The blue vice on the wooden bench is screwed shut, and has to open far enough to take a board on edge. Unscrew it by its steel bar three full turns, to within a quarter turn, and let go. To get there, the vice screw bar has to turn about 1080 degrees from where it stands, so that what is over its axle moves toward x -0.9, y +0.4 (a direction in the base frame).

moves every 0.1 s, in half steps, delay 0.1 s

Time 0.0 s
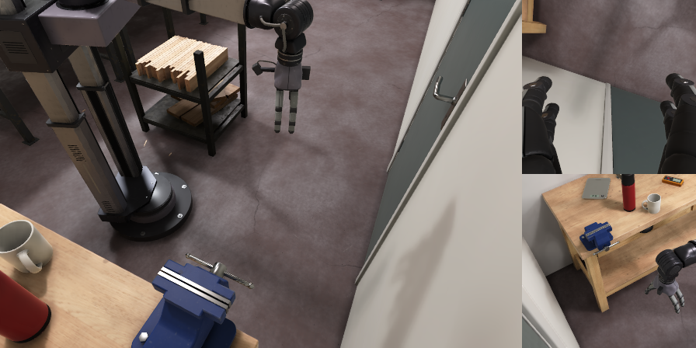C548 R521633428500600500507500600126t518426647i518574647m482574647r482426647e500571441

hold
R496500488494496503500
R492498473483488508500
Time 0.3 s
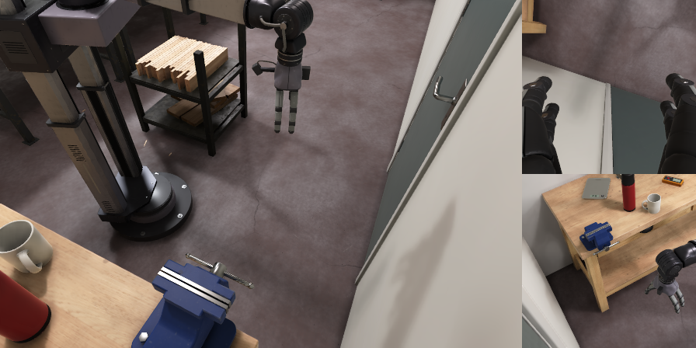C548 R521632427499600498506502600126t518426647i518574647m482574647r482426647e500571441

R488494453474480515500
R482488440466474520500
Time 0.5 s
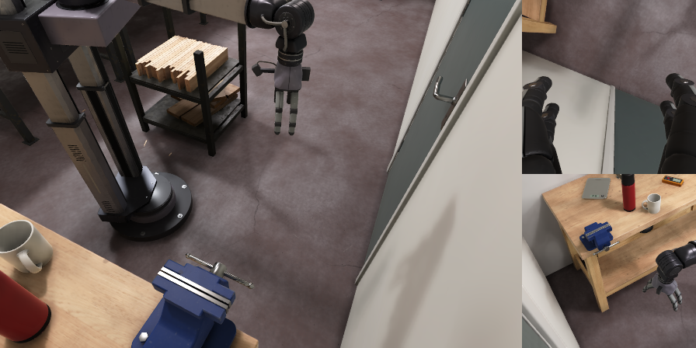C548 R519632422494599489498511599126t518426647i518574647m482574647r482426647e501571442

R479480430461470523500
R479470428459470527500
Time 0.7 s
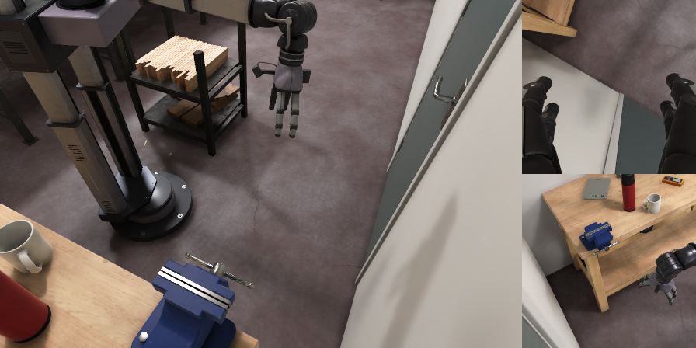C548 R517630414488596474486524596126t518426647i518574647m482574647r482426647e503571443

R481464430461472529500
R479456428462472531500
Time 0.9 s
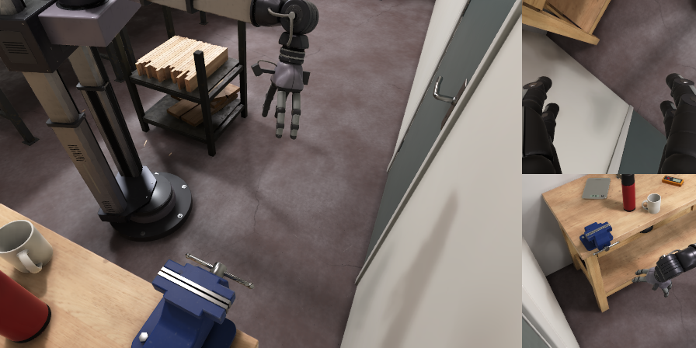C548 R515626406482590459473535590126t518426647i518574647m482574647r482426647e504571444

R479448428462474533500
R479440428464476535500
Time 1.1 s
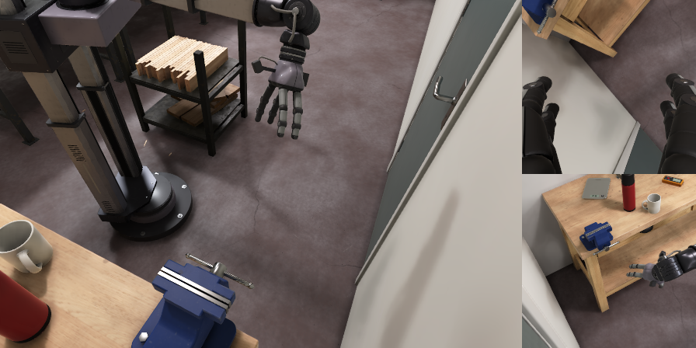C548 R512621398476581446460543581126t518426647i518574647m482574647r482426647e505571444

R478434426464478537500
R478430426465480539500
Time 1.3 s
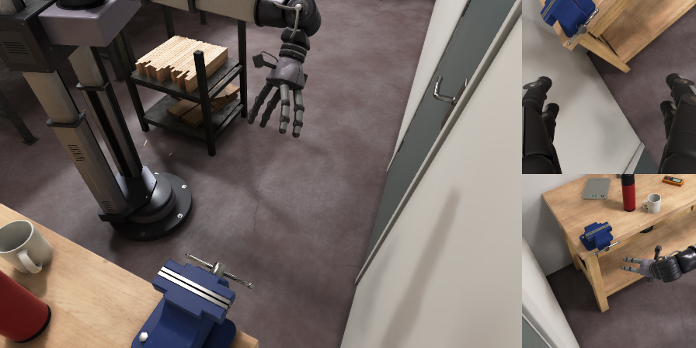C548 R510614390471569434447546571126t518426647i518574647m482574647r482426647e506571443

R478422426465482541500
R478418426465484543500
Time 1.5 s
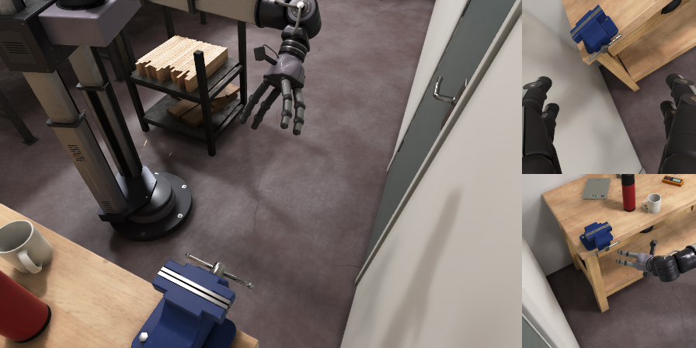C548 R507605382467555424435545561126t518426647i518574647m482574647r482426647e506571441

R479416428467488543500
R478412426469492544500
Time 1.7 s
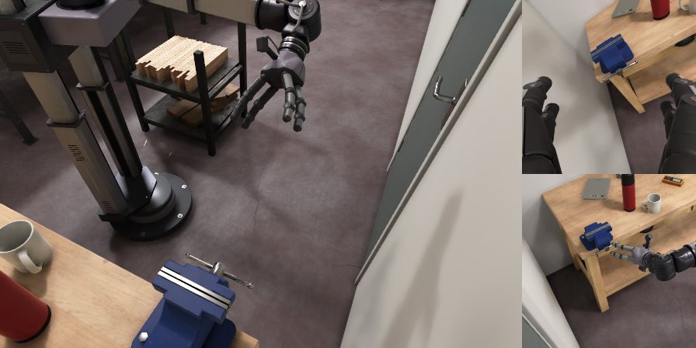C548 R504596374463541417426541553126t518426647i518574647m482574647r482426647e506571438

R478410426470494546500
R478408426470496546500
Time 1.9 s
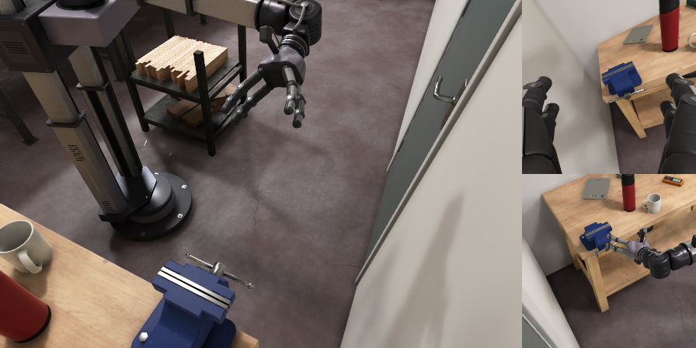C548 R502584364459521411417531546126t518426647i518574647m482574647r482426647e506571433

R480418436475498542500
R485430447478502535500
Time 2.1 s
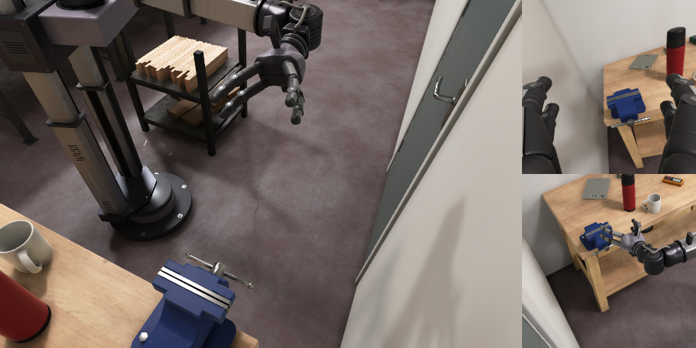C548 R499576357457507410413522544126t518426647i518574647m482574647r482426647e506571428

R490456467487502522500
R496478484493500511500
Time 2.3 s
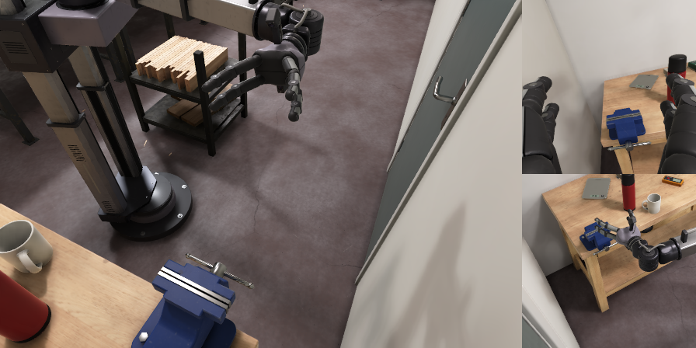C548 R499572354456501410412518544126t518426647i518574647m482574647r482426647e506571424

hold
hold
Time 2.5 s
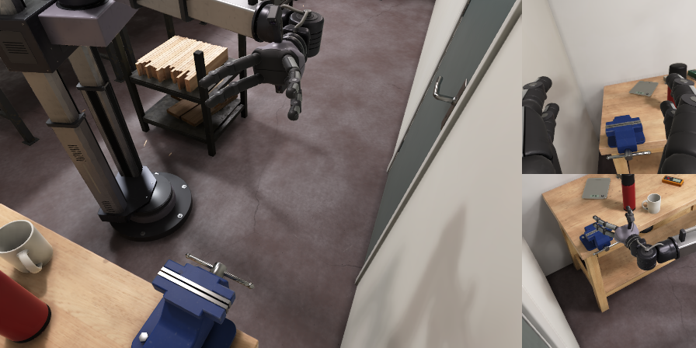C548 R499571354456500410411517543126t518426647i518574647m482574647r482426647e505571424

hold
R500502500
R500508500e502508500
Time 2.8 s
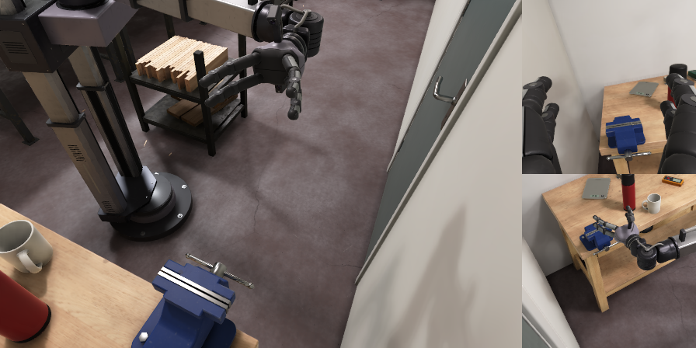C548 R499571354456500410412517543126t518426647i518574647m482574647r482426647e505571424

R500516500e500516500
R500524500e500524500
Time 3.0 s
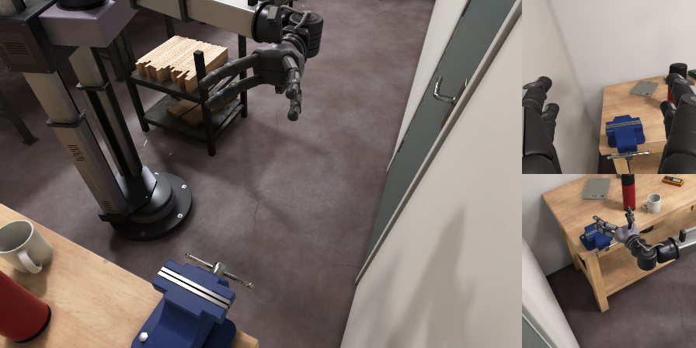C548 R499573354456500410412517543126t518426647i518574647m482574647r482426647e505573424

R500532500e500532500
R500540500e500540500
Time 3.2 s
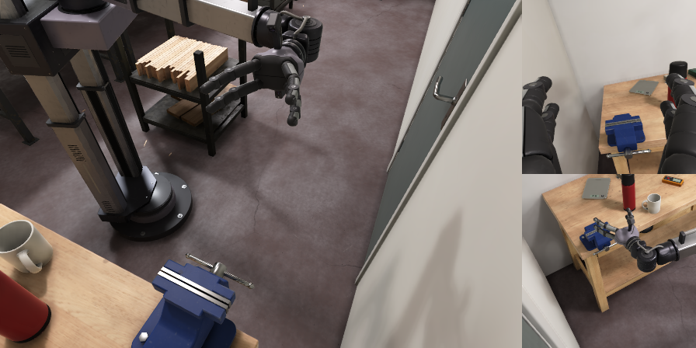C548 R499576354456500410412517543126t518426647i518574647m482574647r482426647e505576424

R500546500e500544500
R500550500e500544500
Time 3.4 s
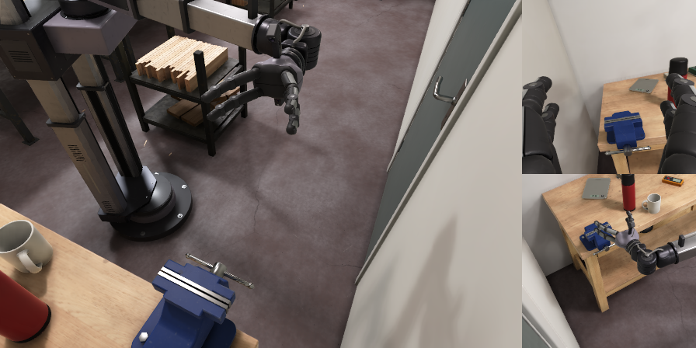C548 R499580354456500410412517543126t518426647i518574647m482574647r482426647e505581424

R500558500e500546500
R500556500e500544500
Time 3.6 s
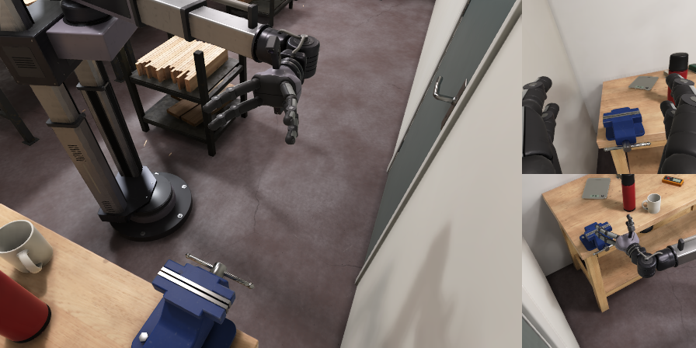C548 R499586354456501410412517543126t518426647i518574647m482574647r482426647e505586424

R500552500e500546500
R500550500e500544500
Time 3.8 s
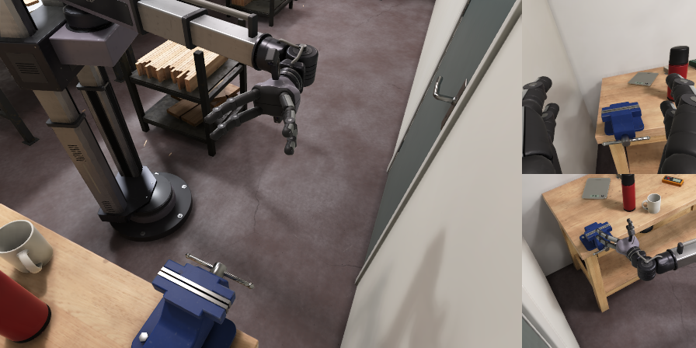C548 R499592354456502410412517543126t518426647i518574647m482574647r482426647e505591424

R500550500e500544500
R500550500e500544500
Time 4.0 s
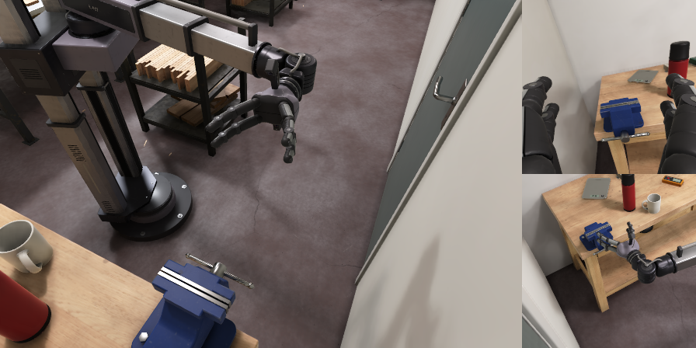C548 R499597354456502410412517544126t518426647i518574647m482574647r482426647e505596424

R500552500e500544500
R500552500e500544500
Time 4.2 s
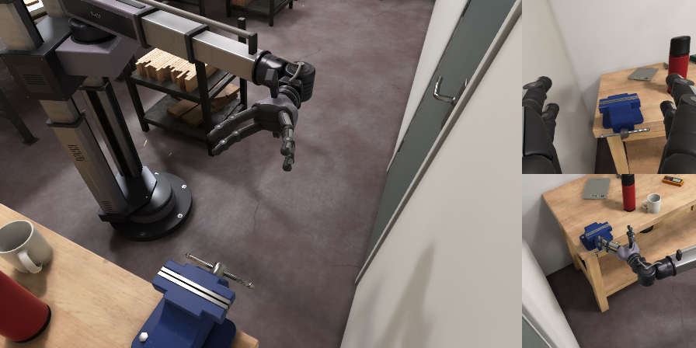C548 R499602354456502410412517544126t518426647i518574647m482574647r482426647e505601424

R500548500e500544500
R500548500e500544500
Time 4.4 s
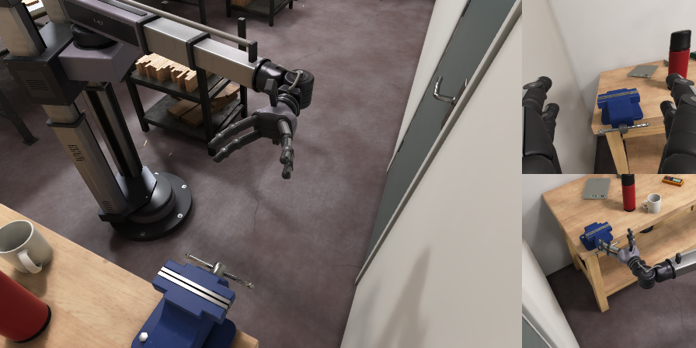C548 R499607354456502410412517544126t518426647i518574647m482574647r482426647e505606424

R500550500e500546500
R500550500e500544500
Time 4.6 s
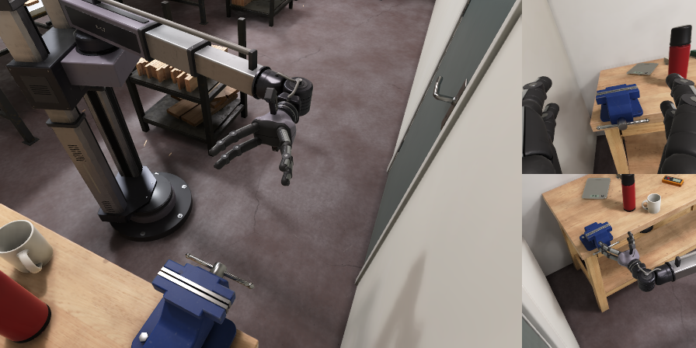C548 R499612354456502410412517543126t518426647i518574647m482574647r482426647e505611424

R500550500e500544500
R500550500e500544500
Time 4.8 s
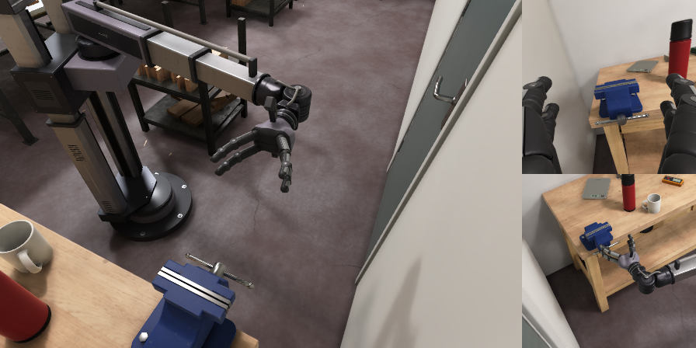C548 R499617354456502410412517544126t518426647i518574647m482574647r482426647e505616424

R500550500e500544500
R500550500e500544500
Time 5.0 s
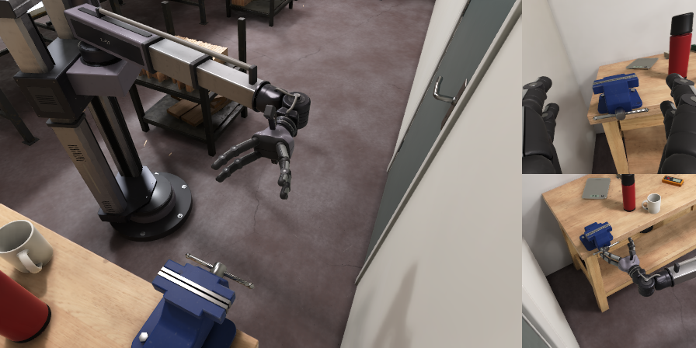C548 R499622354456502410412517544126t518426647i518574647m482574647r482426647e505621424

R500550500e500546500
R500550500e500544500
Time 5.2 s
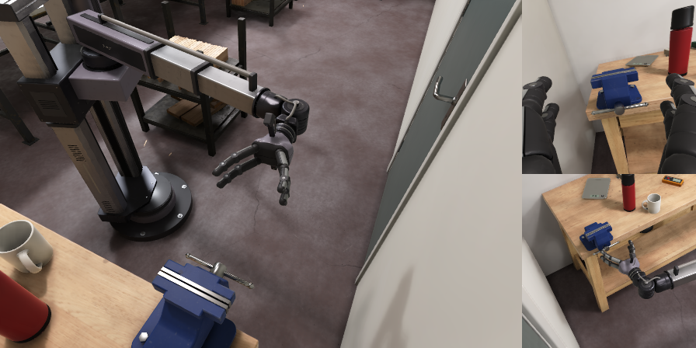C548 R499627354456502410412517544126t518426647i518574647m482574647r482426647e505626424

R500550500e500544500
R500550500e500544500
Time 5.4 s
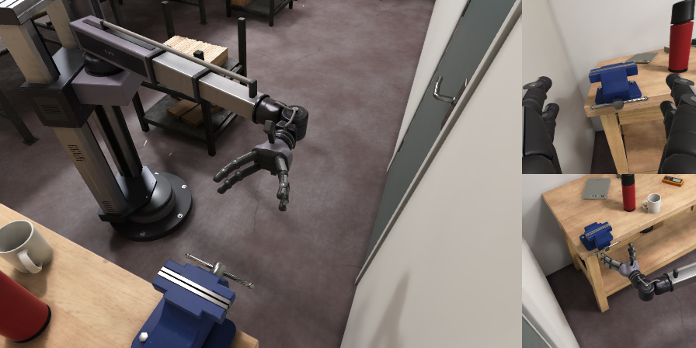C548 R499632354456502410412517544126t518426647i518574647m482574647r482426647e505631424

R500550500e500544500
R500550500e500546500
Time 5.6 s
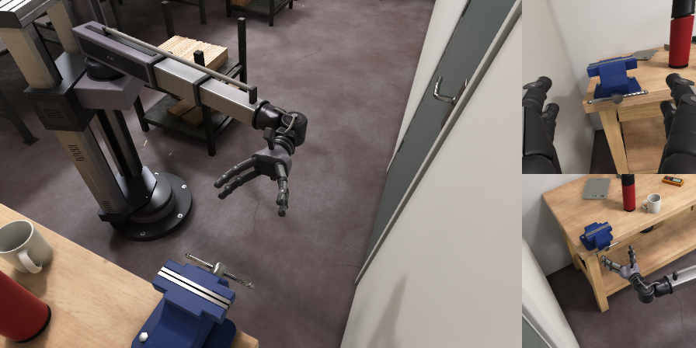C548 R499637354456502410412517544126t518426647i518574647m482574647r482426647e505636424

R500550500e500544500
R500550500e500544500
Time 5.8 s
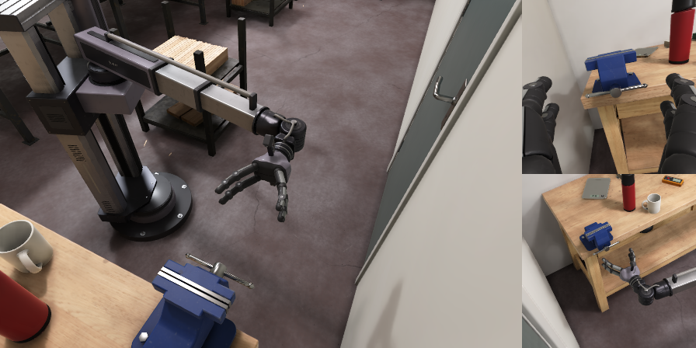C548 R499642354456502410412517543126t518426647i518574647m482574647r482426647e505641424

R500550500e500546500
R500546500e500544500
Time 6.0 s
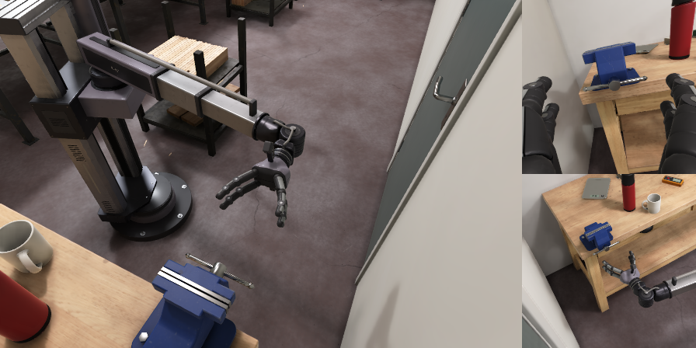C548 R499647354456502410412517543126t518426647i518574647m482574647r482426647e505646424

R500540500e500544500
R500532500e500538500
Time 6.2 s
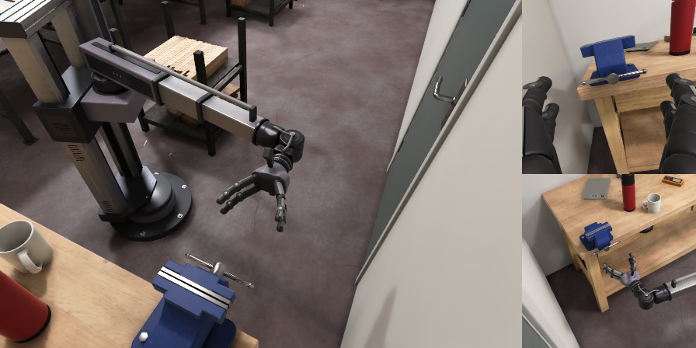C548 R499651354456500410412517543126t518426647i518574647m482574647r482426647e505651424

R500524500e500526500
R500512500e500512500
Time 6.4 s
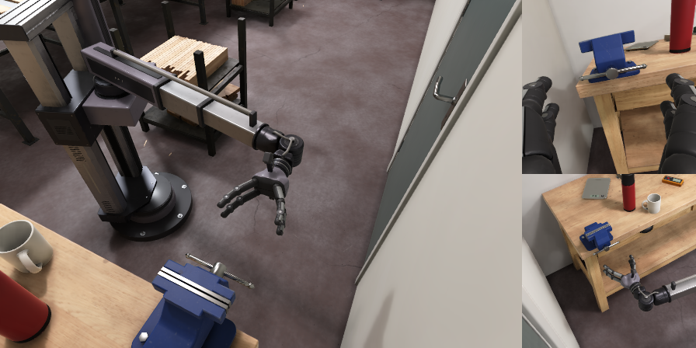C548 R499654354456500410412517543126t518426647i518574647m482574647r482426647e505654424

hold
hold
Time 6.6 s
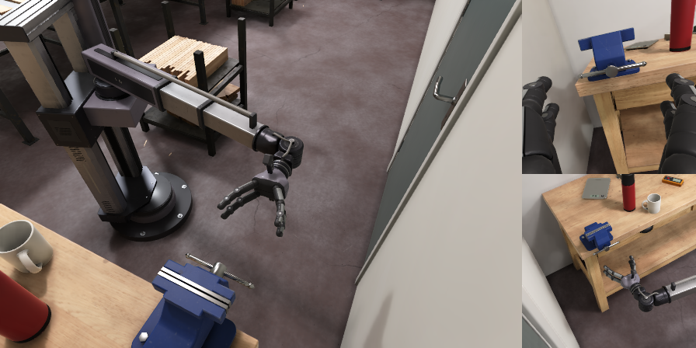C548 R499654354456500410412517543126t518426647i518574647m482574647r482426647e505654424

Rt500501500
R500502500t500517507i500492504m500492504r500508504
Rt500550510i500474509m500474509r500526509
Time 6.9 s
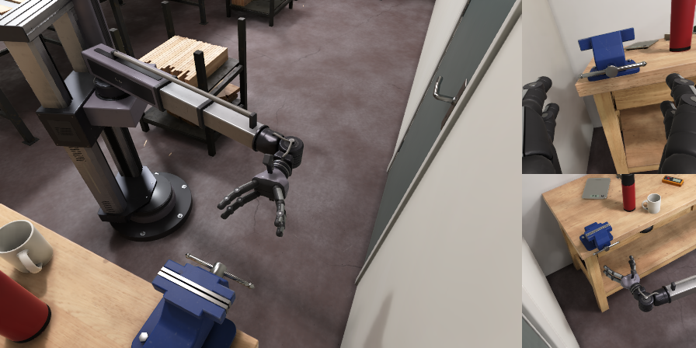C548 R499654354456500410412517543126t518427647i518574647m482574647r482426647e505654424

Rt500580502i500450510m500450510r500550510
Rt500595479i500449507m500449507r500551507
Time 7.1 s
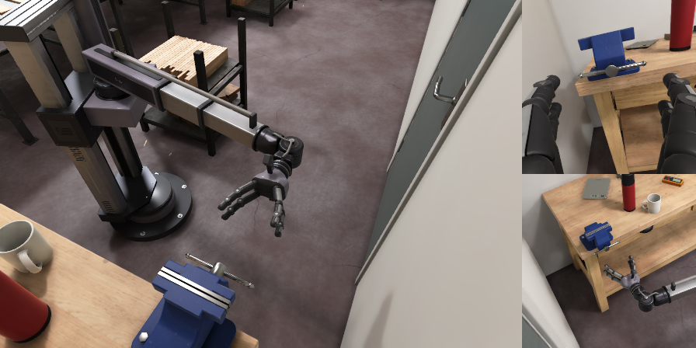C548 R499654354456500410412517543089t518456656i518561652m482561652r482439652e505654424

Ri500456501m500456501r500544501
Rt500535481
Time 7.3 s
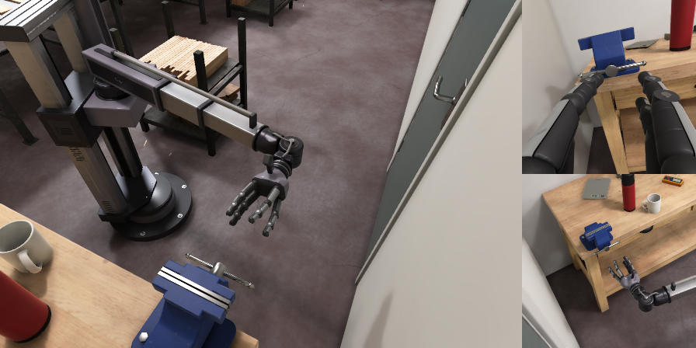C548 R499654354456500410412517543000t518517647i518529658m482529658r482471658e505654424

Rt500518488i500489499m500491499r500509499
Rt498511491i500480496m500494496r500506496
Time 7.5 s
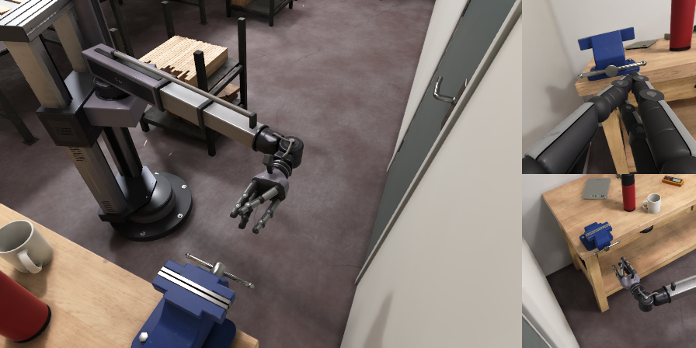C548 R499654354456500410412517543000t518522644i518532658m482512656r482488656e505654424

Rt492500497i500476485m500495486r500505486
Rt486484502i500476466m500493466r500507466
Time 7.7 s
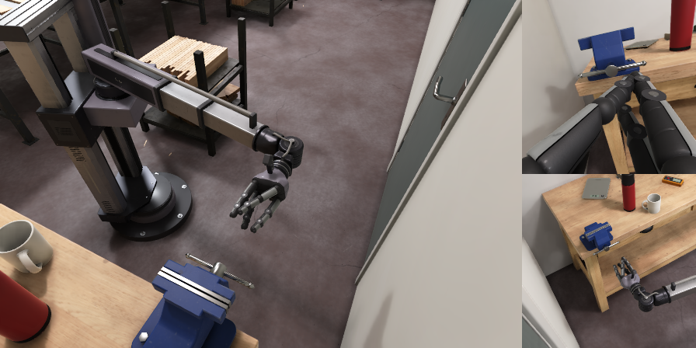C548 R499654354456500410412517543000t518523644i518532657m482509655r482491655e505654424

Rt485477503i500480455m500502458r500498458
Rt489481502i500488461m500505465r500495465
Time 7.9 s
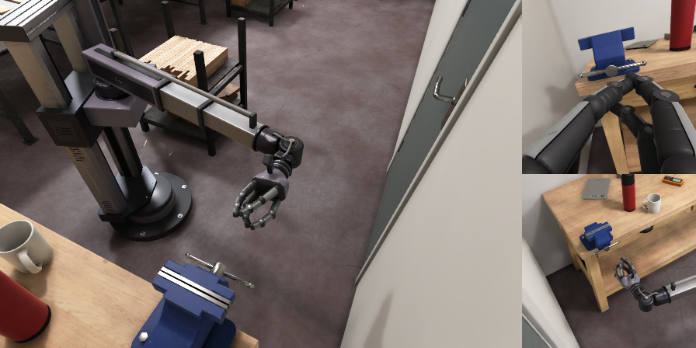C548 R499654354456500410412517543000t508515644i518519643m482506637r482494637e505654424

Rt497492500i500500478m500504483r500496483
Rt497496500i500504493
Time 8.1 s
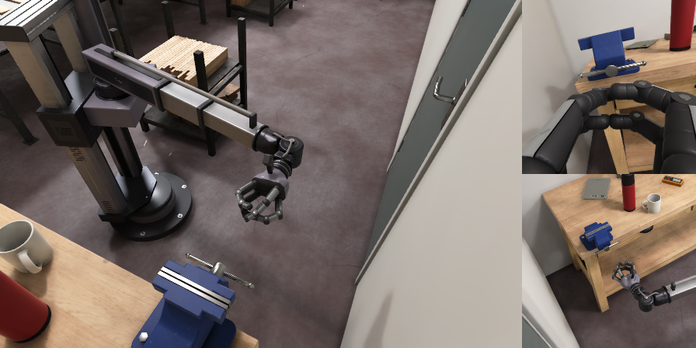C548 R499654354456500410412517543000t502501646i518510614m482509613r482491613e505654424

Ri500502497m500502497r500498497
R496498497i500500498
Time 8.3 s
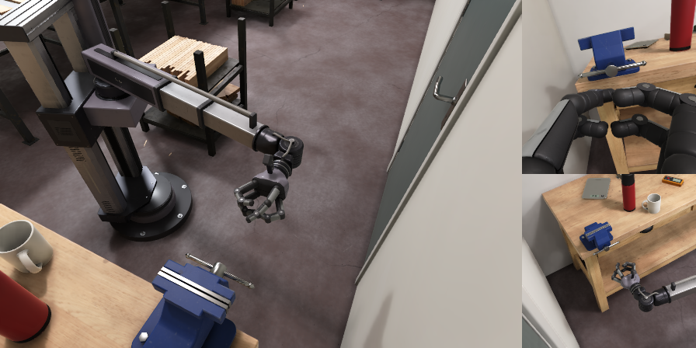C548 R499654354456500410412517543000t501500646i518512610m482510612r482490612e505654424

R471490482497502504500
R445480463493504507500t500501500
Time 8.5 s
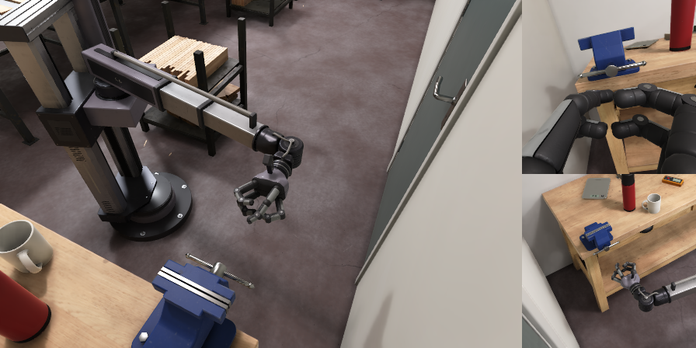C548 R498654353456500410412517543000t500499646i518512609m482511609r482489609e503654422

R427474447489502507500t500499502i500499499
R422472440489500509500t500500501
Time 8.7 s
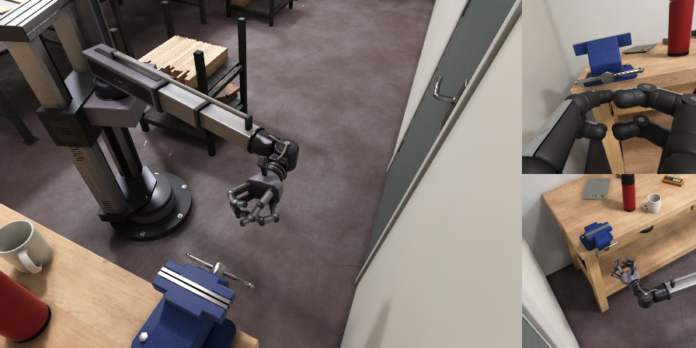C548 R491651349455496411412516544000t500499646i518512609m482511608r482489608e497654417

R427478437491500509500t500501500
R439486435495500507500
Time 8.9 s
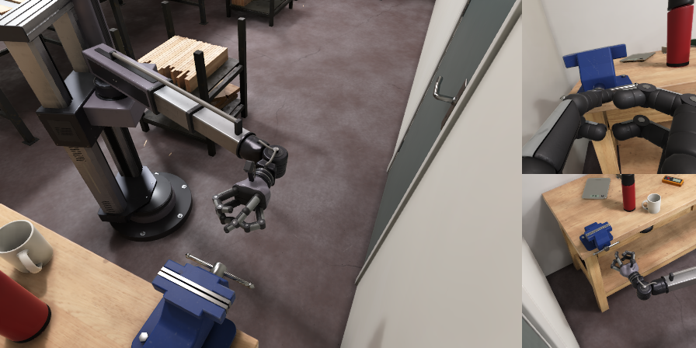C548 R482648342455491411411515544000t500499648i518511608m482511608r482489608e490654412

R450498442498500502500
R462510454504500498500
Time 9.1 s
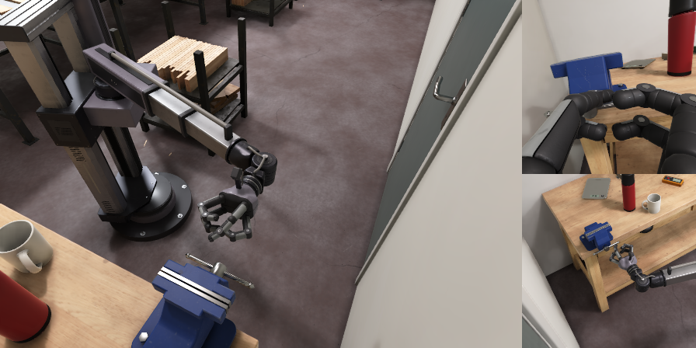C548 R476647335455489411411513543000t500500647i518511608m482511608r482489608e484654406

R470520472507500493500
R476528485509500491500
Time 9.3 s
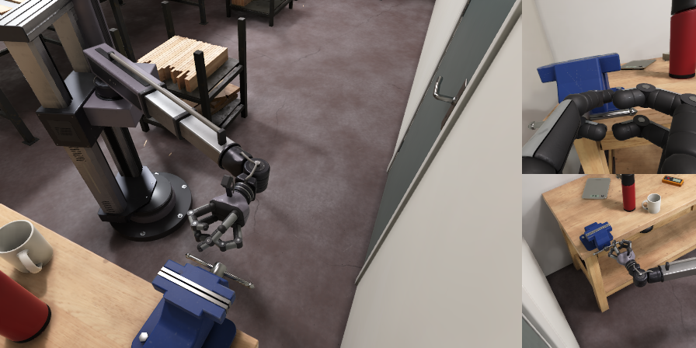C548 R472649331455491411411514544000t500500647i518511608m482511608r482489608e482654403

R483530496511500489500
R490528501511500489500
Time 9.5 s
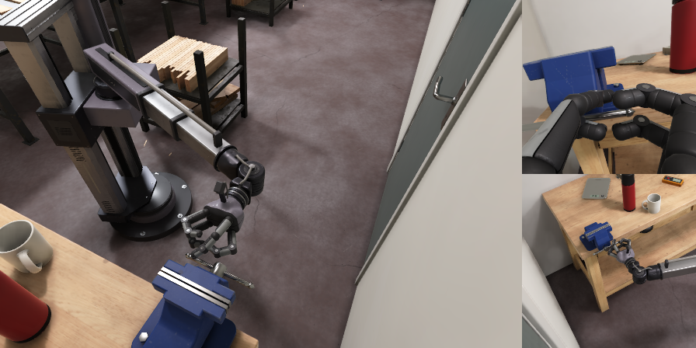C548 R470652330455496411412516544000t500500647i518511608m482511608r482489608e480654402

R496518502
hold
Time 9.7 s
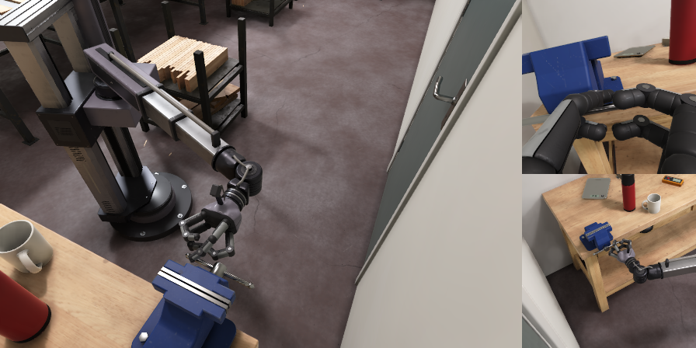C548 R469654330455501411412518545000t500500647i518511608m482511608r482489608e479654403

hold
hold
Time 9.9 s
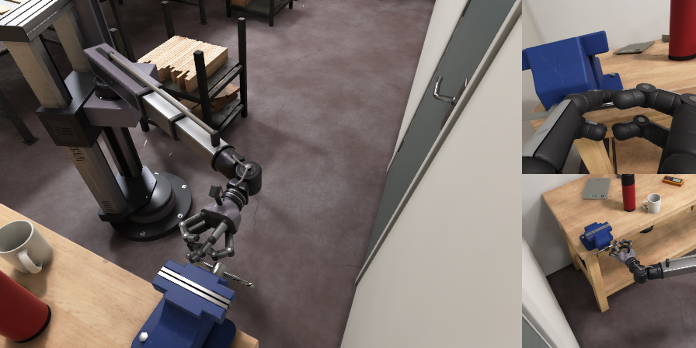C548 R469655330455501411412518545000t500500647i518511608m482511608r482489608e479654403

R500516500505500495500t500501499
R504534499513500488500
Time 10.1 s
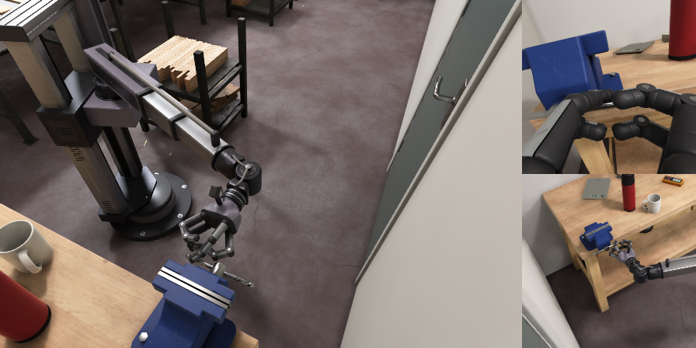C548 R469655330455502411412518545000t500499647i518511608m482511608r482489608e479654403

R513552494518500482500
R525558489522502479500
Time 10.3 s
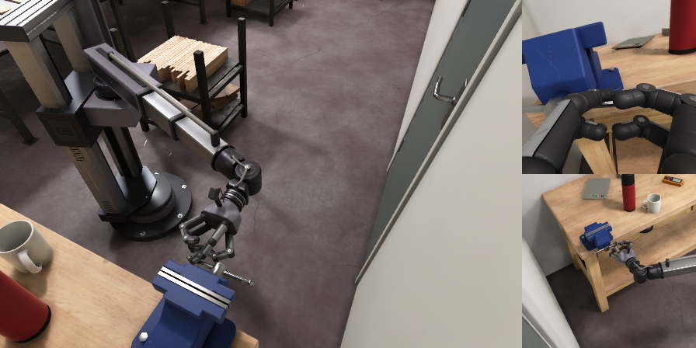C548 R469659330455509411414520546000t501500647i518511608m482511608r482489608e480654402

R540556481520502479500
R553546475516500484500
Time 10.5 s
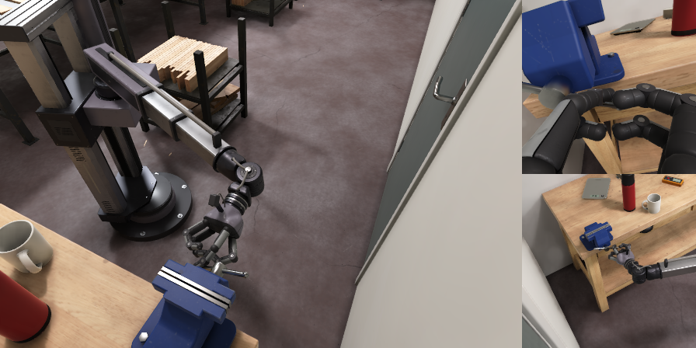C548 R472665328455519413416523548000t502502646i518511608m482511608r482489608e483654399

R565532469511500491500t498497501
R568516463506500497500t498494502
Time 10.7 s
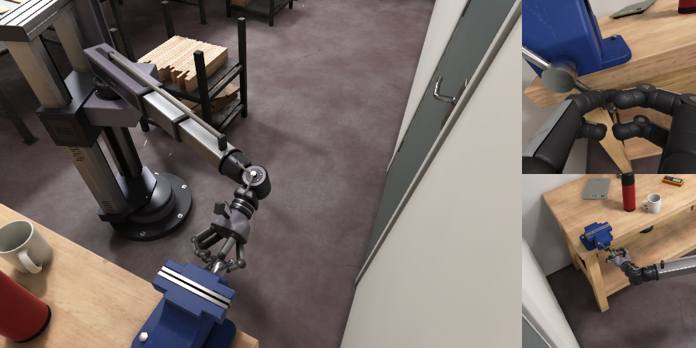C548 R478670326456525414417525550000t501507644i518511608m482511608r482489608e489654396

R568496461499500504500t498493503
R562478462491498511500
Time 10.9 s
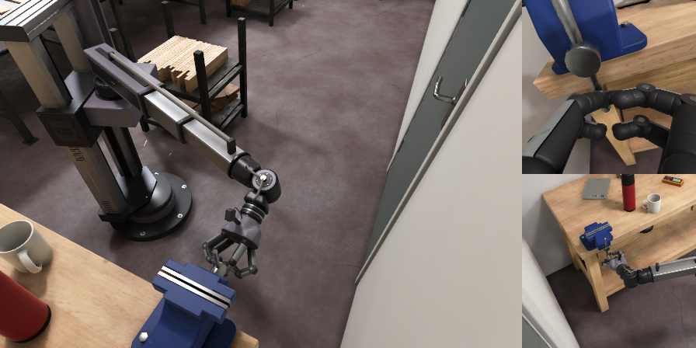C548 R485670324456527414417525550000t500510642i518511608m482511608r482489608e496654393

R554460465484498516500t499488505
R543446470480498521500t499485507
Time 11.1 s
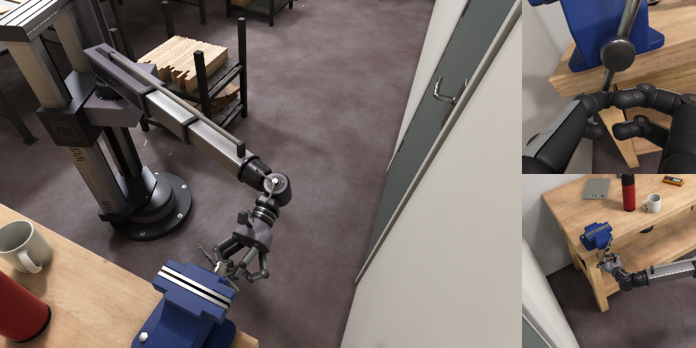C548 R491667321456521413416523549000t500513640i518511608m482511608r482489608e501654391

R525436479477498523500t500483508
R508432487475498523500t500482508
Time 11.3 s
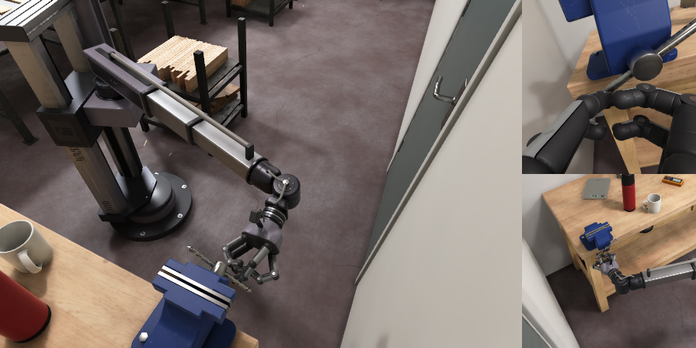C548 R495661319455511412414520547000t499512641i518511608m482511608r482489608e505654390

R487430496473500524500t500482507
R472434506475500523500t500485505
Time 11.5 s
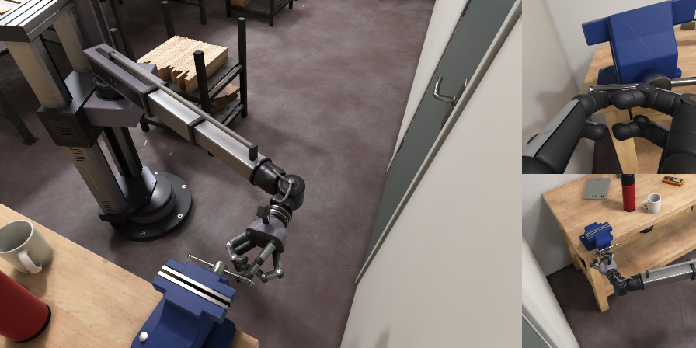C548 R495654318455500411412517545000t500504645i518511608m482511608r482489608e504654390

R458446518480500521500t500488503
R447458527484500516500t500492502
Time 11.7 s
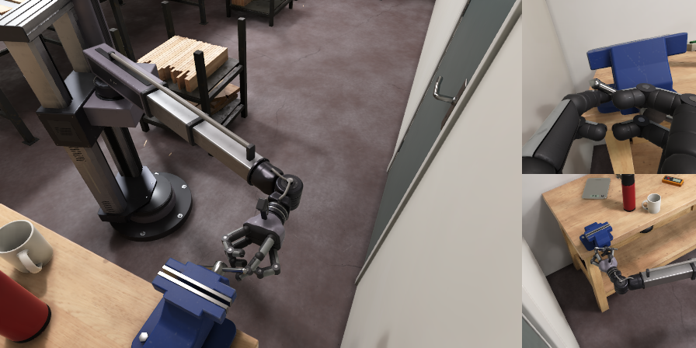C548 R492647319455489411411514544002t499493649i518511608m482511608r482489608e500654392

R440474534t500493502
R436492534t501500500
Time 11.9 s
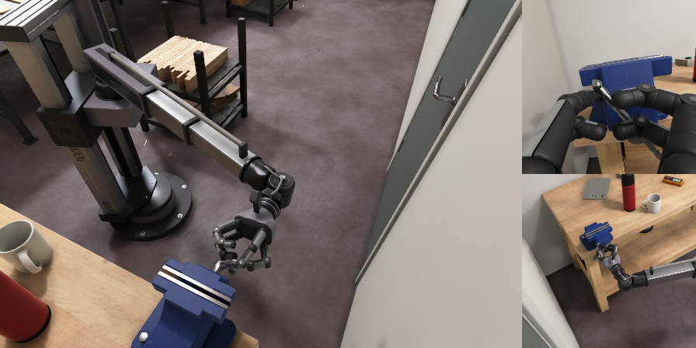C548 R486643322456482412410511543010t499486650i518511608m482511608r482489608e494654395

R436512534503500496500t501505499
R440530532511500489500t501510498
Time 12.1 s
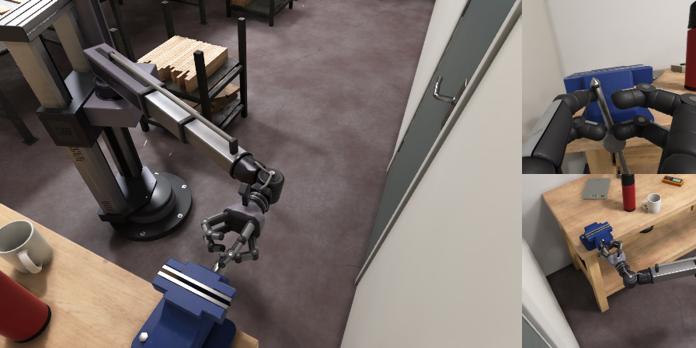C548 R479643326456482412410511543016t500479652i518511608m482511608r482489608e487654399

R451548526518500484500t500515496
R464562521522500479500t499516496
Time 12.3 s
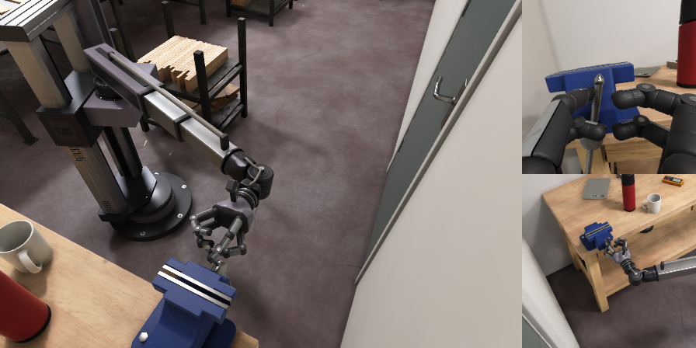C548 R473646329455488411411514543014t502481652i518511608m482511608r482489608e482654402

R483570512525500477500t499516495
R501574504527500474500t499514495
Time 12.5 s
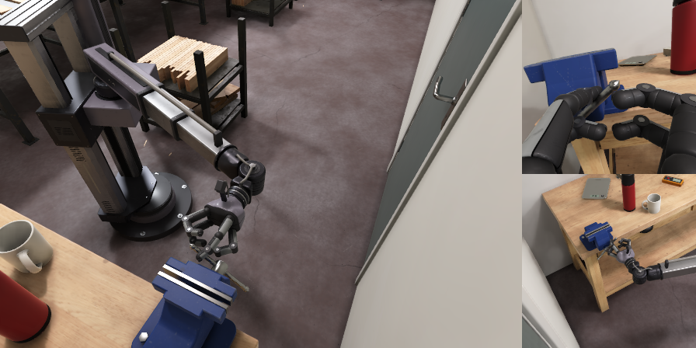C548 R470653331455498411412517544006t502489651i518511608m482511608r482489608e480654404

R518572496527502474500t498512494
R535566487523502477500t498512494
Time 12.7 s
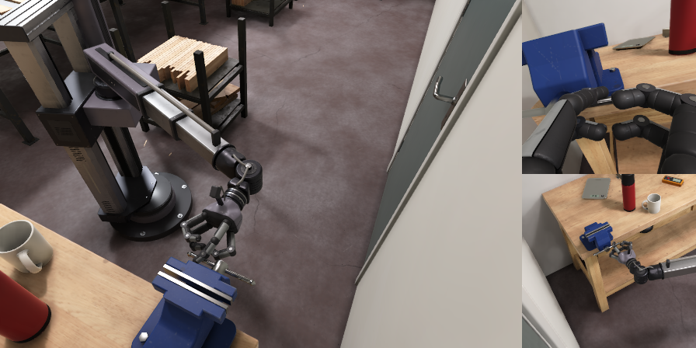C548 R470660331455510411414521546001t503494649i518511608m482511608r482489608e481654403

R550556479520502481500t498511494
R561544472516500486500t497506496
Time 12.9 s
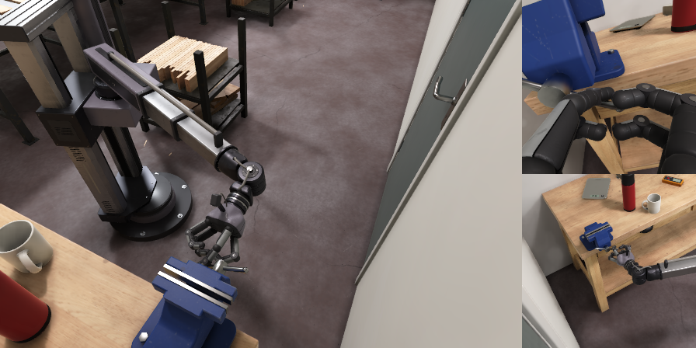C548 R475668329456522413416525549000t502508643i518511608m482511608r482489608e485654400

R568524467t497500499
R570506463502500500500t497496501
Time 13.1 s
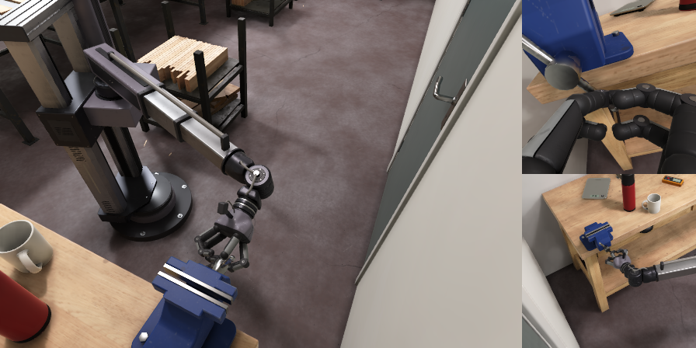C548 R480670327456526414417525550000t501514639i518511608m482511608r482489608e491654397

R568488461495500507500t499491504
R560470464490498513500t499488506
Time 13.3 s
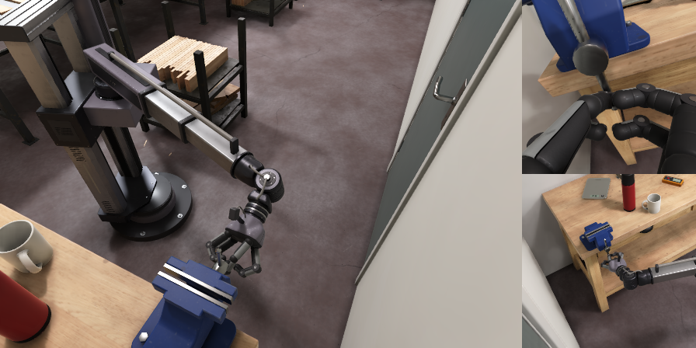C548 R487670324456525414417525550000t500517636i518511608m482511608r482489608e498654394

R549454470482498518500t499484508
R537440475477496521500t499480510
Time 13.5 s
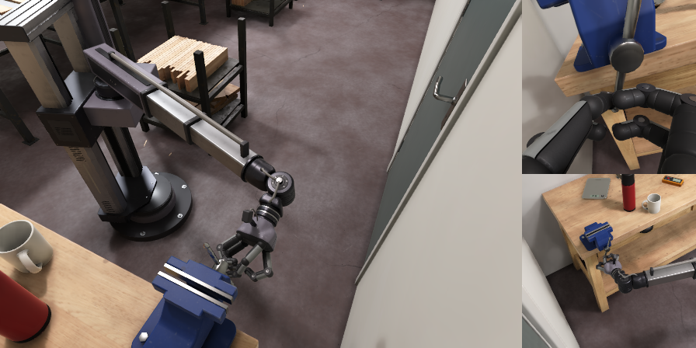C548 R492666321455519413416522549000t500519635i518511608m482511608r482489608e503654392

R518430484475496523500t499478511
R499430490475498525500t499477511
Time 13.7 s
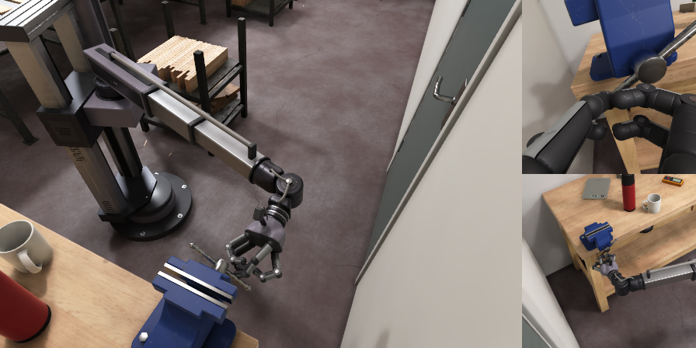C548 R496659320455508411414520546000t500515637i518511608m482511608r482489608e506654392

R479434497477500523500t500476510
R462440505478500521500t500477509
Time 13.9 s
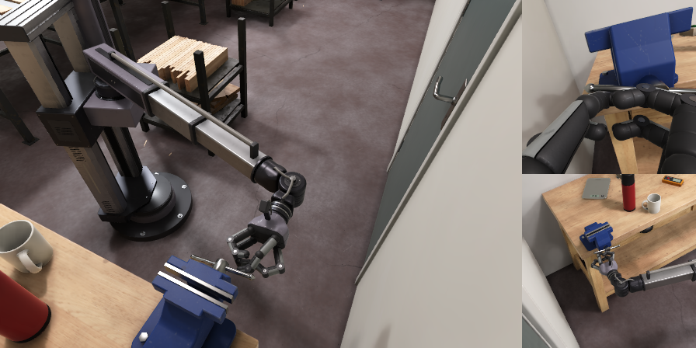C548 R496652321454496411412516544000t500504643i518511608m482511608r482489608e504654392

R452454518482500516500
R445466529487500512500t500494501
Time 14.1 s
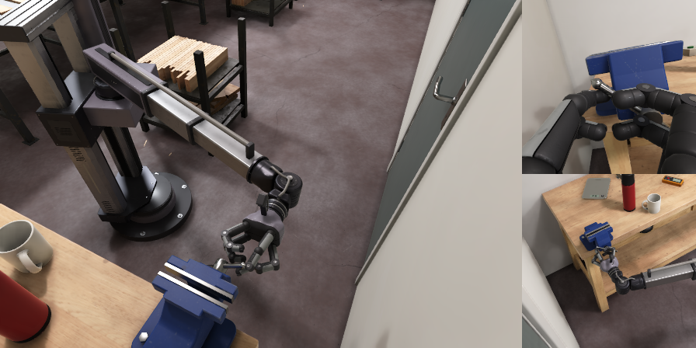C548 R491646321455487412411513544006t500489648i518511608m482511608r482489608e499654394

R438484534
R434500537500500500500
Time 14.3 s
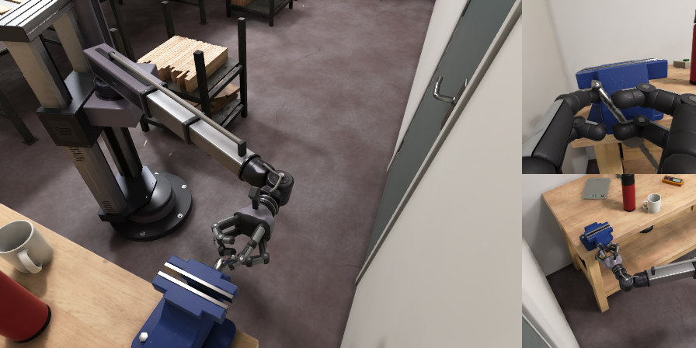C548 R485643324456482412410511543012t500483649i518511608m482511608r482489608e493654397

R438520534507500493500t500502500
R445538529514500486500t500510498
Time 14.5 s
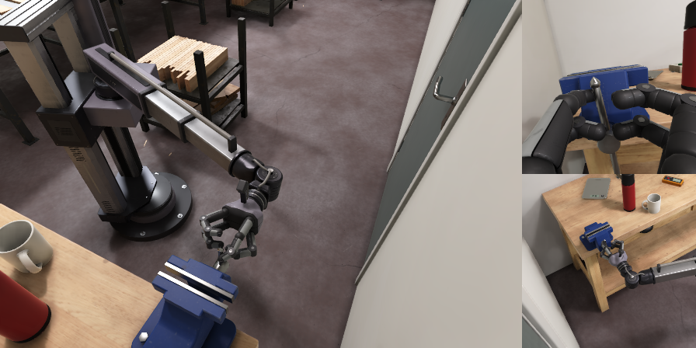C548 R478643328456483412410511543017t500478650i518511608m482511608r482489608e486654401

R457556524520500481500t500512498
R472566518523500477500t499513497
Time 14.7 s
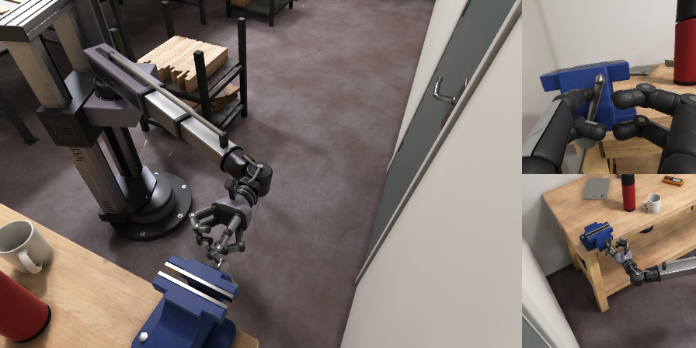C548 R473648331455490411411514543016t502479651i518511608m482511608r482489608e482654404

R491574509527500474500t498511497
R510576499527500474500t498510496
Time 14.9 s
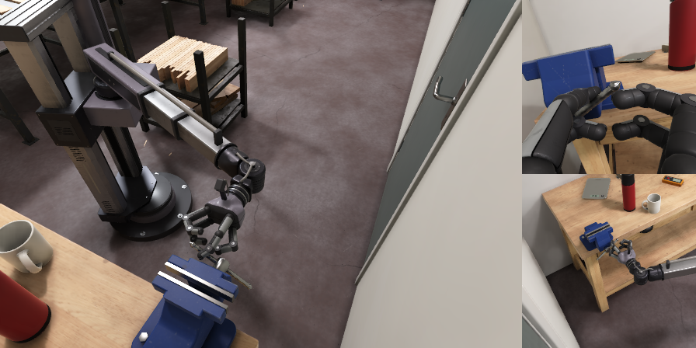C548 R470654332455501411412518545009t502487650i518511608m482511608r482489608e480654405

R527570490525500477500t497509496
R542562482523502479500t497509496
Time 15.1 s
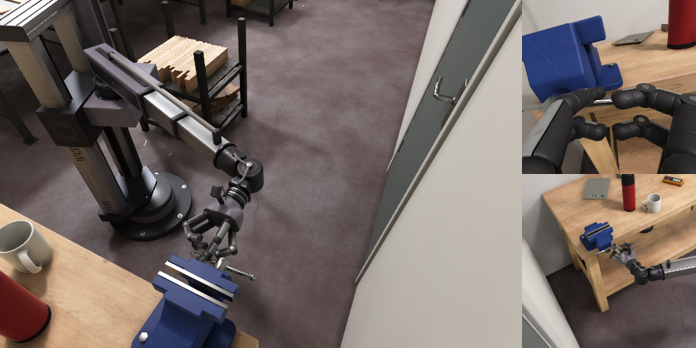C548 R471662332455513411414522547004t503491649i518511608m482511608r482489608e482654403

R557552476520502483500t496507496
R568538467513500490500t497506497
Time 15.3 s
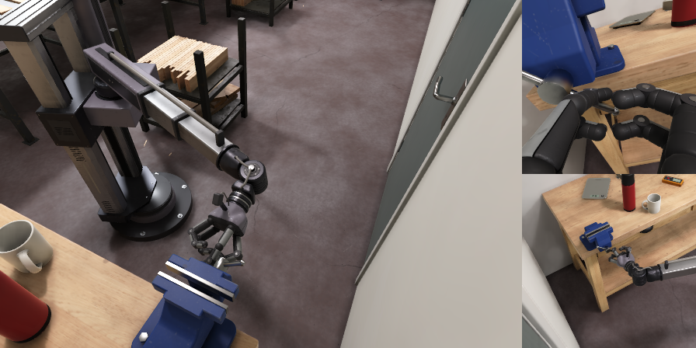C548 R475667330456522413416525549000t501502645i518511608m482511608r482489608e486654401

R572516463t497504497
R572498461501500504500t498500500
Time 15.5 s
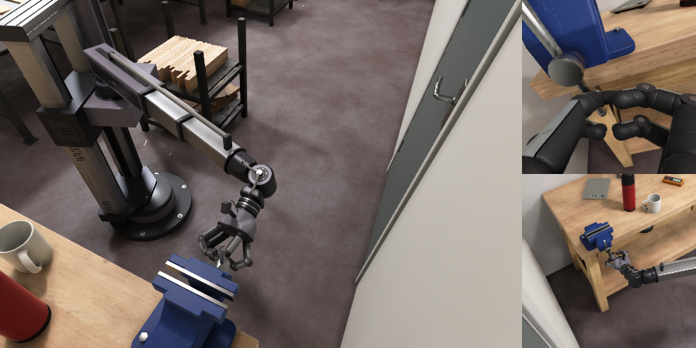C548 R482670328456526414417525550000t500509642i518511608m482511608r482489608e493654397

R566478463493498511500t499489504
R560464468486498516500t499483507
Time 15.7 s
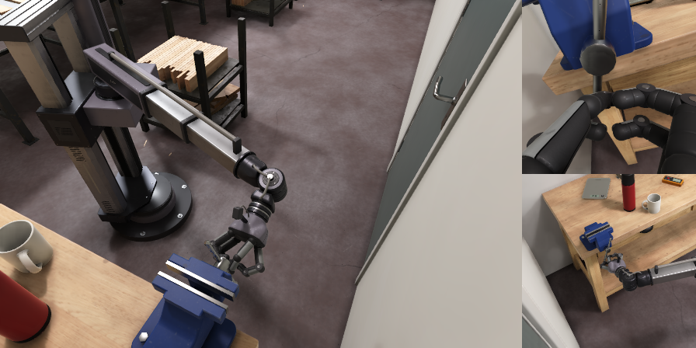C548 R489669325456524414417524550000t500516638i518511608m482511608r482489608e499654394

R543450474480498519500t499481507
R527440478477498521500t499479508
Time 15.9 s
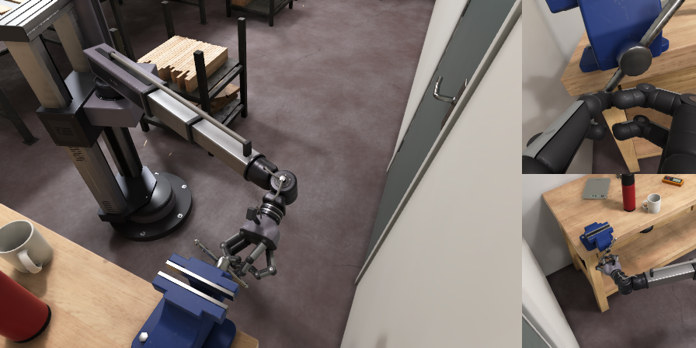C548 R494664323455517412415522548000t500513639i518511608m482511608r482489608e504654393

R510434485475498523500t499483507
R493432491475500523500t499477509
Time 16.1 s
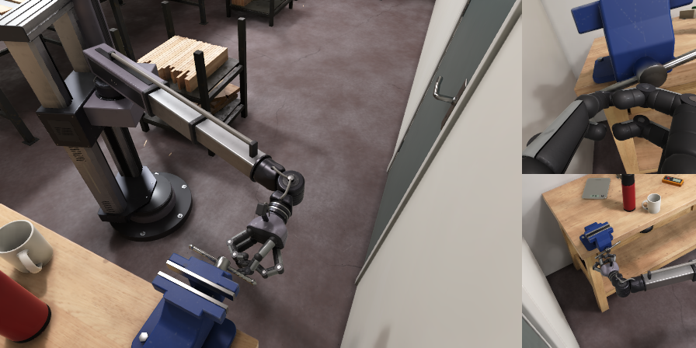C548 R497657322455505411413519546000t500510640i518511608m482511608r482489608e506654393

R472438504477500521500
R460444517478500519500t499489504
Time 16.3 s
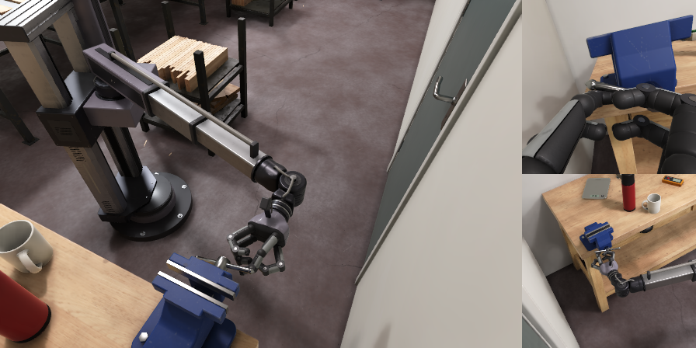C548 R495650321454494411412516544000t500497646i518511608m482511608r482489608e503654393

R449460527486500514500t499492502
R440474532491500509500t500495501
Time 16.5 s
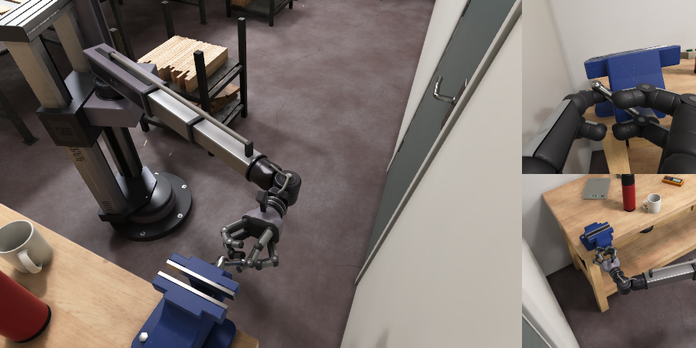C548 R490645323455485412411513543004t499491648i518511608m482511608r482489608e498654396

R436492534
R438510534503500496500
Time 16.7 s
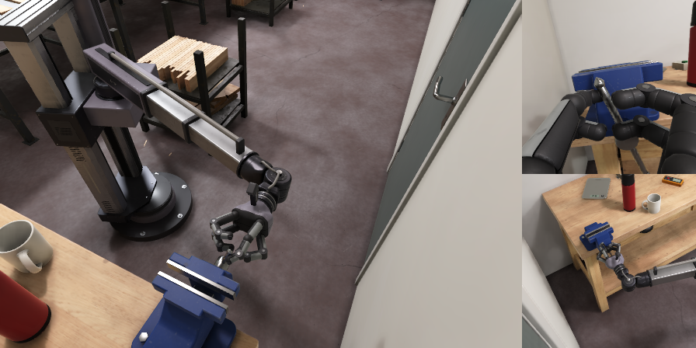C548 R484643327456482412410511543010t499485649i518511608m482511608r482489608e491654399

R444530531511500489500t500501500
R449544529516500484500
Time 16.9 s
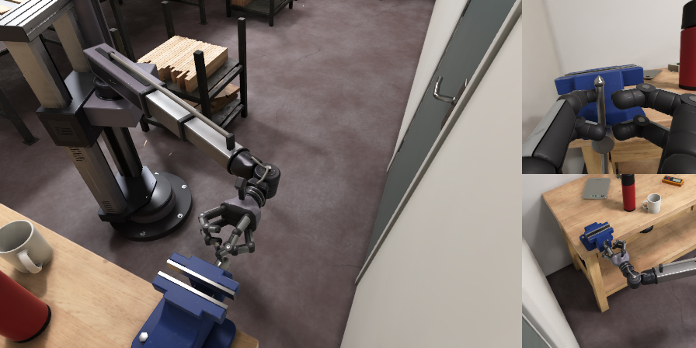C548 R478644330456484412410512543014t500481650i518511608m482511608r482489608e486654403

R466550520518500484500t499506498
R481546512516500486500t498506498
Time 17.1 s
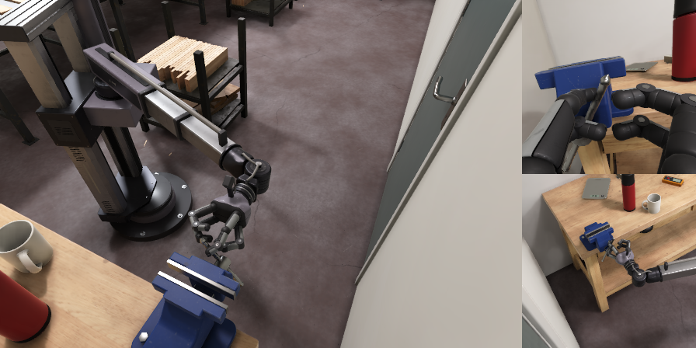C548 R472649333455492411411515543014t501481651i518511608m482511608r482489608e482654405

R495532507511500491500t498508497
Rt497507498
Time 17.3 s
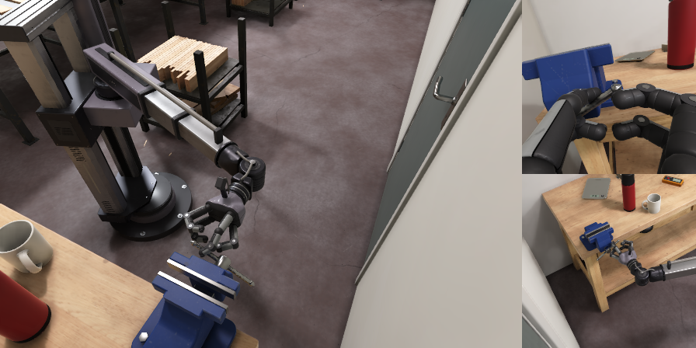C548 R471653334455498411412517544010t501485650i518511608m482511608r482489608e481654406

R504506501t498506498
Rt498507498
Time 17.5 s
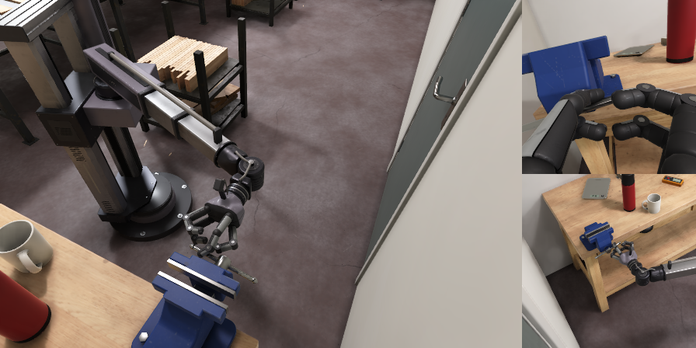C548 R471654334455499411412517544007t500488649i518511608m482511608r482489608e481654406

Rt499507498
R505502507t499507498
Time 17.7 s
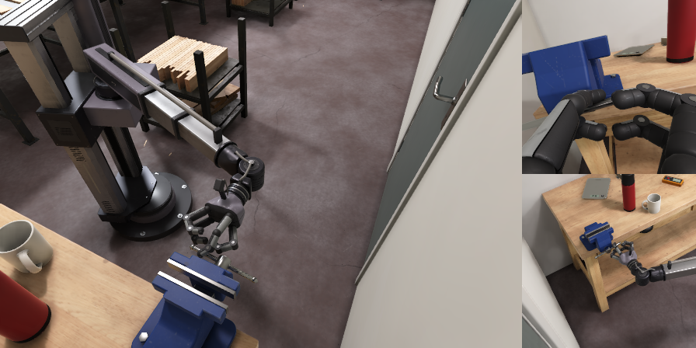C548 R471654334455499411412517544006t499490648i518511608m482511608r482489608e481654406

R513496525498500502500
R526492547497500504500
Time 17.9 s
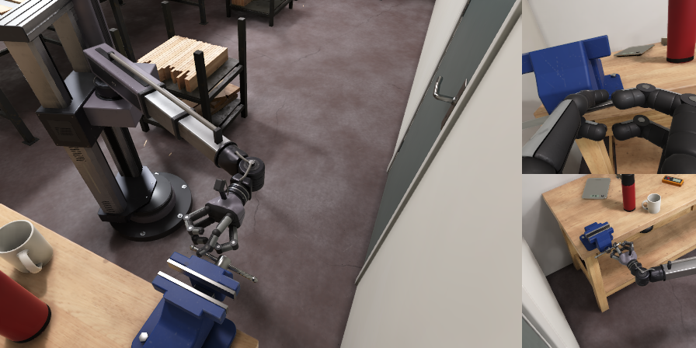C548 R471653334455499411412517544001t499494647i518511608m482511608r482489608e482654408

R541492571
R547496585498500500500t500502500
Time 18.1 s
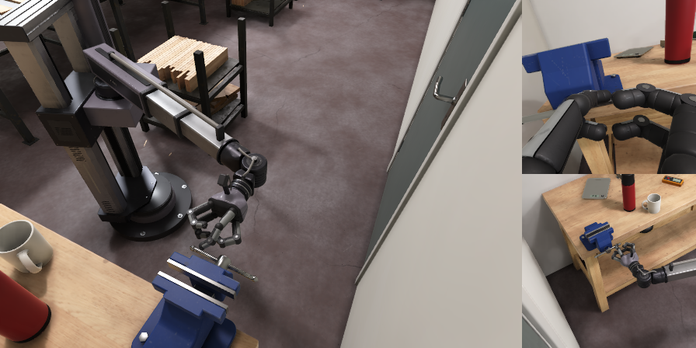C548 R474652340455497411412516544000t499496647i518511608m482511608r482489608e485654414

R545498585t501502500
R535500568
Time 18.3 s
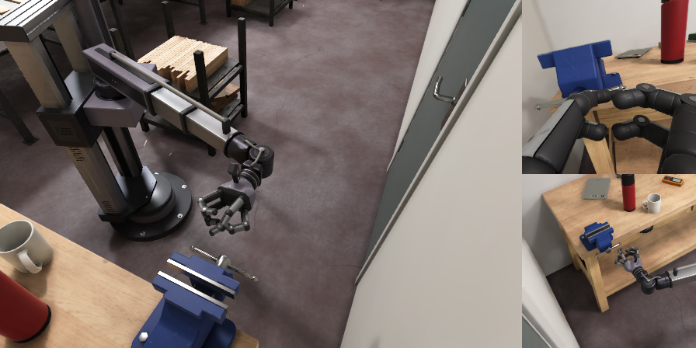C548 R480652350455496411412517544000t499497647i518511608m482511608r482489608e489654422

R519500540t501501500
R506500513t500502500
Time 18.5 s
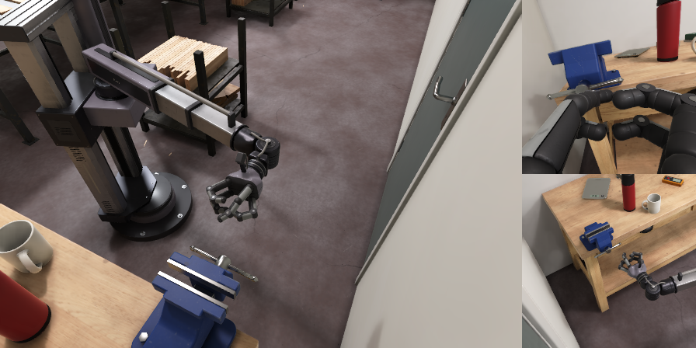C548 R483652357455496411412517544000t500498647i518511608m482511608r482489608e491654427

hold
hold
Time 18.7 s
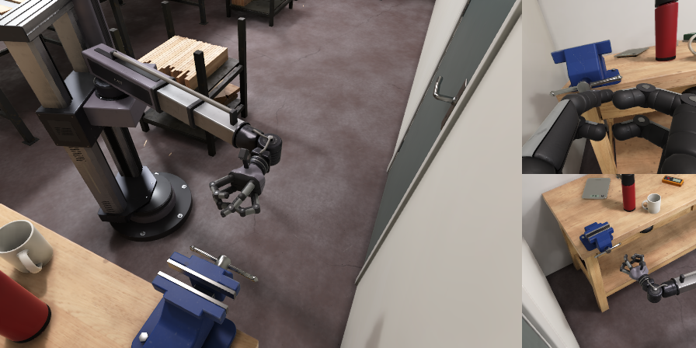C548 R483652357455496411412517544000t500499647i518511608m482511608r482489608e491654427

Rt501500500i500500501m500500501r500500501
Rt503488504i500504513m500504513r500496513
Rt509463508i500522533m500522533r500478533
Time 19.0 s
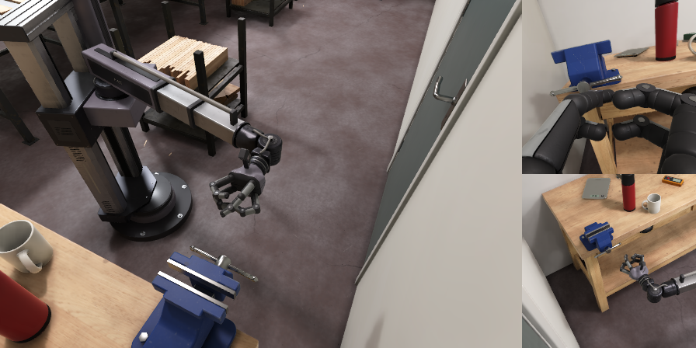C548 R483652357455496411412517544000t500500647i518511609m482511609r482489609e491654427

R500500500t513442503i500548537m500548537r500452537
Rt514442497i500557525m500557525r500443525
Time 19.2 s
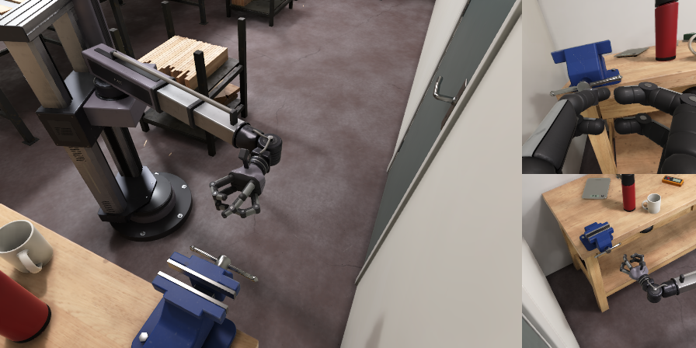C548 R483652357455496411412517544027t505478653i518521631m482522631r482478631e491654427

Rt510460493i500543508m500543508r500457508
Rt506479494i500522499m500522499r500478499
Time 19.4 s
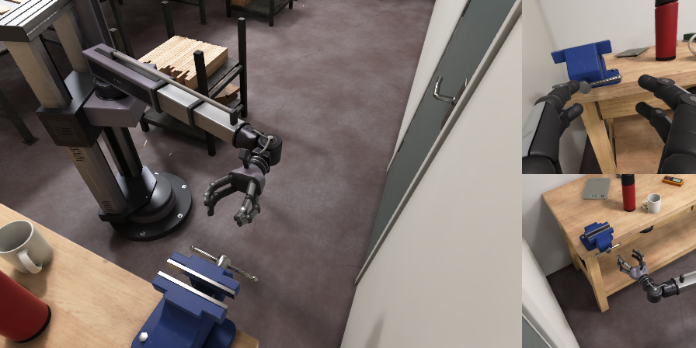C548 R483652357455496411412517544106t514439651i518561649m482561649r482439649e491654427

hold
hold
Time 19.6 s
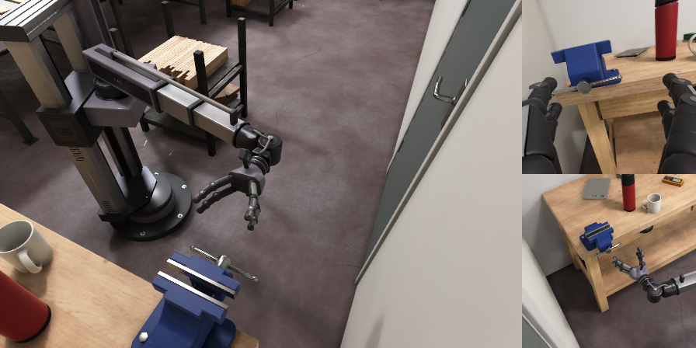C548 R483652357455496411412517544126t518428648i518573647m482573647r482427647e491654427

hold
hold
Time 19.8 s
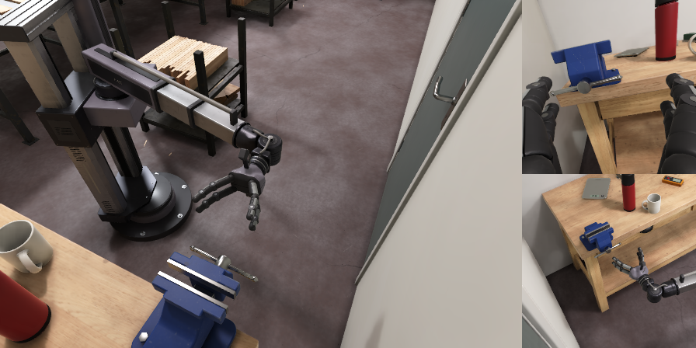C548 R483652357455496411412517544126t518426647i518574647m482574647r482426647e491654427

hold
hold
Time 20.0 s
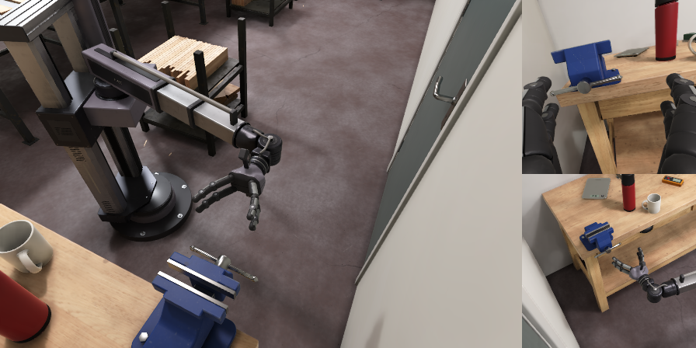C548 R483652357455496411412517544126t518426647i518574647m482574647r482426647e491654427

hold
hold
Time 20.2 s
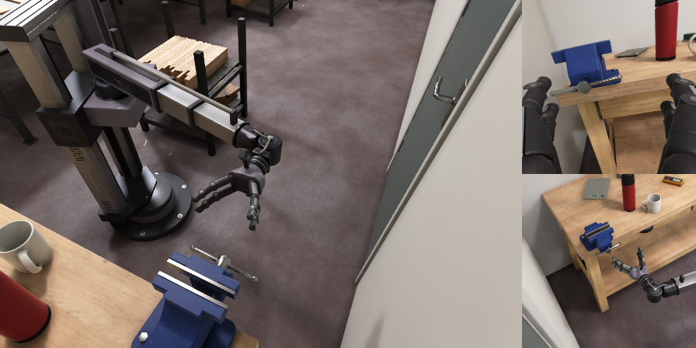C548 R483652357455496411412517544126t518426647i518574647m482574647r482426647e491654427

hold
hold
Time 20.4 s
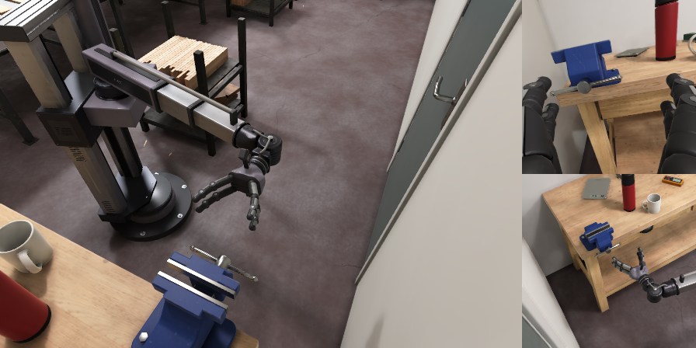C548 R483652357455496411412517544126t518426647i518574647m482574647r482426647e491654427

hold
hold
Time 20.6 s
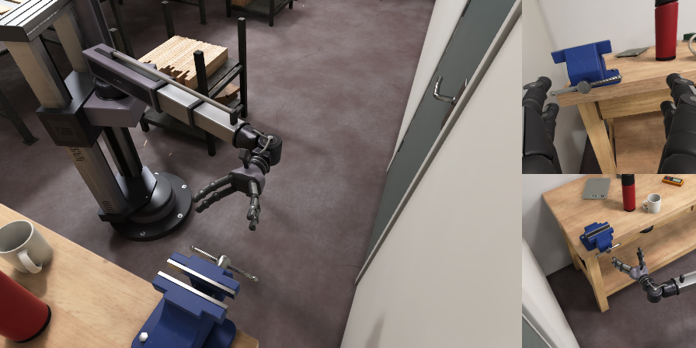C548 R483652357455496411412517544126t518426647i518574647m482574647r482426647e491654427

done
